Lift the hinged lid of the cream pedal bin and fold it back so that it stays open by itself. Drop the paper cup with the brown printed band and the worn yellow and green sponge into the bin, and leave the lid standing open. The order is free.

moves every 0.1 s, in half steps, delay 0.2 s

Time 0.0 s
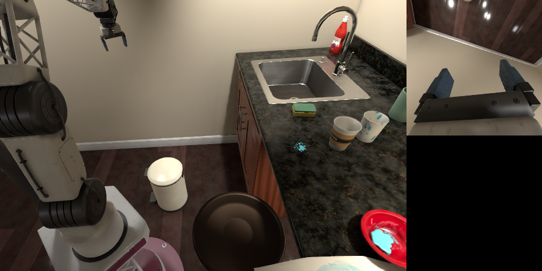C542 R372604559498600503414500448094e381500411

hold
R500510496
R498528490
R496554482500498496500
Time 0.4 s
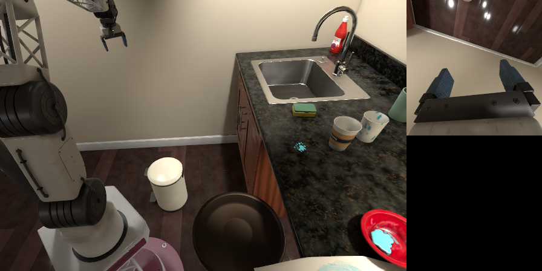C542 R372604559498600503414500448094e381500411

R494578472502494494500
R494596468502490488500
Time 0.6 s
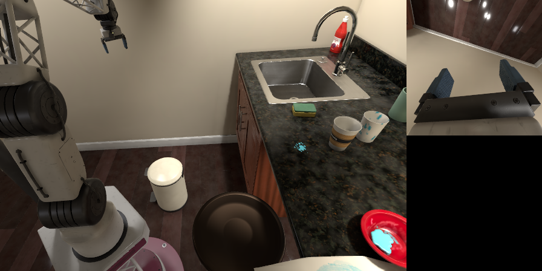C542 R372608557499600503414500448094e381501411

R496602464502484482500
R494602464502478478500
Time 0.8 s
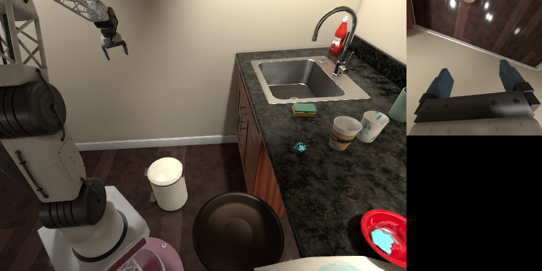C542 R371617554501600503416503446094e381501411

R494598466502472478500
R496594466500470478500
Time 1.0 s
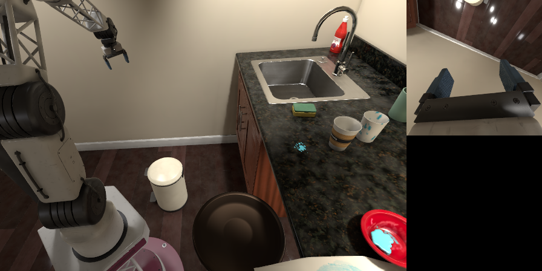C542 R371628550509600504420509441094e379502412

R496588468500470478500
R496584470498468478500
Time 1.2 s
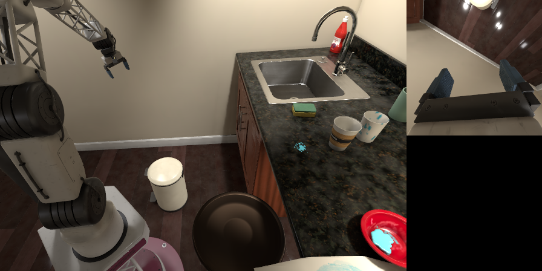C542 R370639547516598506428516432094e378504413

R496584468496468476489
R494582468496470476500
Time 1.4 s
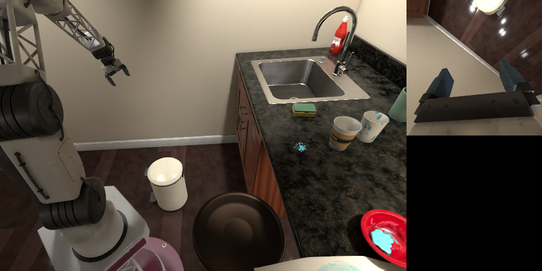C542 R370648543523597508438521425094e376505415

R494582468494470478478
R496582470492470478500
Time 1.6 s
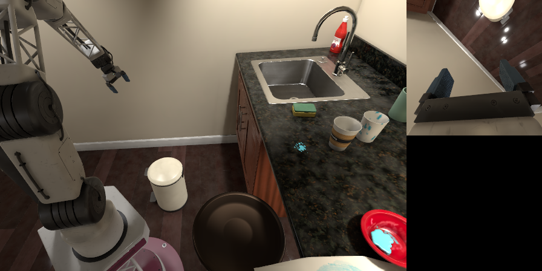C542 R369657540531595510449525418094e374507417

R496584470492470476469
R496584470492470476500
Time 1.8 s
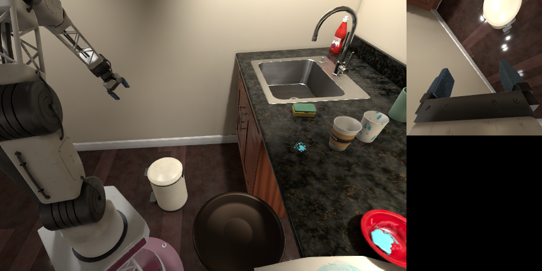C542 R369666537537592511461527412085e372510420

R494584470490472476488
R494584470490472476500
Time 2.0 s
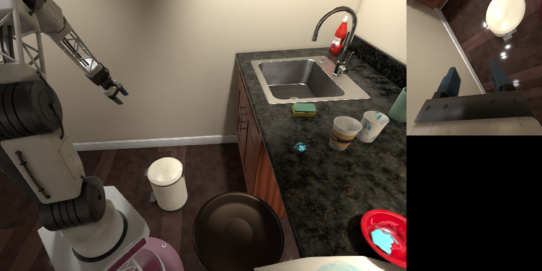C542 R369675534544589513473527407061e369513424

R496582470490472476489
R494584470488472476500
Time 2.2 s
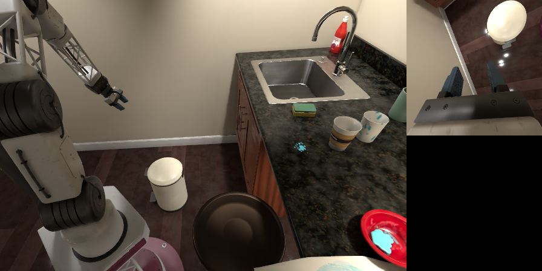C542 R368684530550585515485525404051e366517428

R494586470486474476488e464546552
R494588468484474478500e465550556
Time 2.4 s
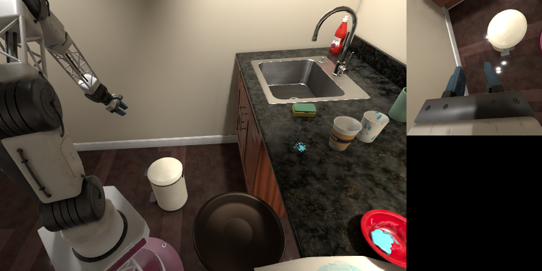C542 R367692527556581517498522402040e363522432

R494592466482472482487
R494596466480470486500
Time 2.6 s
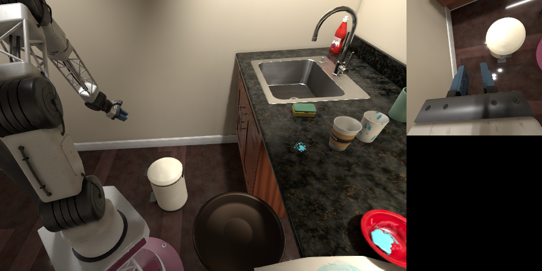C542 R367702524561577518509516402028e359527437

R492598466478470488491
R492602464478472490500
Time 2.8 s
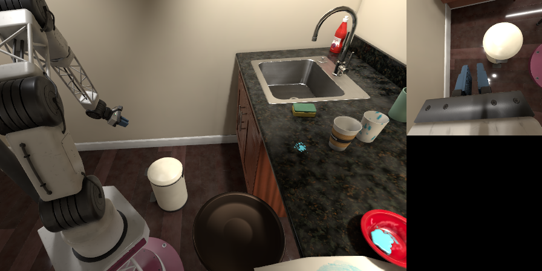C542 R366712520564574520520509402015e356533443

R494602466476472492495
R494604466476472494500
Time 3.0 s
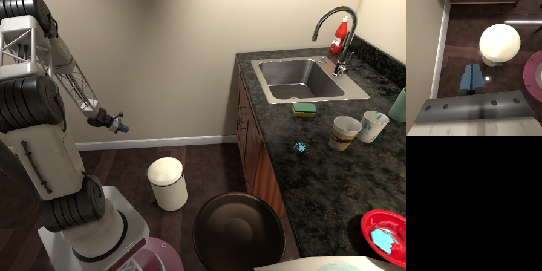C542 R365722517565573521531499405002e352539448

R492604466476472494500e469574556
R494604466480474494500e466578554
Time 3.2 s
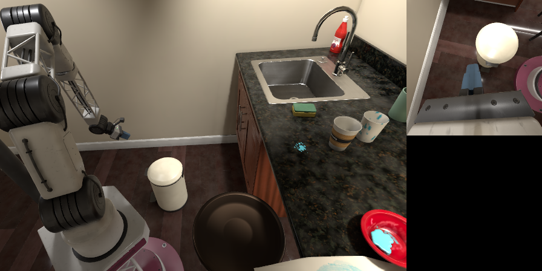C542 R365733513565573521540490409000e349547454

R494606468482476494500
R496608468486480496500
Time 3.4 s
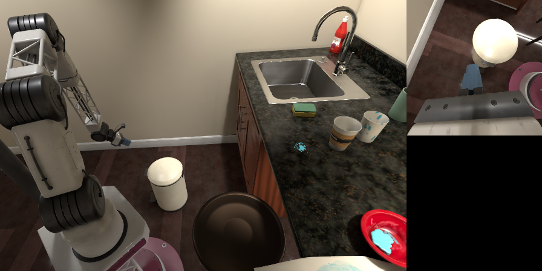C542 R364745510565573521549481415000e346555459

R496608468490486496500
R496602470494492498500
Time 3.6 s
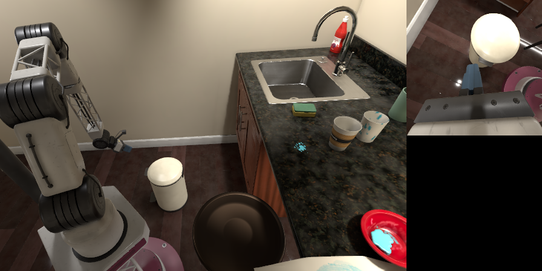C542 R363756506565573522555475421000e342564465

R496596472498496500500
R498578478e482570526
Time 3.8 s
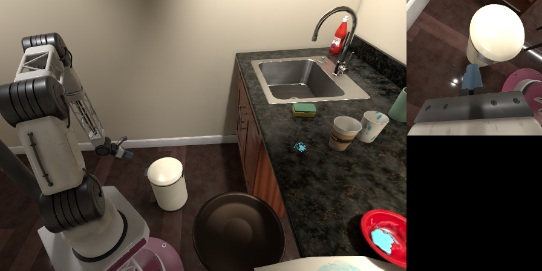C542 R363768503565573522558471424000e339574469

R500556484500498500500e486550522
R500532492
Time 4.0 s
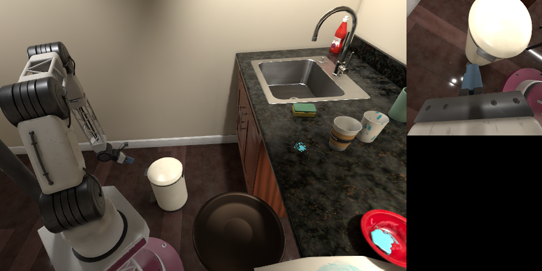C542 R363777500565573523559471425000e337583472

hold
hold
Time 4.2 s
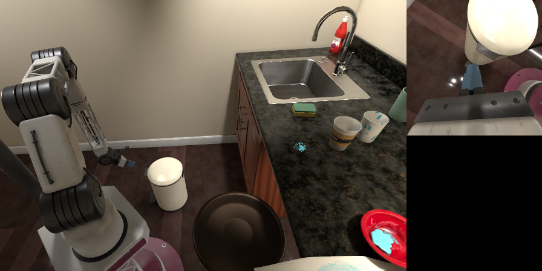C542 R363782498565573523559471425000e335589475

R502502498
R506518494
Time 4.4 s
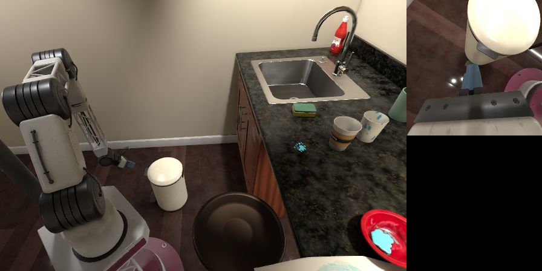C542 R363783498565573523560471425000e335591475

R514538490
R524562484
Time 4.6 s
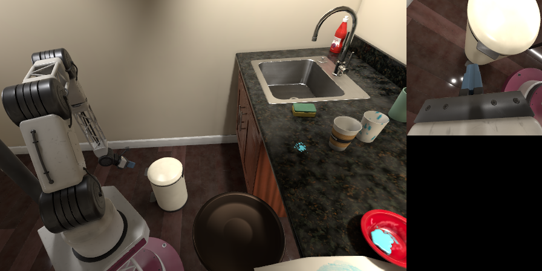C542 R363784498564573523560471425000e335591475

R530576482
R532572480
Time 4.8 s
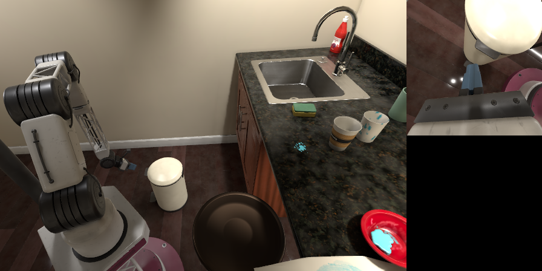C542 R365789497565573523559471425000e336595476

R528558486
R526548492
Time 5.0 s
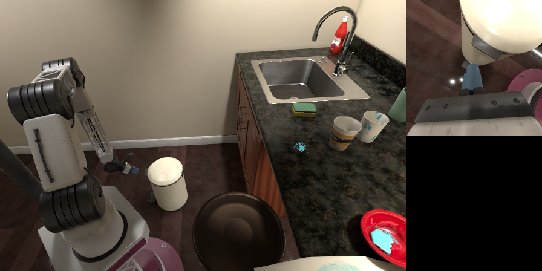C542 R368797495565573523559471425000e337602479

R526542494
R530536496e524536518
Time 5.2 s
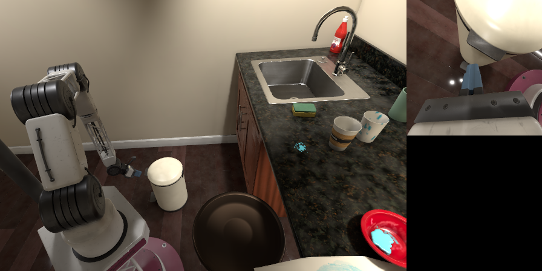C542 R371803493565573523559471425000e339609480

R530528498
R522498502
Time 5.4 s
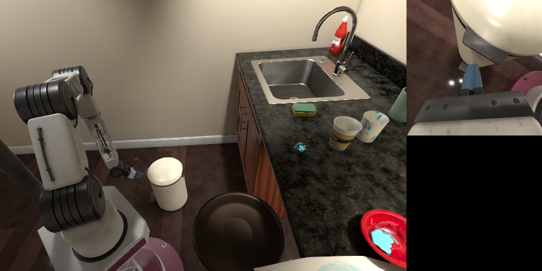C542 R374807493565573523559471425000e341613481

R510468500
R504452500
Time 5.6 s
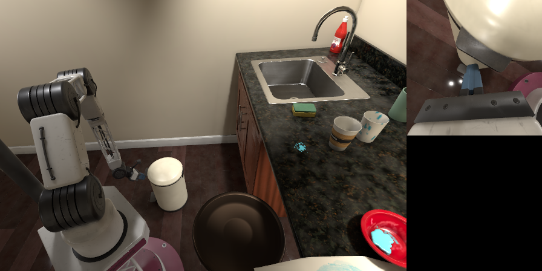C542 R377810493565573523559471425000e344617484

R502450500
R502446502500498502500
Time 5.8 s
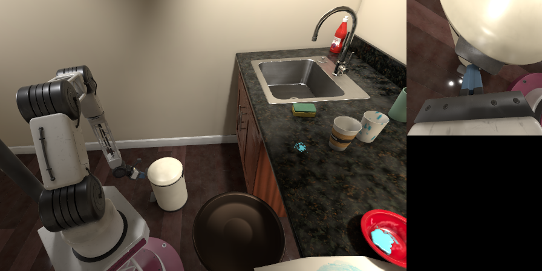C542 R378805493564573523560471425000e345614483

R506438502
R512424502498498502500e520420482
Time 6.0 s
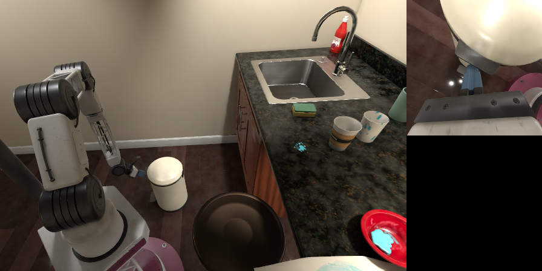C542 R378800493564573523560471425000e346608481

R520410500498496502500e530406478
R532402500498492504500e546396468
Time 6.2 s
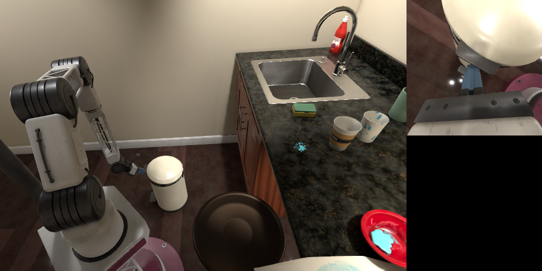C542 R379793493563574524561472426000e347602479

R542398500498492506500e560392459
R554402502496492508500e572394455
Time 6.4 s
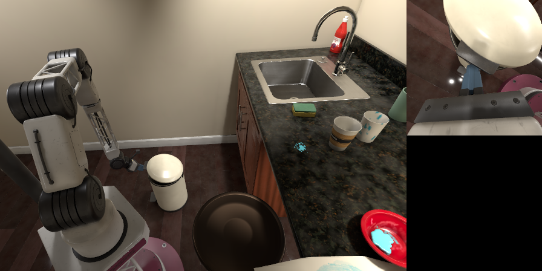C542 R381783493562575524563472427000e350592477

R564406501496490508500e580400455
R574414499496490506500
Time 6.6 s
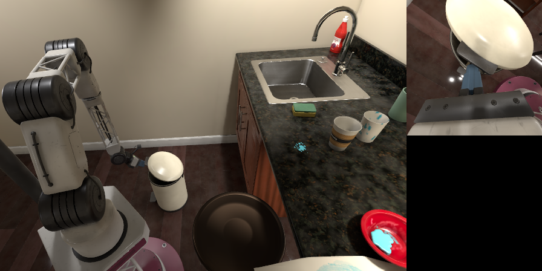C542 R386772493559577526566473430000e356580473

R580420499496490506500
R586426501496492506500
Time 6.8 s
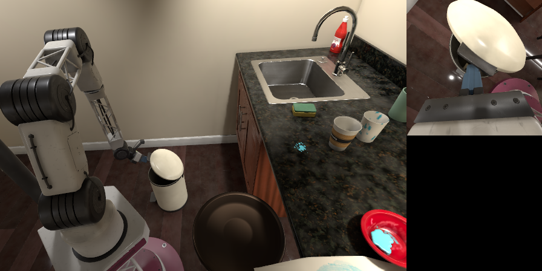C542 R393762493555579527569474433000e365569468

R592432501496492508500
R596442501496490508500
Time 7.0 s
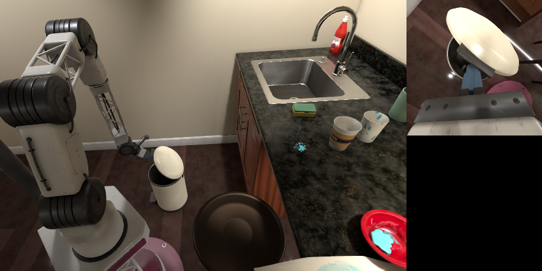C542 R401754493552581528572475436000e374560462

R598452501496490506500e588452457
R596462501496492504500e580464467
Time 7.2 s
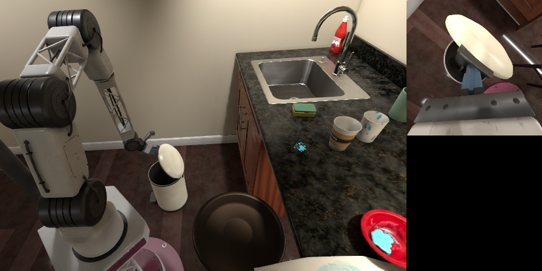C542 R412747493549583528575476438000e384553457

R590472501496494504500e572474471
R578482501498496504500e560484475
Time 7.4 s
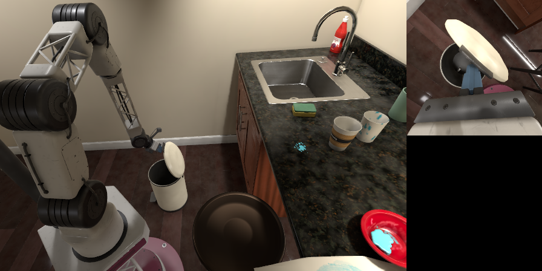C542 R422742493546584529578477442000e394547452

R566488501500496502500e550492482
R554494502
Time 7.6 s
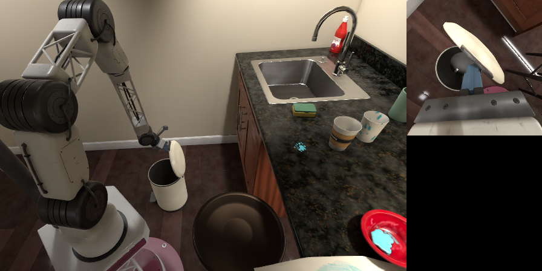C542 R431740494544585528580478444000e402544449

R546498502498500500500
R538500500498500500500
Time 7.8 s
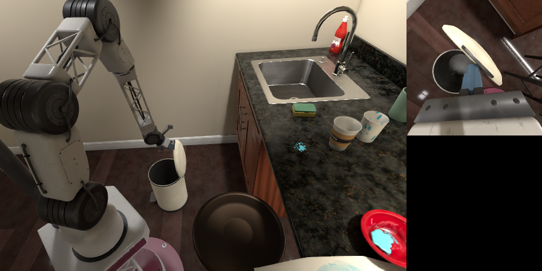C542 R438739494543585529581478445000e407543446

R532502500
R520502500
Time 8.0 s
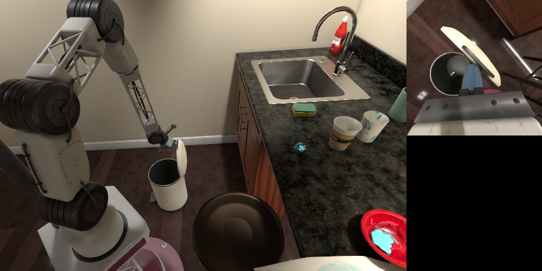C542 R442738494543586528580478445000e411543446

hold
hold
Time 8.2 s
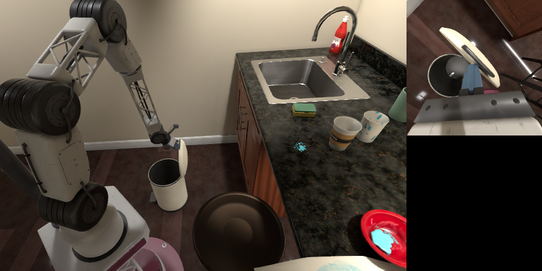C542 R445738494543586529581478445000e413543445

hold
R494482498
R490460496500498500500
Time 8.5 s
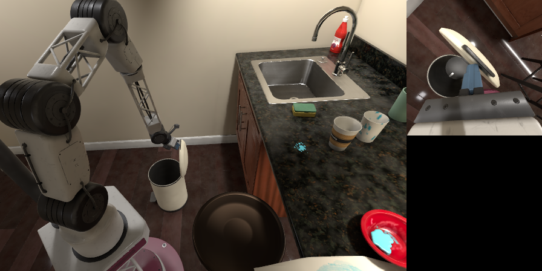C542 R446738494543586529581478445000e414543445

R496434492500500500500
R508414486
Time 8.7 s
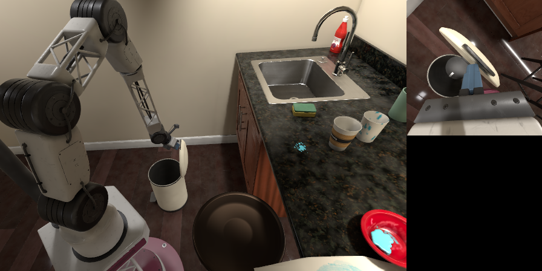C542 R445737494543586528581478445000e413542444

R526404478500506502500e499418436
R542404472500510500500e507420436
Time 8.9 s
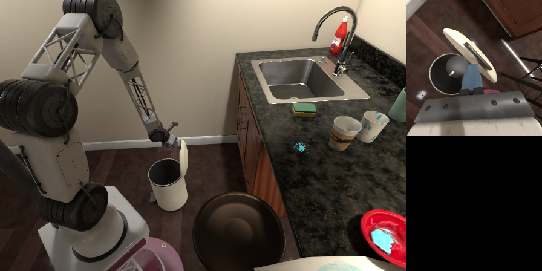C542 R445731493543586529581478445000e412537440

R554408468500514500500e511426436
R562412467500516500500
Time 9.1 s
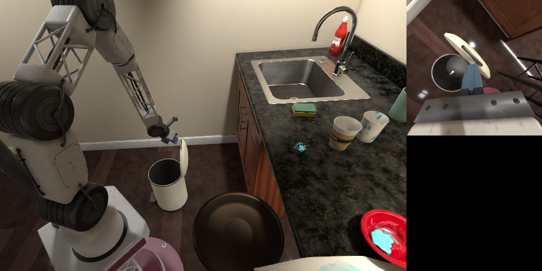C542 R447720491543586528580478444000e411528432

R568416465500516500500
R572420465500518500500
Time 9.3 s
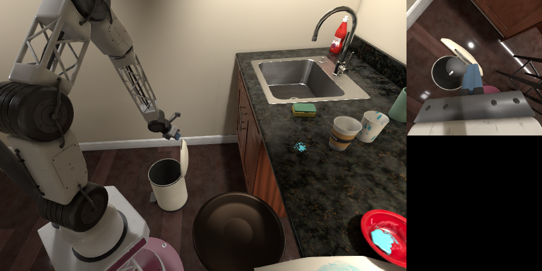C542 R452710487544586526577478440000e412520425

R574422465500520502500
R576426463502520502500
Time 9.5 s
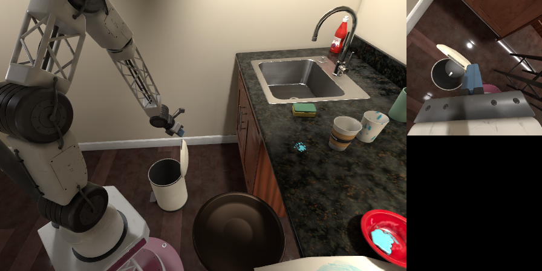C542 R460701484545586524574479436000e414513418

R578428463502520500500
R580428463500522500510
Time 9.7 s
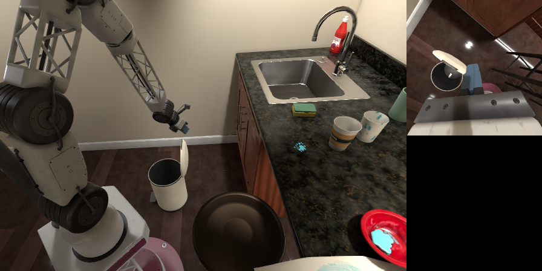C542 R467693480546586521569480431000e415508411

R582430463500522500507
R584432463502522500510
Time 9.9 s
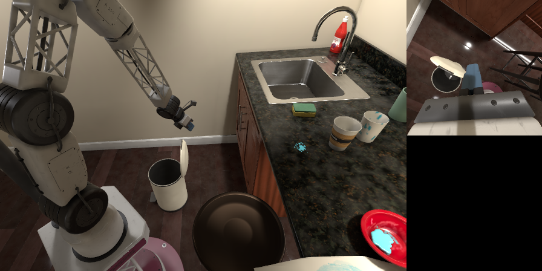C542 R475685476547586519564481426000e416503404

R584436463502522500500
R584436463500520500515
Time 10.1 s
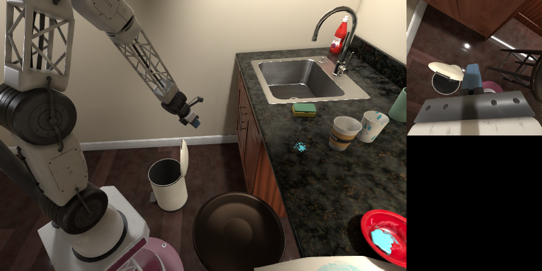C542 R484678472548586515558481421000e417499399

R586436461500520500500
R586436461502520500514
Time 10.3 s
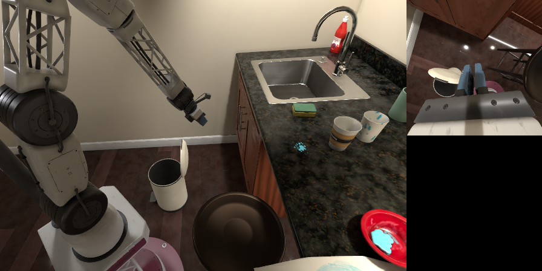C542 R493671469549586512552482416004e418497393

R588438463502520500500
R588440463500520500507
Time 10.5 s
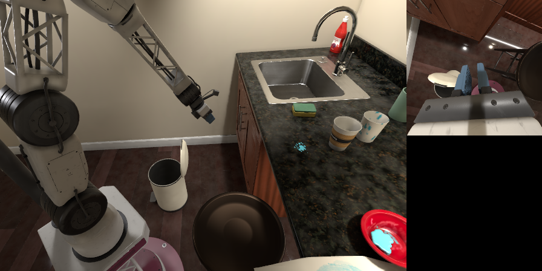C542 R502664464550586508546482413016e418495389

R588442461500520500500
R588442461502520500506
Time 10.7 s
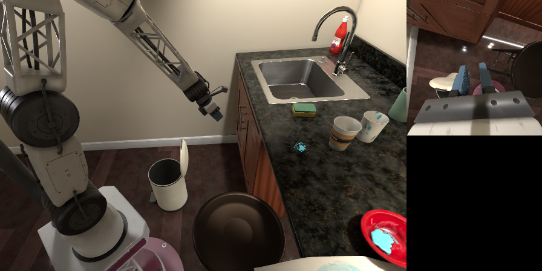C542 R511657461550586506539483410023e418494385

R590444461502520500500
R590446461502518500507
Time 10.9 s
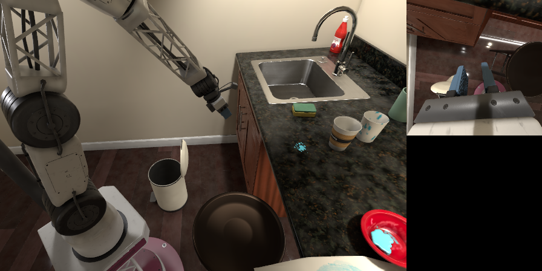C542 R521651456550587502533484407030e419493382

R590446461502518500500
R590448461500518500507
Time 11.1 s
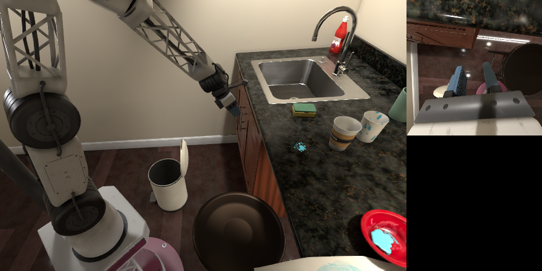C542 R530645452550587499526485405036e420492380

R592448461500518500500
R592450461502518498500
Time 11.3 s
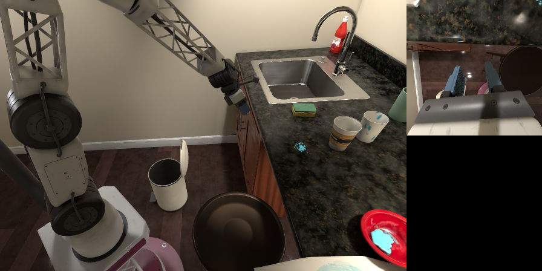C542 R540639448549587497520486403043e422492378

R594452459502516498500
R594454459502516500500
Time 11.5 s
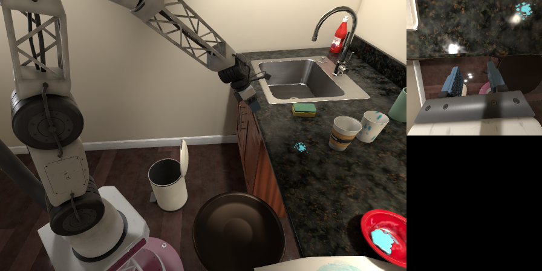C542 R550634444549587494513486402050e425493377

R594456459500516500500
R596458459500514500503
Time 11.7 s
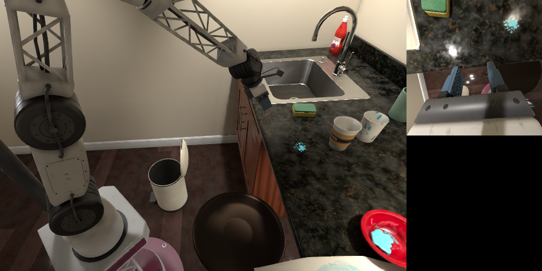C542 R560629440549587492507487401050e428494376

R596460459500512498500
R596462459500512498500
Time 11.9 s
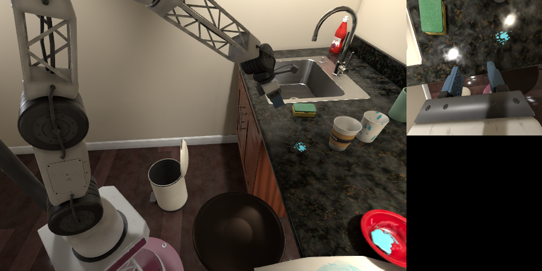C542 R570624436548587489501487401050e432495376

R598468459500512500500
R600472457500510500500
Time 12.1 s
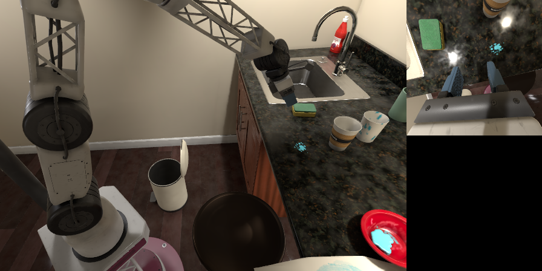C542 R580619431547587487497487401050e437496376

R594480459500510498500
R586488463500508498500
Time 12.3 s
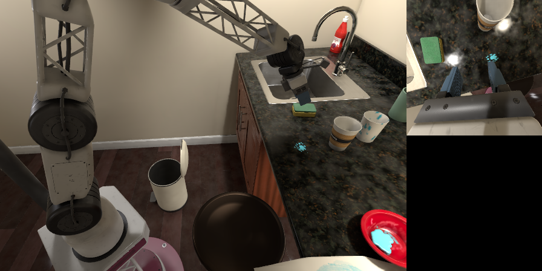C542 R590616427546587485492488401053e443498376

R566496469500506498500
R544502480500504500500
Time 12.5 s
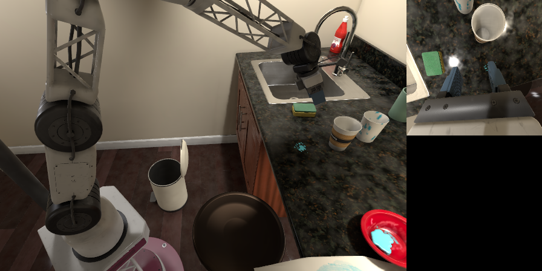C542 R601614423546587484489488401053e449500376

R522500490
hold
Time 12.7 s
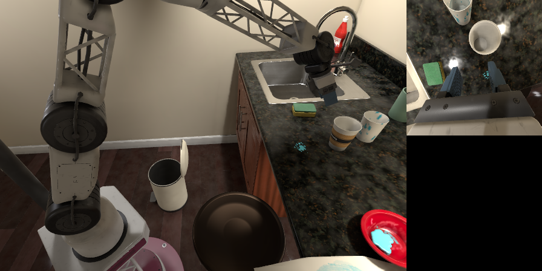C542 R608613420546587483486488402053e454503376

hold
hold
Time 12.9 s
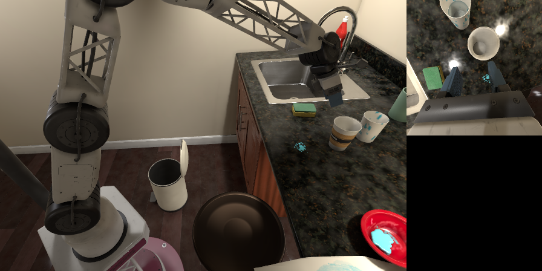C542 R611613418545587482485488402053e456503376

hold
hold
hold
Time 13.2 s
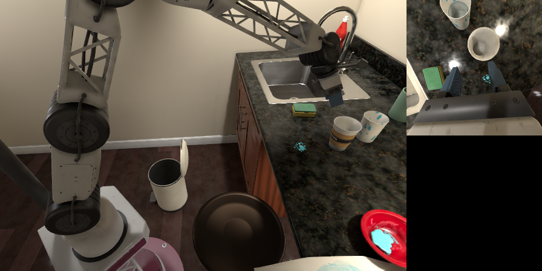C542 R611613418546587482486488402053e456503376

hold
R512508498
R524520496
R540536492
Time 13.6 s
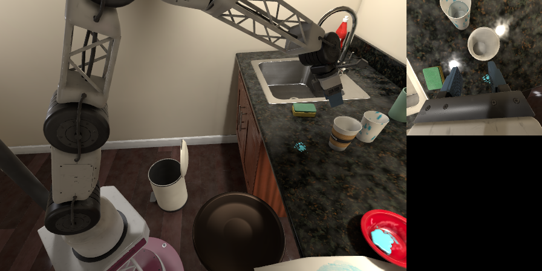C542 R611613418546587482486488402053e456503376

R548546490
R548562490
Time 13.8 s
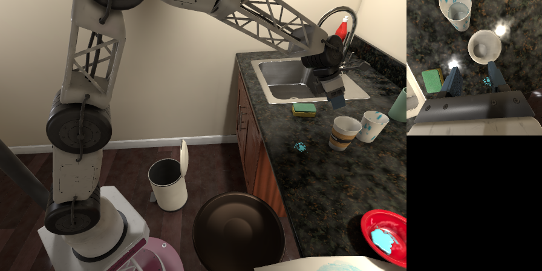C542 R614616418546587482486488402053e458505377

R540566492500500500479
R530560494
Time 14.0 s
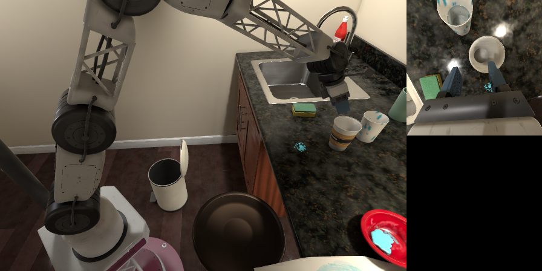C542 R620622417545587482486488402053e464508378

R518546496500500498460
R512534498500500498460
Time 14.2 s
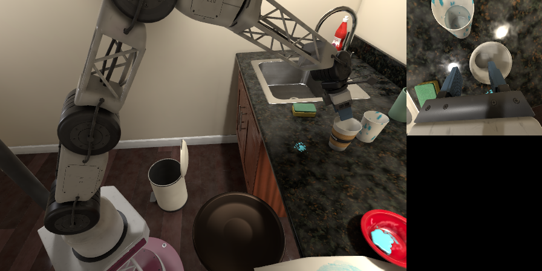C542 R624629416545587482486488402053e469511379

R508526500500500500465
R506514500
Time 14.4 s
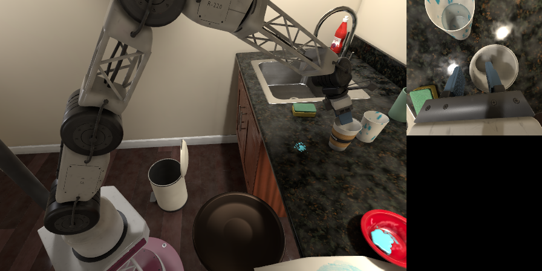C542 R625633415546587482485488402037e473513379

R502504500
hold
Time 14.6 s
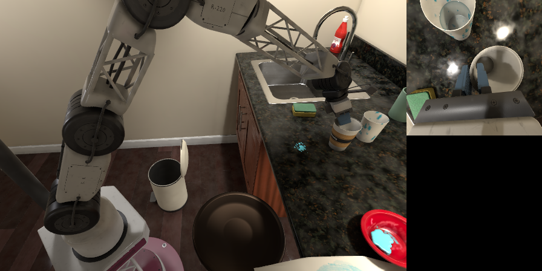C542 R626636415546587482485488402011e475515380

hold
R486488504
R468472510500498500500
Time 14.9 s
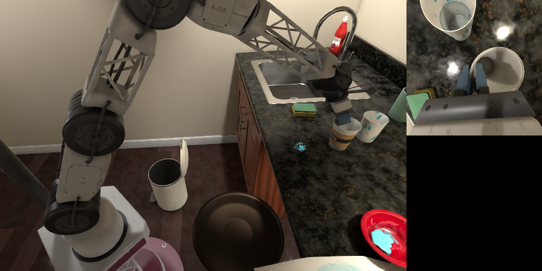C542 R626636415546587482485488402011e475515380

R446452518500496500500
R428446525500494500500
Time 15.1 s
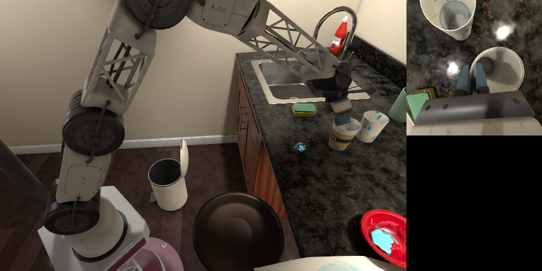C542 R625635416545587482485488402011e474514380

R414444531500492500500
R404452535500492500500
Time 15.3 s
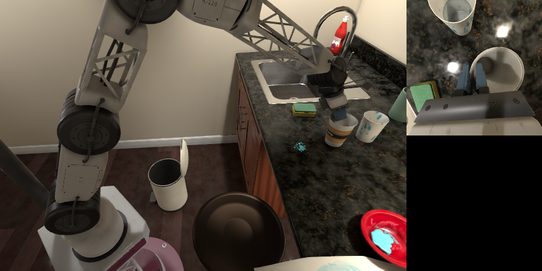C542 R620630418546587483487488402011e469511379

R396462535500492500500
R394470535500492502500
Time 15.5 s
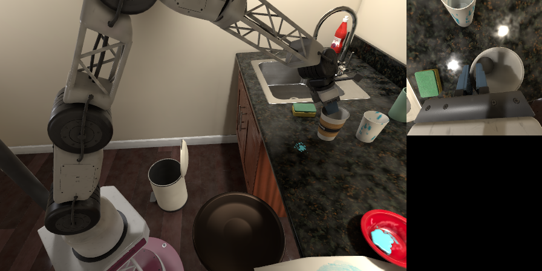C542 R611624421547587484490488401011e460506378

R392478537500492502500
R392484537500492500500
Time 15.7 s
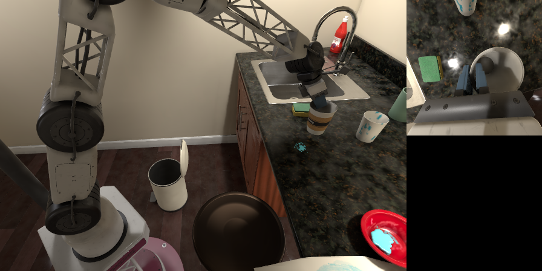C542 R600620424547587486492488401011e450501377

R392492537500490500500
R390500537500490502500
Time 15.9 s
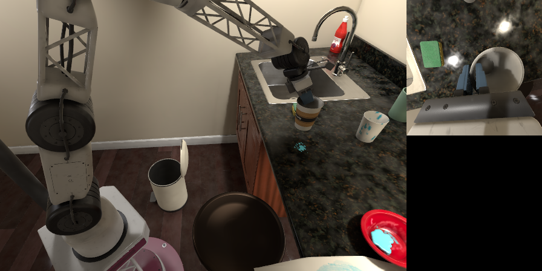C542 R589618428547587487496488401011e442498376

R390508537500490502500
R392512537500490502500
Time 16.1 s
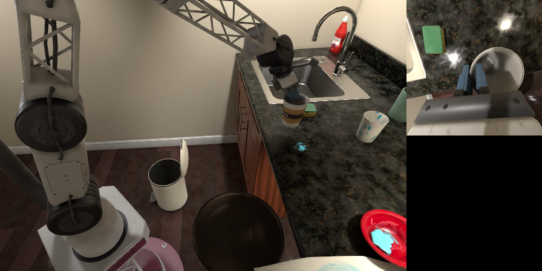C542 R577616432548587489499488401011e433495374

R392516539500488502500
R392522537502488502500
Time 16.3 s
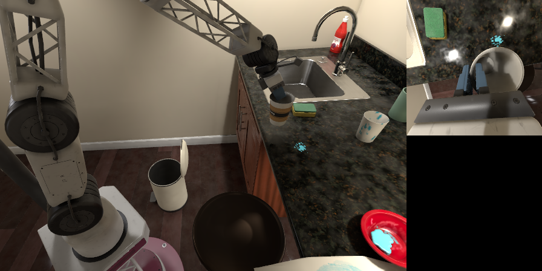C542 R565617436548587490503488401011e426493373

R394528537502488502500e454484490
R396532537500488502500
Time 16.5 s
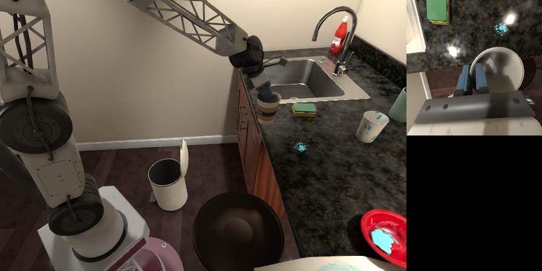C542 R554619440548587492507487401011e419491371

R392540537500486502500
R392540537500486502500
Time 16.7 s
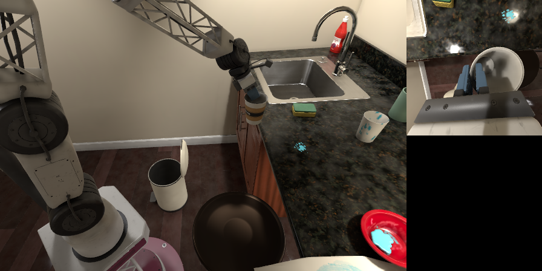C542 R543621443548587495511488401011e414489370

R398544537500486502500
R400548535500486502500
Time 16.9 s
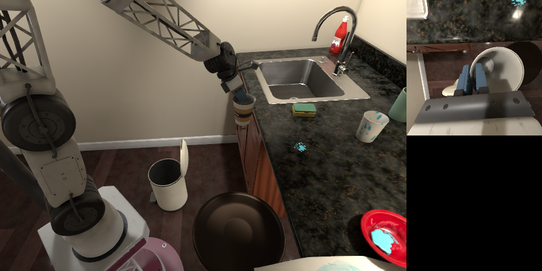C542 R531625447548588497516488402011e410488369

R402552535500486502500
R402554535500486502500
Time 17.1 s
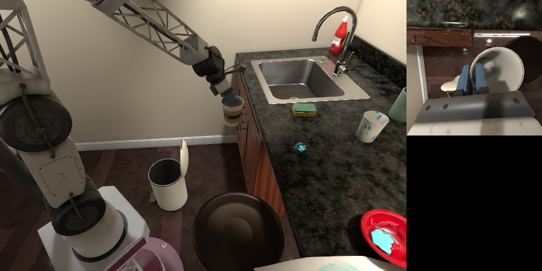C542 R520630451548588499521488403011e406488369

R406558535500484502500
R408560533500484500500
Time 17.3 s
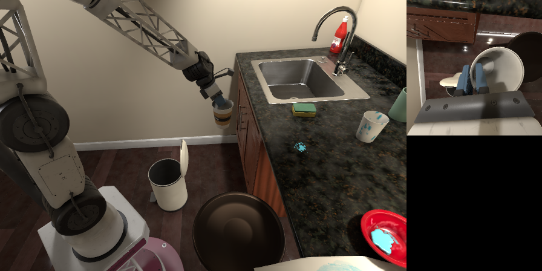C542 R510635454548588502526488404011e404488369

R408564531500484502500
R410566533502484502500
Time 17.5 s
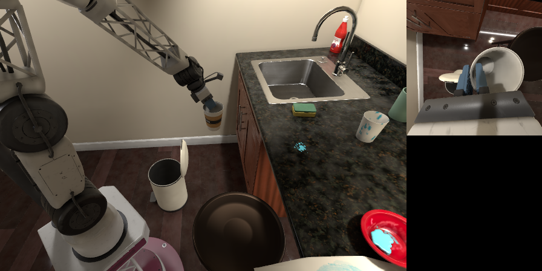C542 R499641458547588504531488406011e403488370

R412570533502484502500
R414574531500484502500
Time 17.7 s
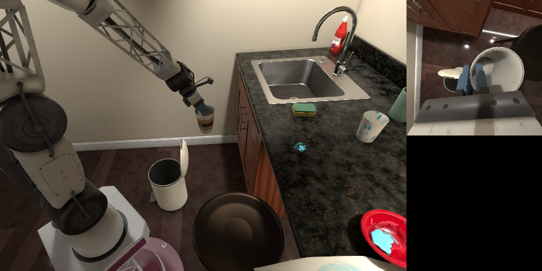C542 R490648461547588507537488408011e403489373

R418576531500484502500
R420578531500484500500
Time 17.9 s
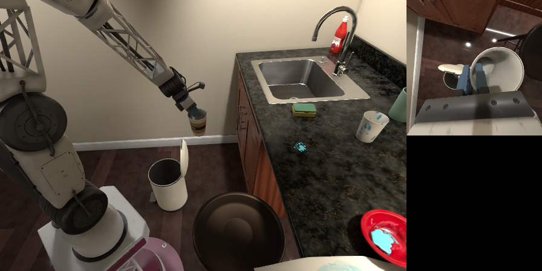C542 R480655465546588510542488410011e403490377

R422580531500484500500
R424582529500486502500
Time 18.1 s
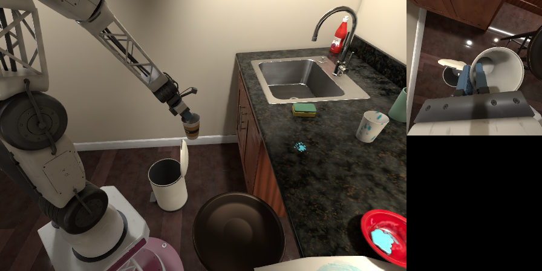C542 R471663468545588512547488413011e404491383

R426586529500486502500
R430588529500486502500
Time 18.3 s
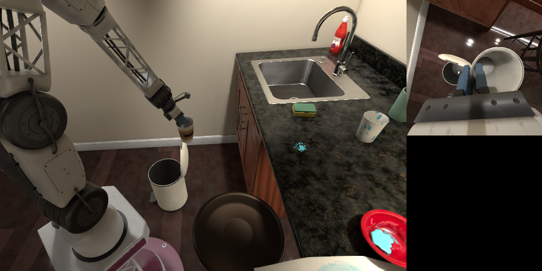C542 R463672471545588515552488415011e405494390

R432590527500486502500
R434592525500486502500
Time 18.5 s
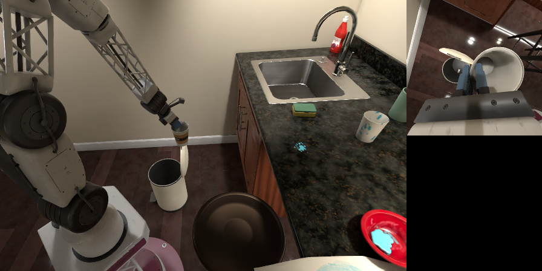C542 R455681474543589517556488418011e405498397

R436594525502486502500
R440596525502488502500
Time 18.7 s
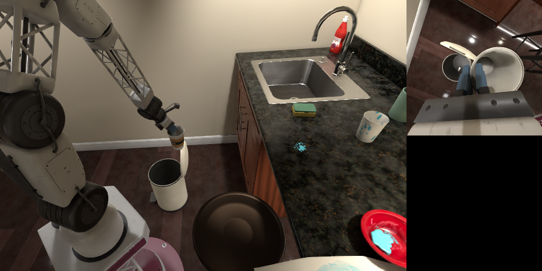C542 R447690477542589519560488421011e404504405

R442598525500488500500
R444600523500488500500
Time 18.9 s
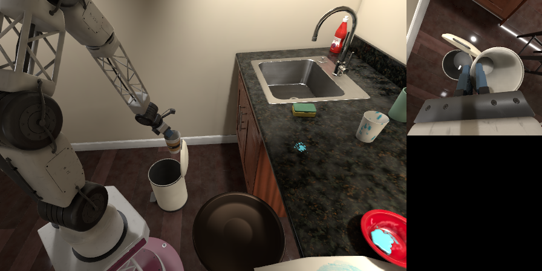C542 R440700479541589521564488424011e403511411

R448600522500488500500e485582556
R450600522500488502500e485584558
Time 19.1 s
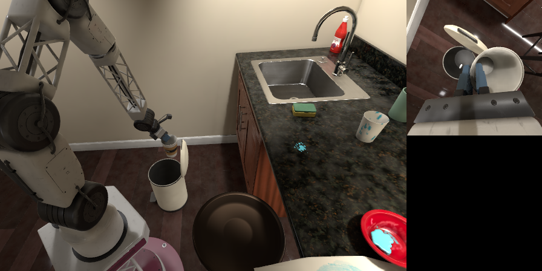C542 R434711482540589522567488427011e401520418

R452602520500490502500e482588554
R456604520502490500500e482592550
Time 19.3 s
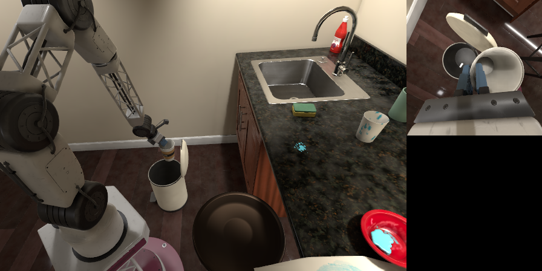C542 R428722484539589524570488430011e400528424

R460608518502490500500
R462608518500492500500
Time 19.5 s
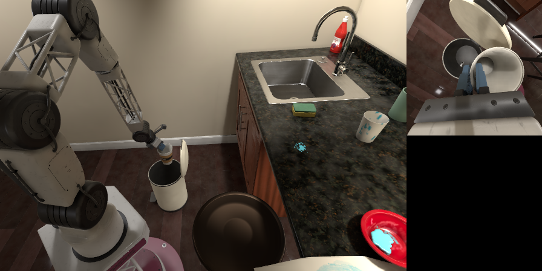C542 R423732486538589525573488433011e398538430

R466608518500492500500
R466608518500492502500e484600546
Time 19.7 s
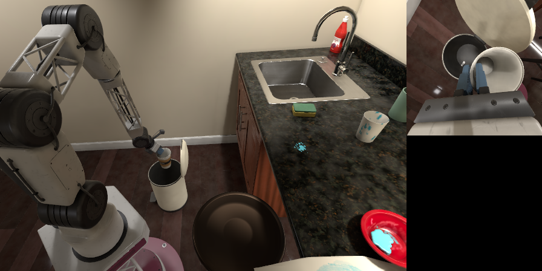C542 R419744488537589527575488435011e395548436

R470610516502492502500e484602546
R472610514502494500500e484602542
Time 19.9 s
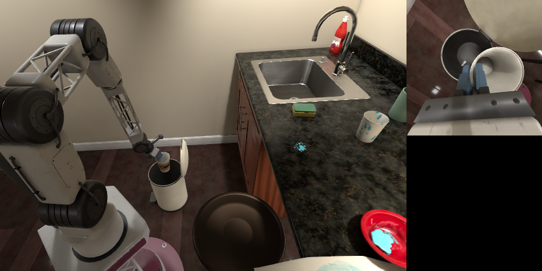C542 R415756490536589527577488437011e393559441

R476604514500494500500
R482594514
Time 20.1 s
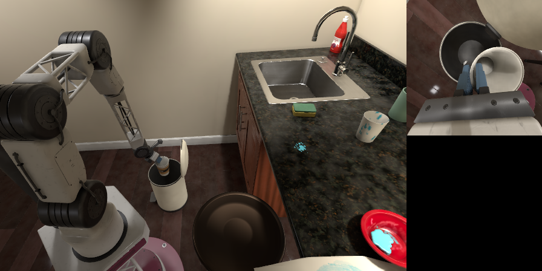C542 R411767492535589529579489439011e392569446

R488574510
R492550506502498500500
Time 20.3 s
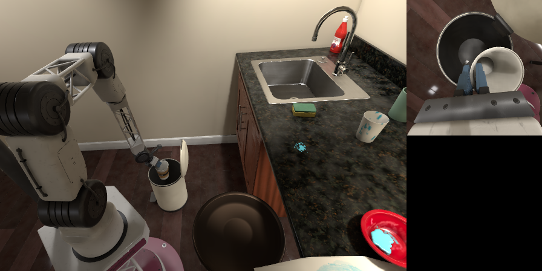C542 R409779493535589529580488441011e390580451

R496524504
R498508502500498500500
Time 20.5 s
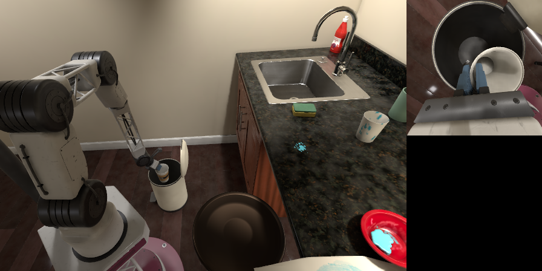C542 R407787494534589529580488442011e389588453

hold
hold
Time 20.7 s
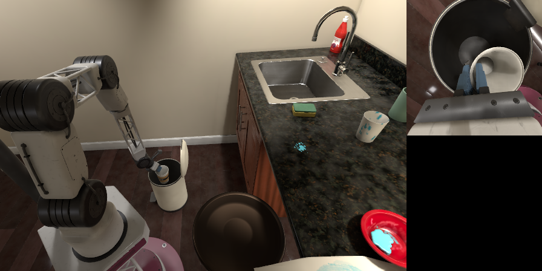C542 R407790494534589530581489442011e388591453

hold
hold
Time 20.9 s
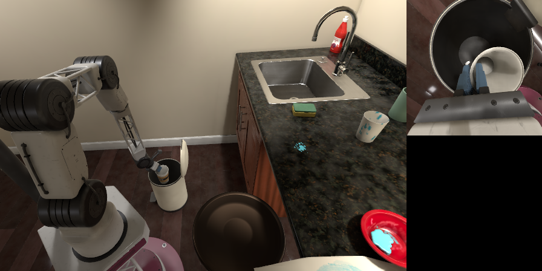C542 R406790494534589530581489443011e388592454

R502500498
hold
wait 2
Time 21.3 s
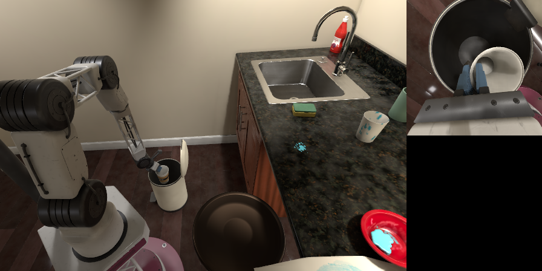C542 R407790494534589530581489443011e389591454

R500498500500500500537
hold
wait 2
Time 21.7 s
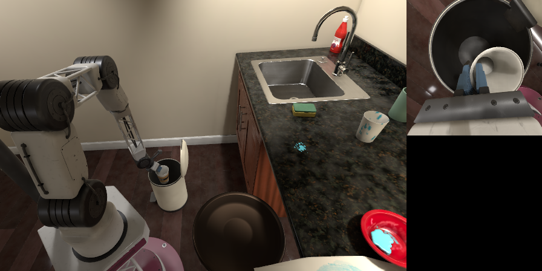C542 R407790494534589530581489443011e389591453

hold
hold
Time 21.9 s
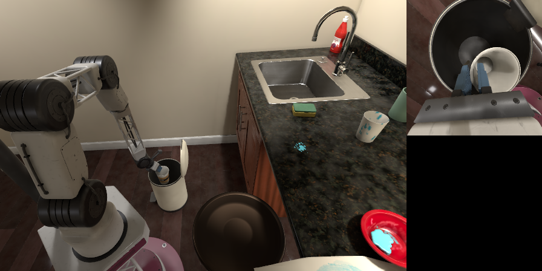C542 R407790494534589530581489443023e389591453

hold
hold
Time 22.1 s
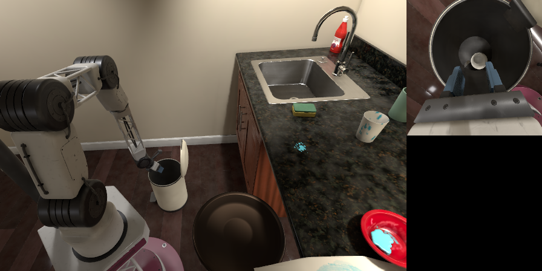C542 R407790494534589530581489443048e389591453

hold
hold
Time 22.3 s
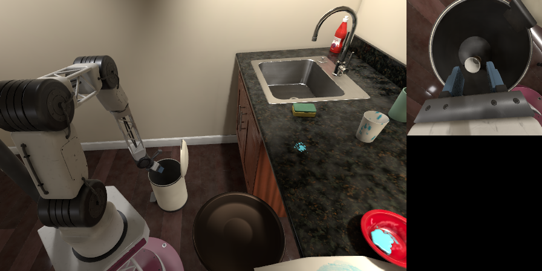C542 R407790494534589530581489443048e389591453

hold
hold
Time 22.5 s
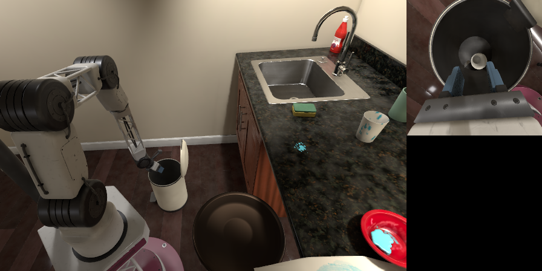C542 R407790494534589530581489443048e389591453

R506482498500502500500e504482502
R514458498e510460494
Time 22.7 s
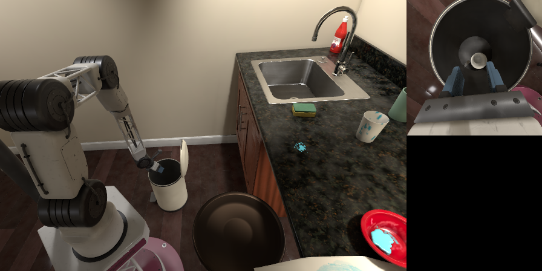C542 R407790494534589530581489443048e389591453

R522430498500504500500e514434480
R528412494500506500500e518418470
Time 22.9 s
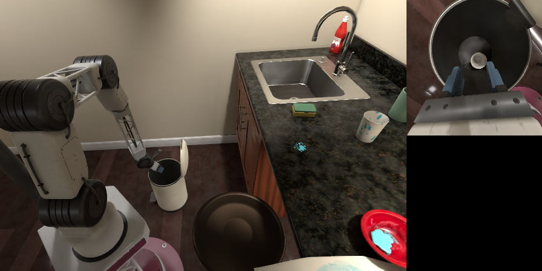C542 R407789494534589530581489442048e389590453

R534400494500508500500e522406466
R540396492500508500500e524402464
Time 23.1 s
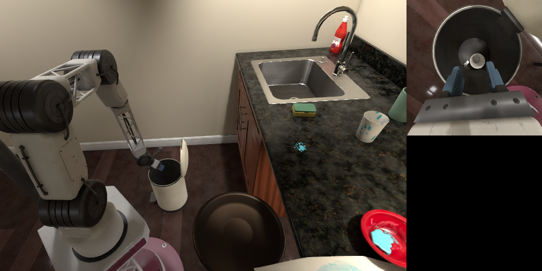C542 R409782493534589530580489441048e390583451

R544394492500510500500e526402462
R546394490500510500500e526402462
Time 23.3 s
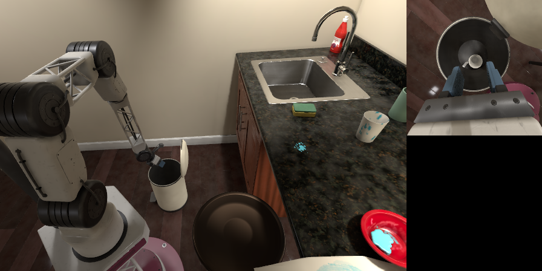C542 R413771493535589529578489439048e393573447

R548394490500510500500
R552396490500512500500
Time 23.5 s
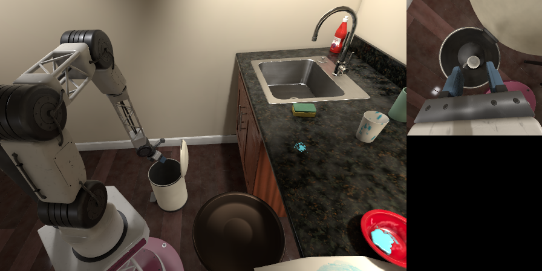C542 R417760492536589528577489437048e395563443

R554398492500514500500
R556400489500514500500
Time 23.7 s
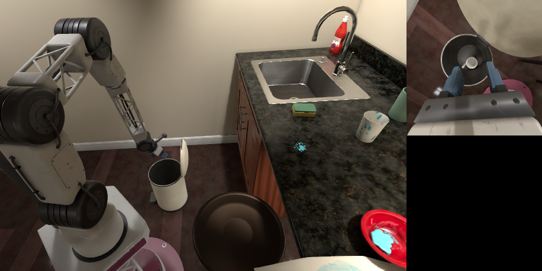C542 R422749491536589527574490434048e398553438

R560400489500514500500e526414462
R562402489502516500500e526416464
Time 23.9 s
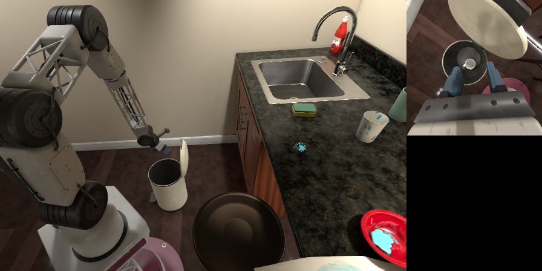C542 R428738490537589526571490430048e401543433

R564406489502516500500
R568406489502516500505
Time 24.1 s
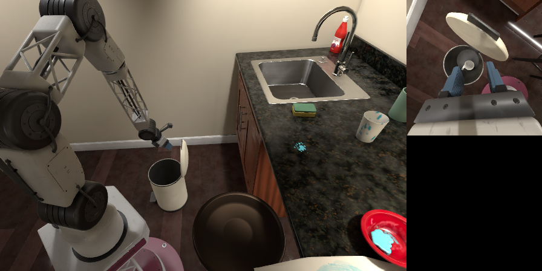C542 R434727489538589524568491427048e403534428

R570408489500516500500
R572410489500518500510
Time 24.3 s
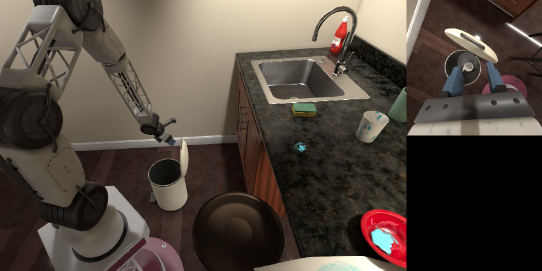C542 R440717487539589523563492423048e406526424

R574414487502518500500
R578414487502518500507
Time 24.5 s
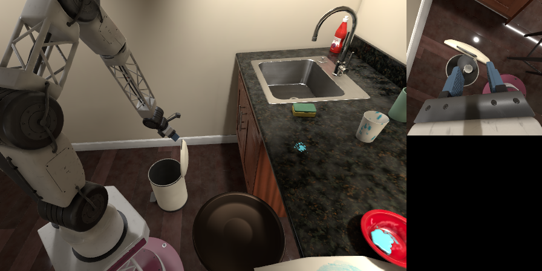C542 R448707486540589521559492420048e408518418

R580416487502518500500
R582418487500516500506
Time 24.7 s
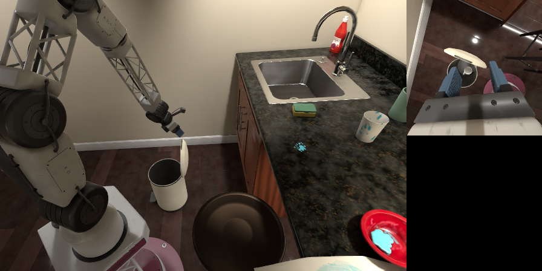C542 R456698485541589519554493416058e410512413

R584422487500516500500
R584424487502518500505
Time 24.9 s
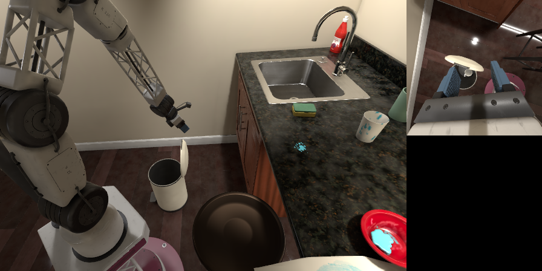C542 R464689484542589517548494413063e412506408

R588426487502518500500
R590428485502518500505
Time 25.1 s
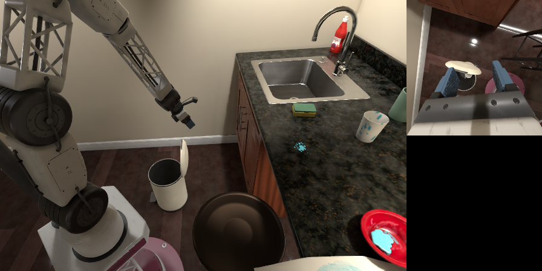C542 R473680482543589515543494410069e413502403

R592432485502518500500
R592434485502516500506
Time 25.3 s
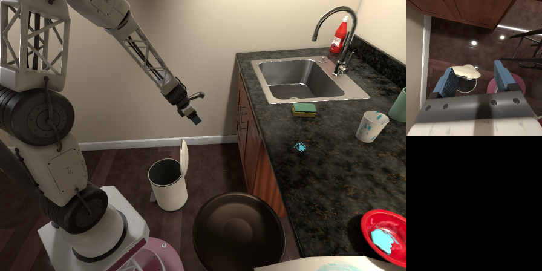C542 R482672481544589513537495407074e415499399

R594438485500516500500
R598440485502516500505
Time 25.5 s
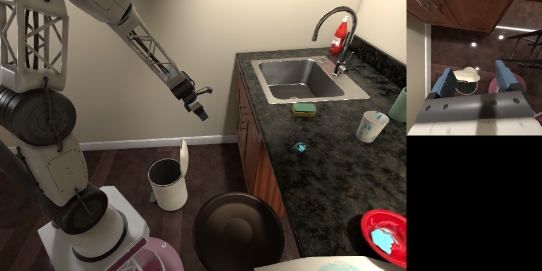C542 R492665480544589511531496405079e416497395

R600442485502516498500
R600444485502516498504
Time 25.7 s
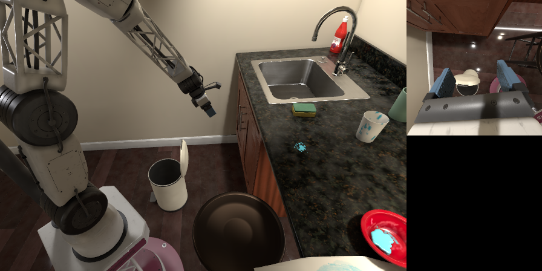C542 R502658478544589509525497403085e417496392

R602448485502516500500
R604452483502516500500
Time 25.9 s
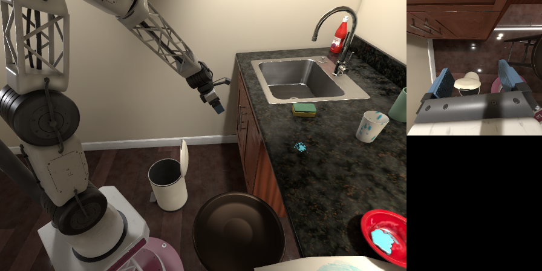C542 R513652477545589507520498402090e419495390

R604456483500516500500
R606458485500514498500
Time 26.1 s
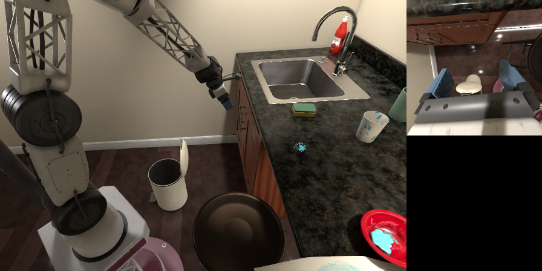C542 R523646475545589505514499401094e422496389

R608464485502514498500
R608466483502514500500
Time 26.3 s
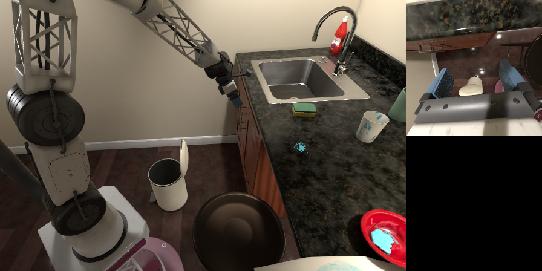C542 R534641473545589503508499400094e426496389

R610470483500512500500
R610474483500510498500
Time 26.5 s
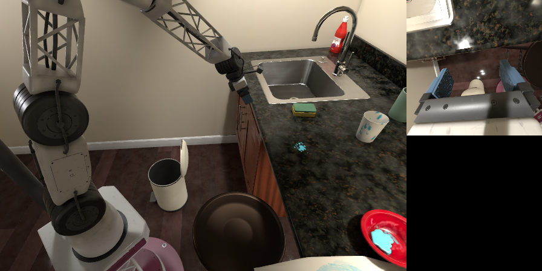C542 R546638472546589501503499400094e430498389

R612482483500510498500
R612486483500510498500
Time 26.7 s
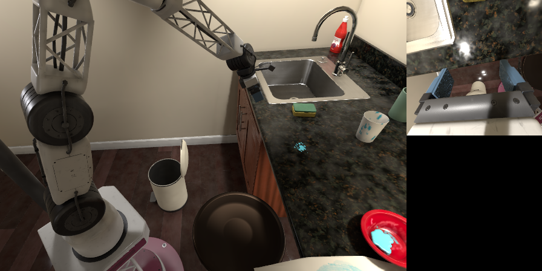C542 R558634470545589499498500400094e436499390

R606496483500510500500
R596500485500508500500
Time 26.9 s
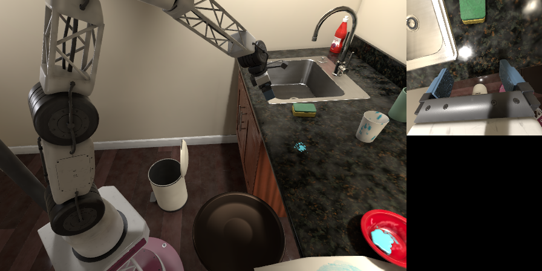C542 R570632468545589497495500400094e442502391

R574504489500506498500
R550504492500504498500
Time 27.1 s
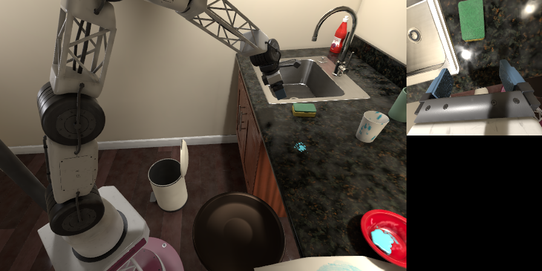C542 R581631467545589496491500400094e449505393

R524502496
hold
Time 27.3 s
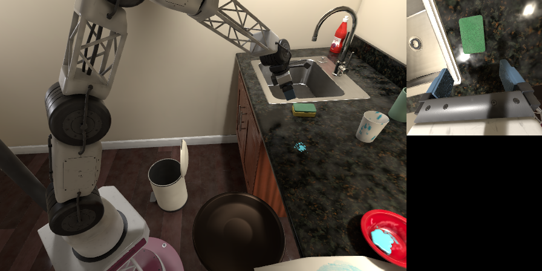C542 R590632465545589495488500401094e454508394

hold
hold
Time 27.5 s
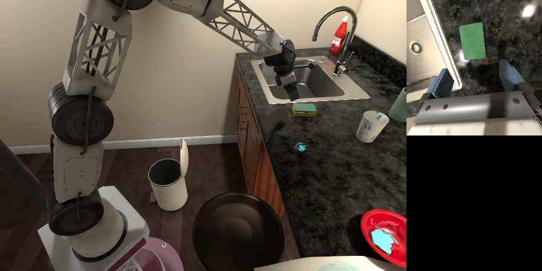C542 R593632465545589494488500401094e456509395

R500500500
R502502500
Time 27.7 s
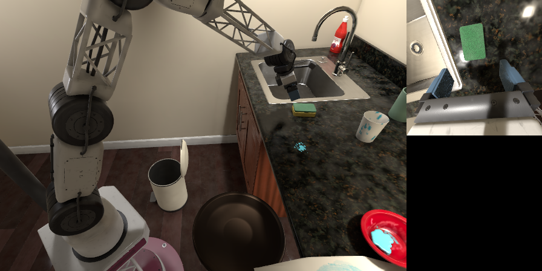C542 R593632465546589494488500401094e456509395

R512508498
R524518496500502500500
R540536494500504500500
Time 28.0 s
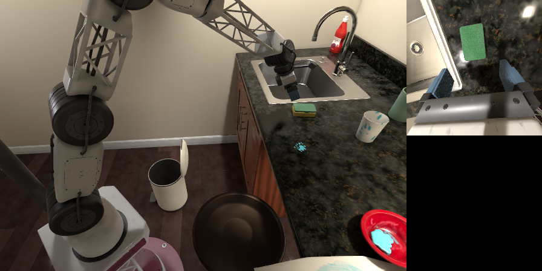C542 R593632465546589494488500401094e456509395

R550550492500504500500
R550562492500504500500
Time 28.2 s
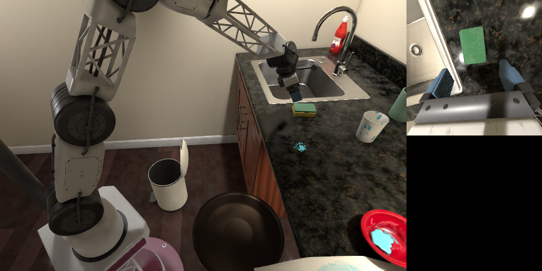C542 R596634464545589494487500401094e458510395

R542564494
R530558494
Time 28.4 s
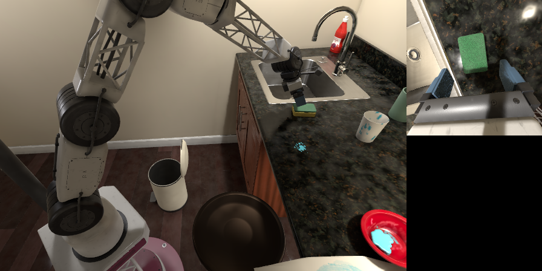C542 R602640463545589493485500401094e464514397

R520544496500500500476
R514532498
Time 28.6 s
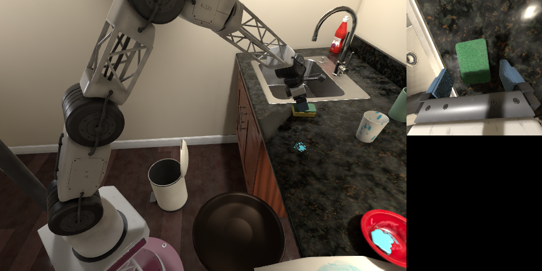C542 R606647463545589493485500401094e469518399

R510526498
R504516498
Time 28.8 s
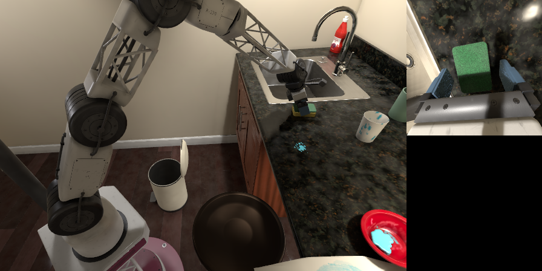C542 R608651462545589493485500401094e472520400

R500506500
hold
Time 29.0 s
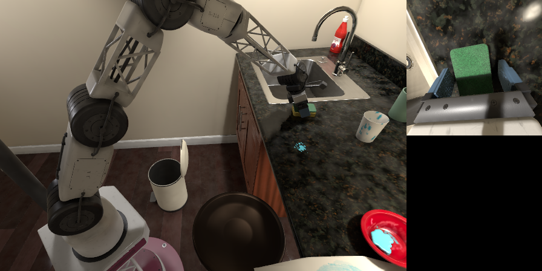C542 R609654462545589493485500401081e474522401

R500500500500500500472
hold
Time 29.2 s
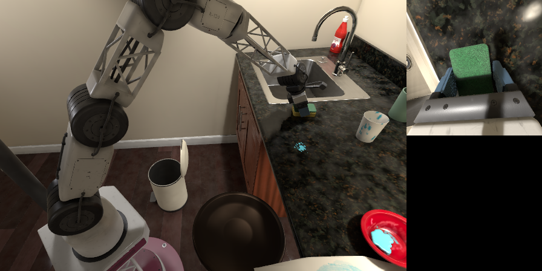C542 R609654462545589493485500401070e474522401

hold
hold
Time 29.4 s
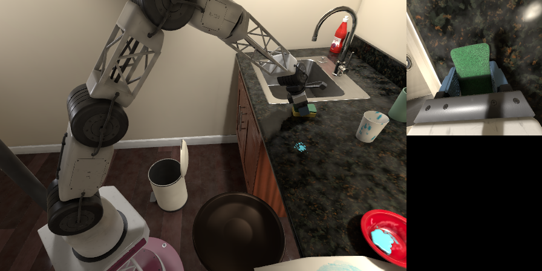C542 R609654462545589493485500401051e474522401

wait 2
R486490504
R470474506500498500500
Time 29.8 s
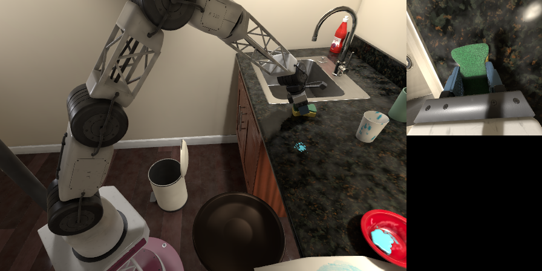C542 R609654462545589493485500401045e474522401

R446460510500496500500
R426454513500494500500
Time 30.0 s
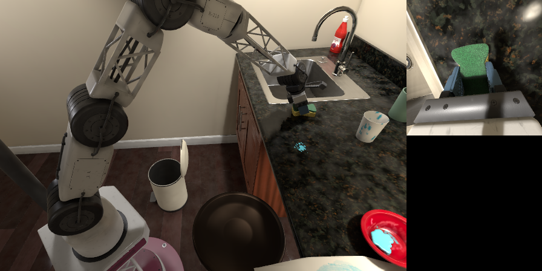C542 R608653462545589493485500401045e473521401

R408454517500492500500
R398460519500492500500
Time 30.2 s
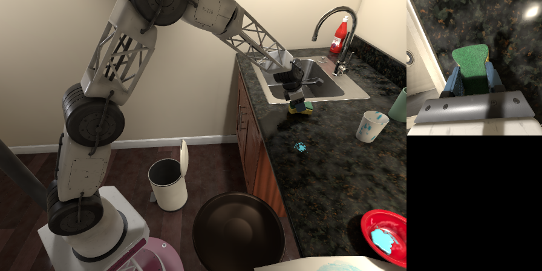C542 R603649463545589494486500401044e469518400

R394470519500492500500
R392476519500492502500
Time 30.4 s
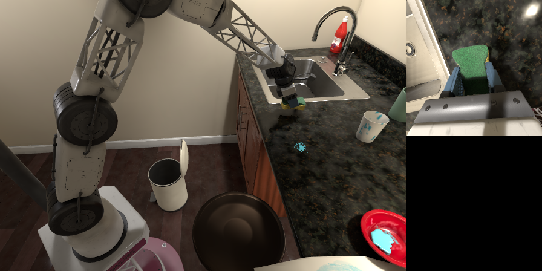C542 R593644465546589495489500401044e461513398

R392484519500492502500e434460485
R392490521500490500500
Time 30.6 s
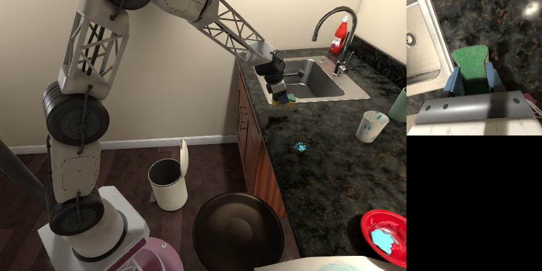C542 R582641467546589496492500400044e453508396

R390500519500490500500
R390500519500490502500
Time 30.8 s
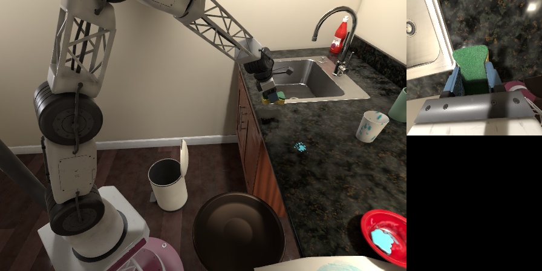C542 R570639469546589498495500400044e445504394

R390508519500488502500
R392512519500488502500
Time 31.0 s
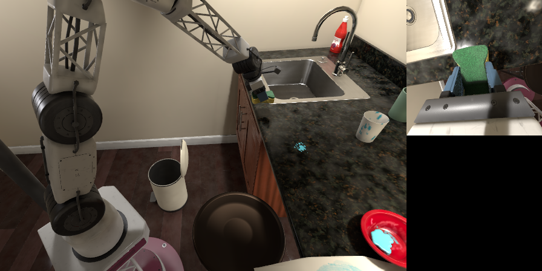C542 R559638471546589499499500400044e438500392

R392516519500488500500
R392520521500488500500
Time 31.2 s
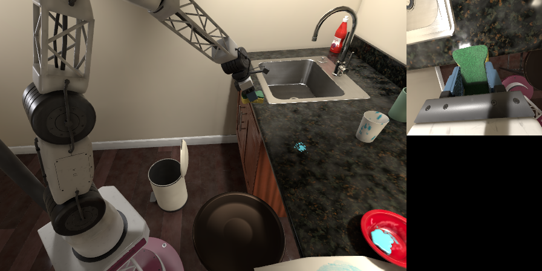C542 R547639473546589501503500400044e432498391

R392526521500488502500
R394528519500488502500
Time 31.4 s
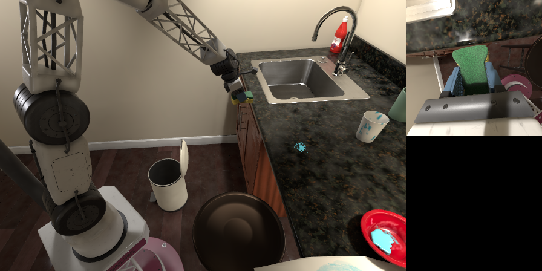C542 R535641475546589503507500400044e426496389

R396532519500488500500
R396538519500486500500
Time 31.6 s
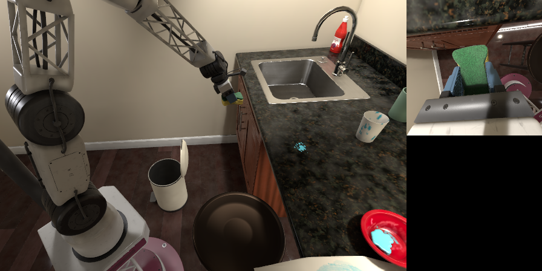C542 R524643477546589505512500401044e421495388

R398542519500486502500
R398546519500486502500
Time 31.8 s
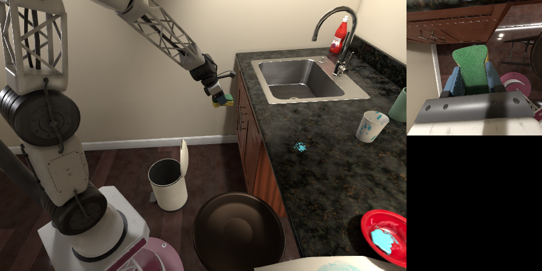C542 R513647479546589507516500401044e417494388

R402548521500486502500
R404554519500486500500e486502526
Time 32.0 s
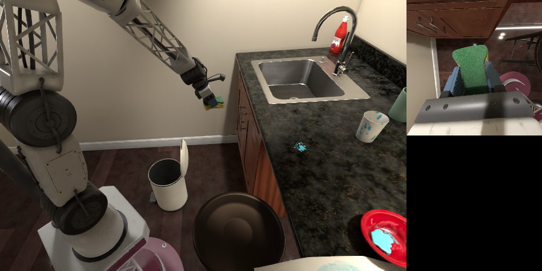C542 R502651480545589509521500402044e414494388

R406558519502486500500
R408562517500486502500
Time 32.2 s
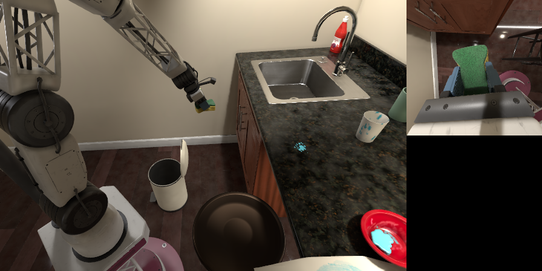C542 R491656482544589512526499404044e412495390

R412566517500486502500
R414568519500486500500
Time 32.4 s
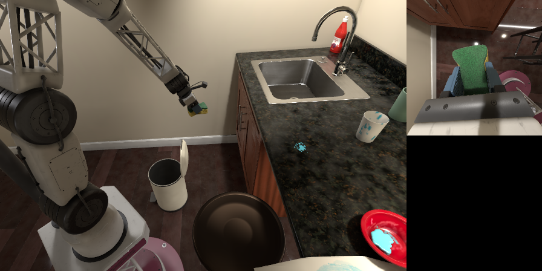C542 R481662484544589514531500405044e410495393

R416572519500484500500
R420576517500484502500
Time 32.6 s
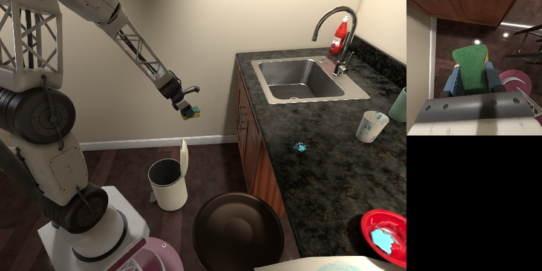C542 R471669486543589516536500407044e409497397

R424580515500486502500
R426582517502488500500
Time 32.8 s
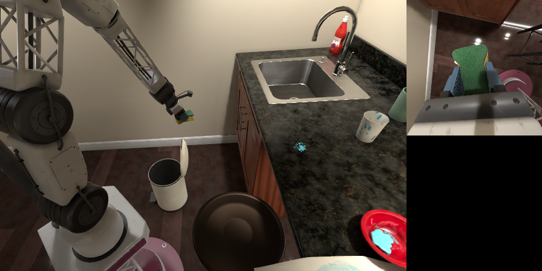C542 R462677488542589518541499409044e408500403

R430586517502488500500e486552554
R434588517500488502500
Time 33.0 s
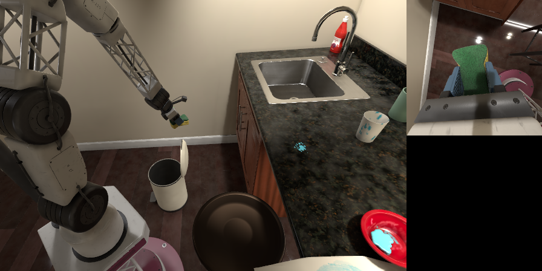C542 R454685490541589520546499411044e407504408

R436592515500488502500
R440594515500488500500
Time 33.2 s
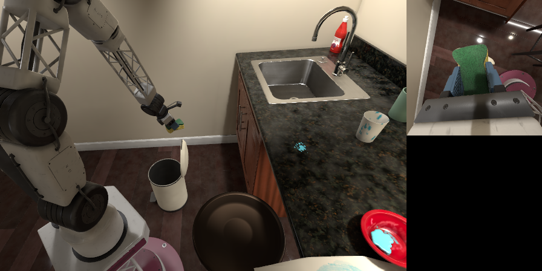C542 R446694492540589523550500413044e405510414

R446596512500488500500
R450596512500490500500e484578546
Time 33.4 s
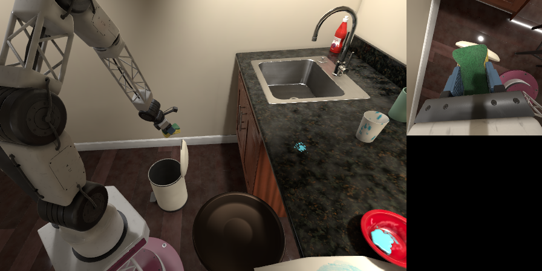C542 R440704493539589524553500415044e404517420

R452598512502492502500e484580548
R456600512502492502500
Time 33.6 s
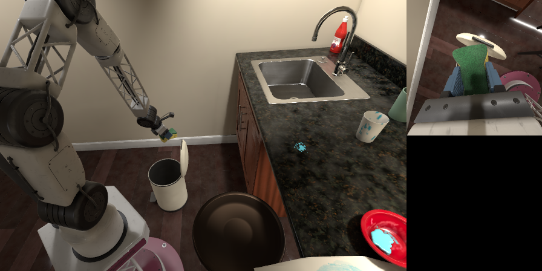C542 R434714495538589525557499418044e402525425

R460604512500492500500
R464604512500492500500
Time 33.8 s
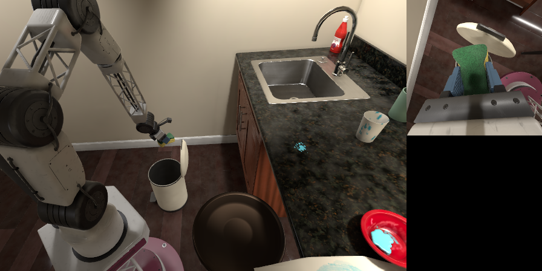C542 R428725496537589527559500419044e400533430

R468606510500492500500
R472606510500494500500e486602514
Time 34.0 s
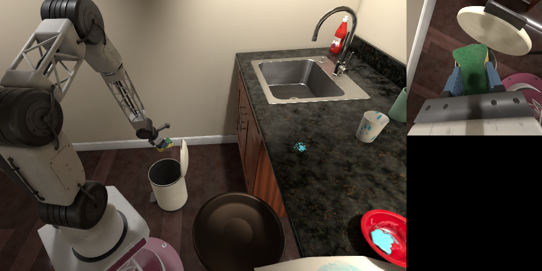C542 R424736497536589528561500421044e398543435

R476608510502496500500
R480606510502496500500
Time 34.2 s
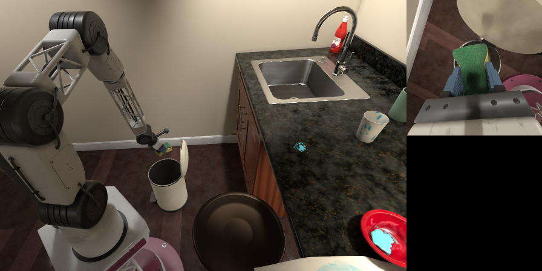C542 R420747498535589528564499423044e397553439

R482608510500496500500
R484608510500496502500
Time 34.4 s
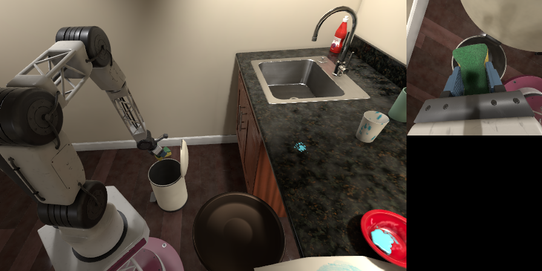C542 R418759499535589529565500424044e395564440

R488602508e498596526
R494592508502498500500e498586526
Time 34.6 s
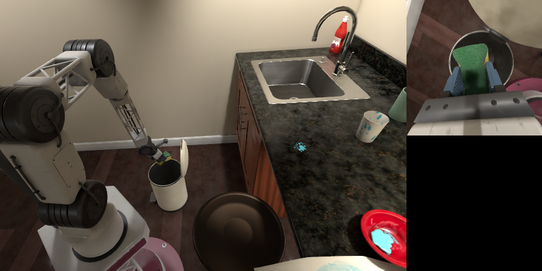C542 R416770500535589529566499425044e394575443

R496570506
R498546504500498500500
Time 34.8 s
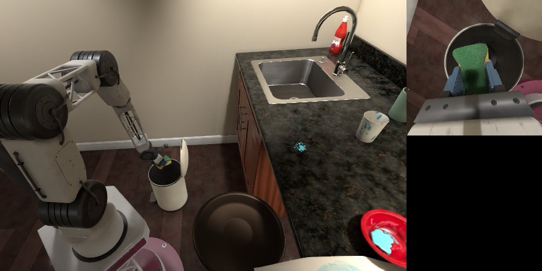C542 R414782501534589530567500425044e394586446

R500524502
hold
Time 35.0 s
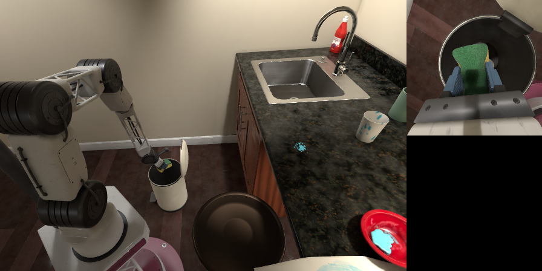C542 R414790502534589530567500426044e393594449

hold
hold
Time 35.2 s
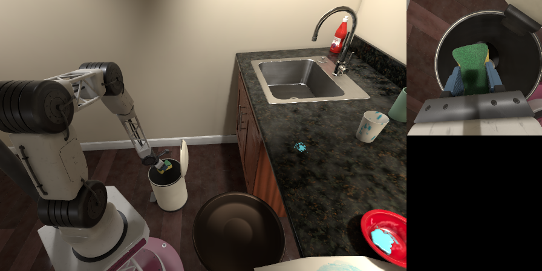C542 R413793502534589530567500426044e393596449

R500500500500500500540
hold
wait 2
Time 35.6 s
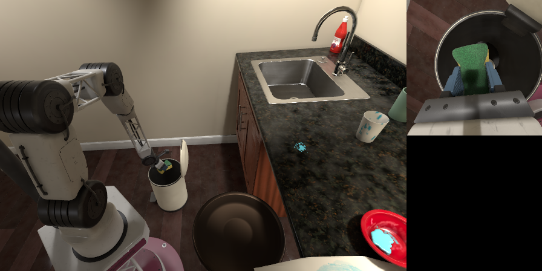C542 R414793502534589530567500426044e393597449

hold
hold
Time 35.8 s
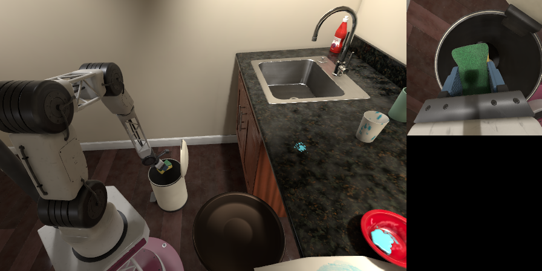C542 R414793502534589530567500426058e393597449

hold
hold
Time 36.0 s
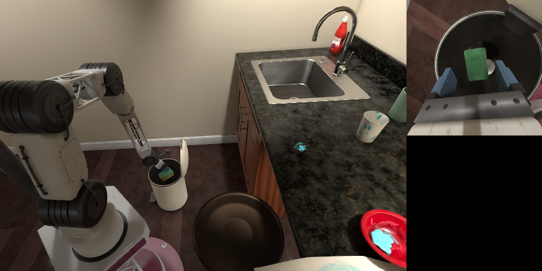C542 R414793502534589530567500426084e393597449

R498492500
R494476498
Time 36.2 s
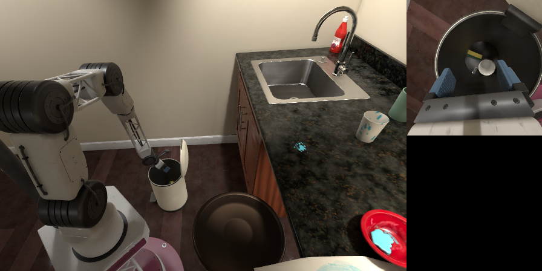C542 R414793502534589530567500426084e393597449

R488456498
R482436498
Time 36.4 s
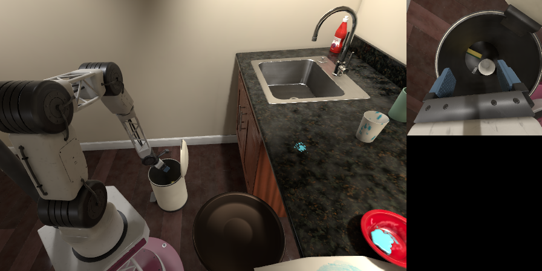C542 R413792502534589530567500426084e393596449

R476420496500500500503
R474410496
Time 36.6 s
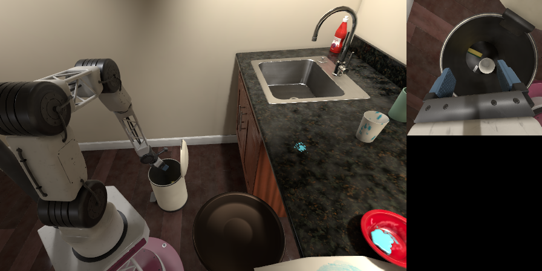C542 R412786501534589530567500426084e392592447

R474406496500500500507
R474406496
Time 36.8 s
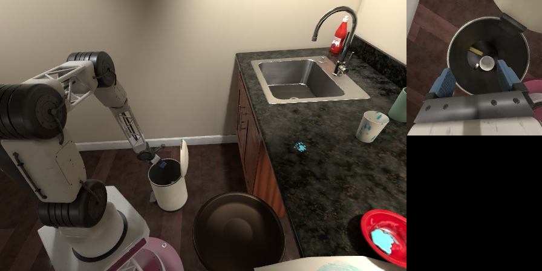C542 R409777501534589531568500426084e390584445

R474410494500500500508e482414480
R476418496e484422484
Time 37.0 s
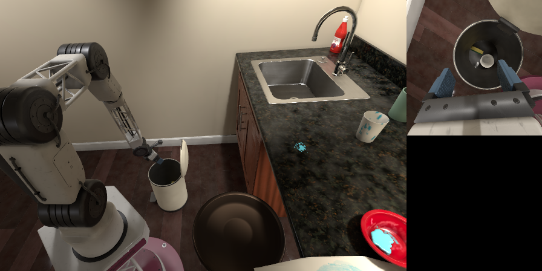C542 R406767501534589531568500426091e388575441

R482434496
R486454498
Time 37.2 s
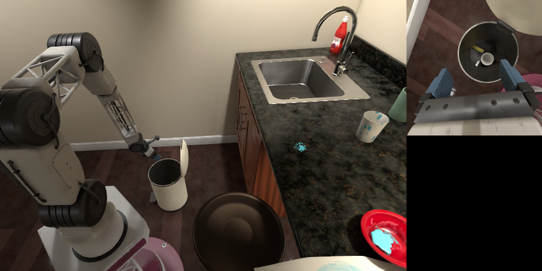C542 R404758500534589531567500426094e386566438

R492472498
hold
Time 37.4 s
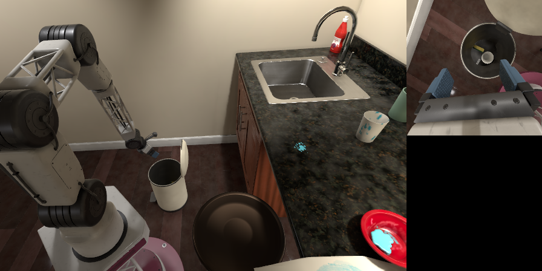C542 R402751499534589531568500426094e385559436

hold
hold
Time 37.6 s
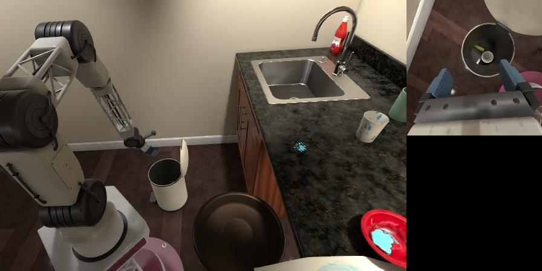C542 R401749499534589531568500426094e384556435

hold
hold
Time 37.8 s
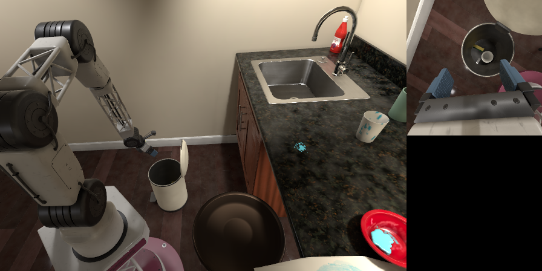C542 R401749499534589531567500426094e384556435

hold
hold
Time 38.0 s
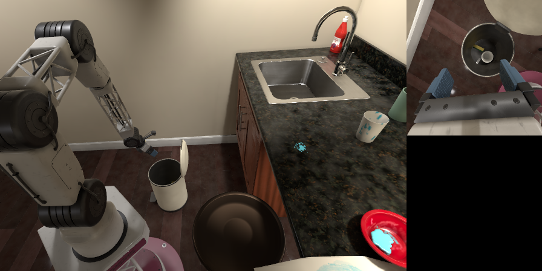C542 R401749499534589531567500426094e384556435

hold
hold
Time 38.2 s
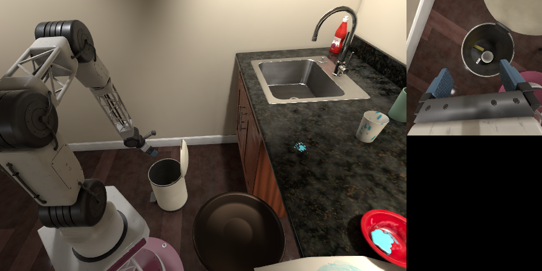C542 R401749499534589531567500426094e384556435

hold
hold
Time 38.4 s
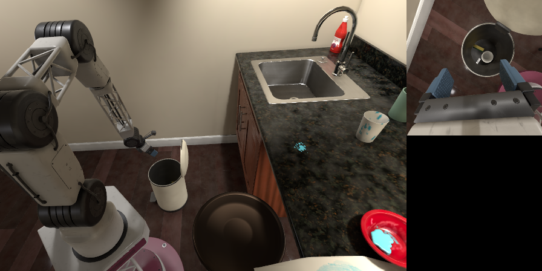C542 R401749499534589531567500426094e384556435

done
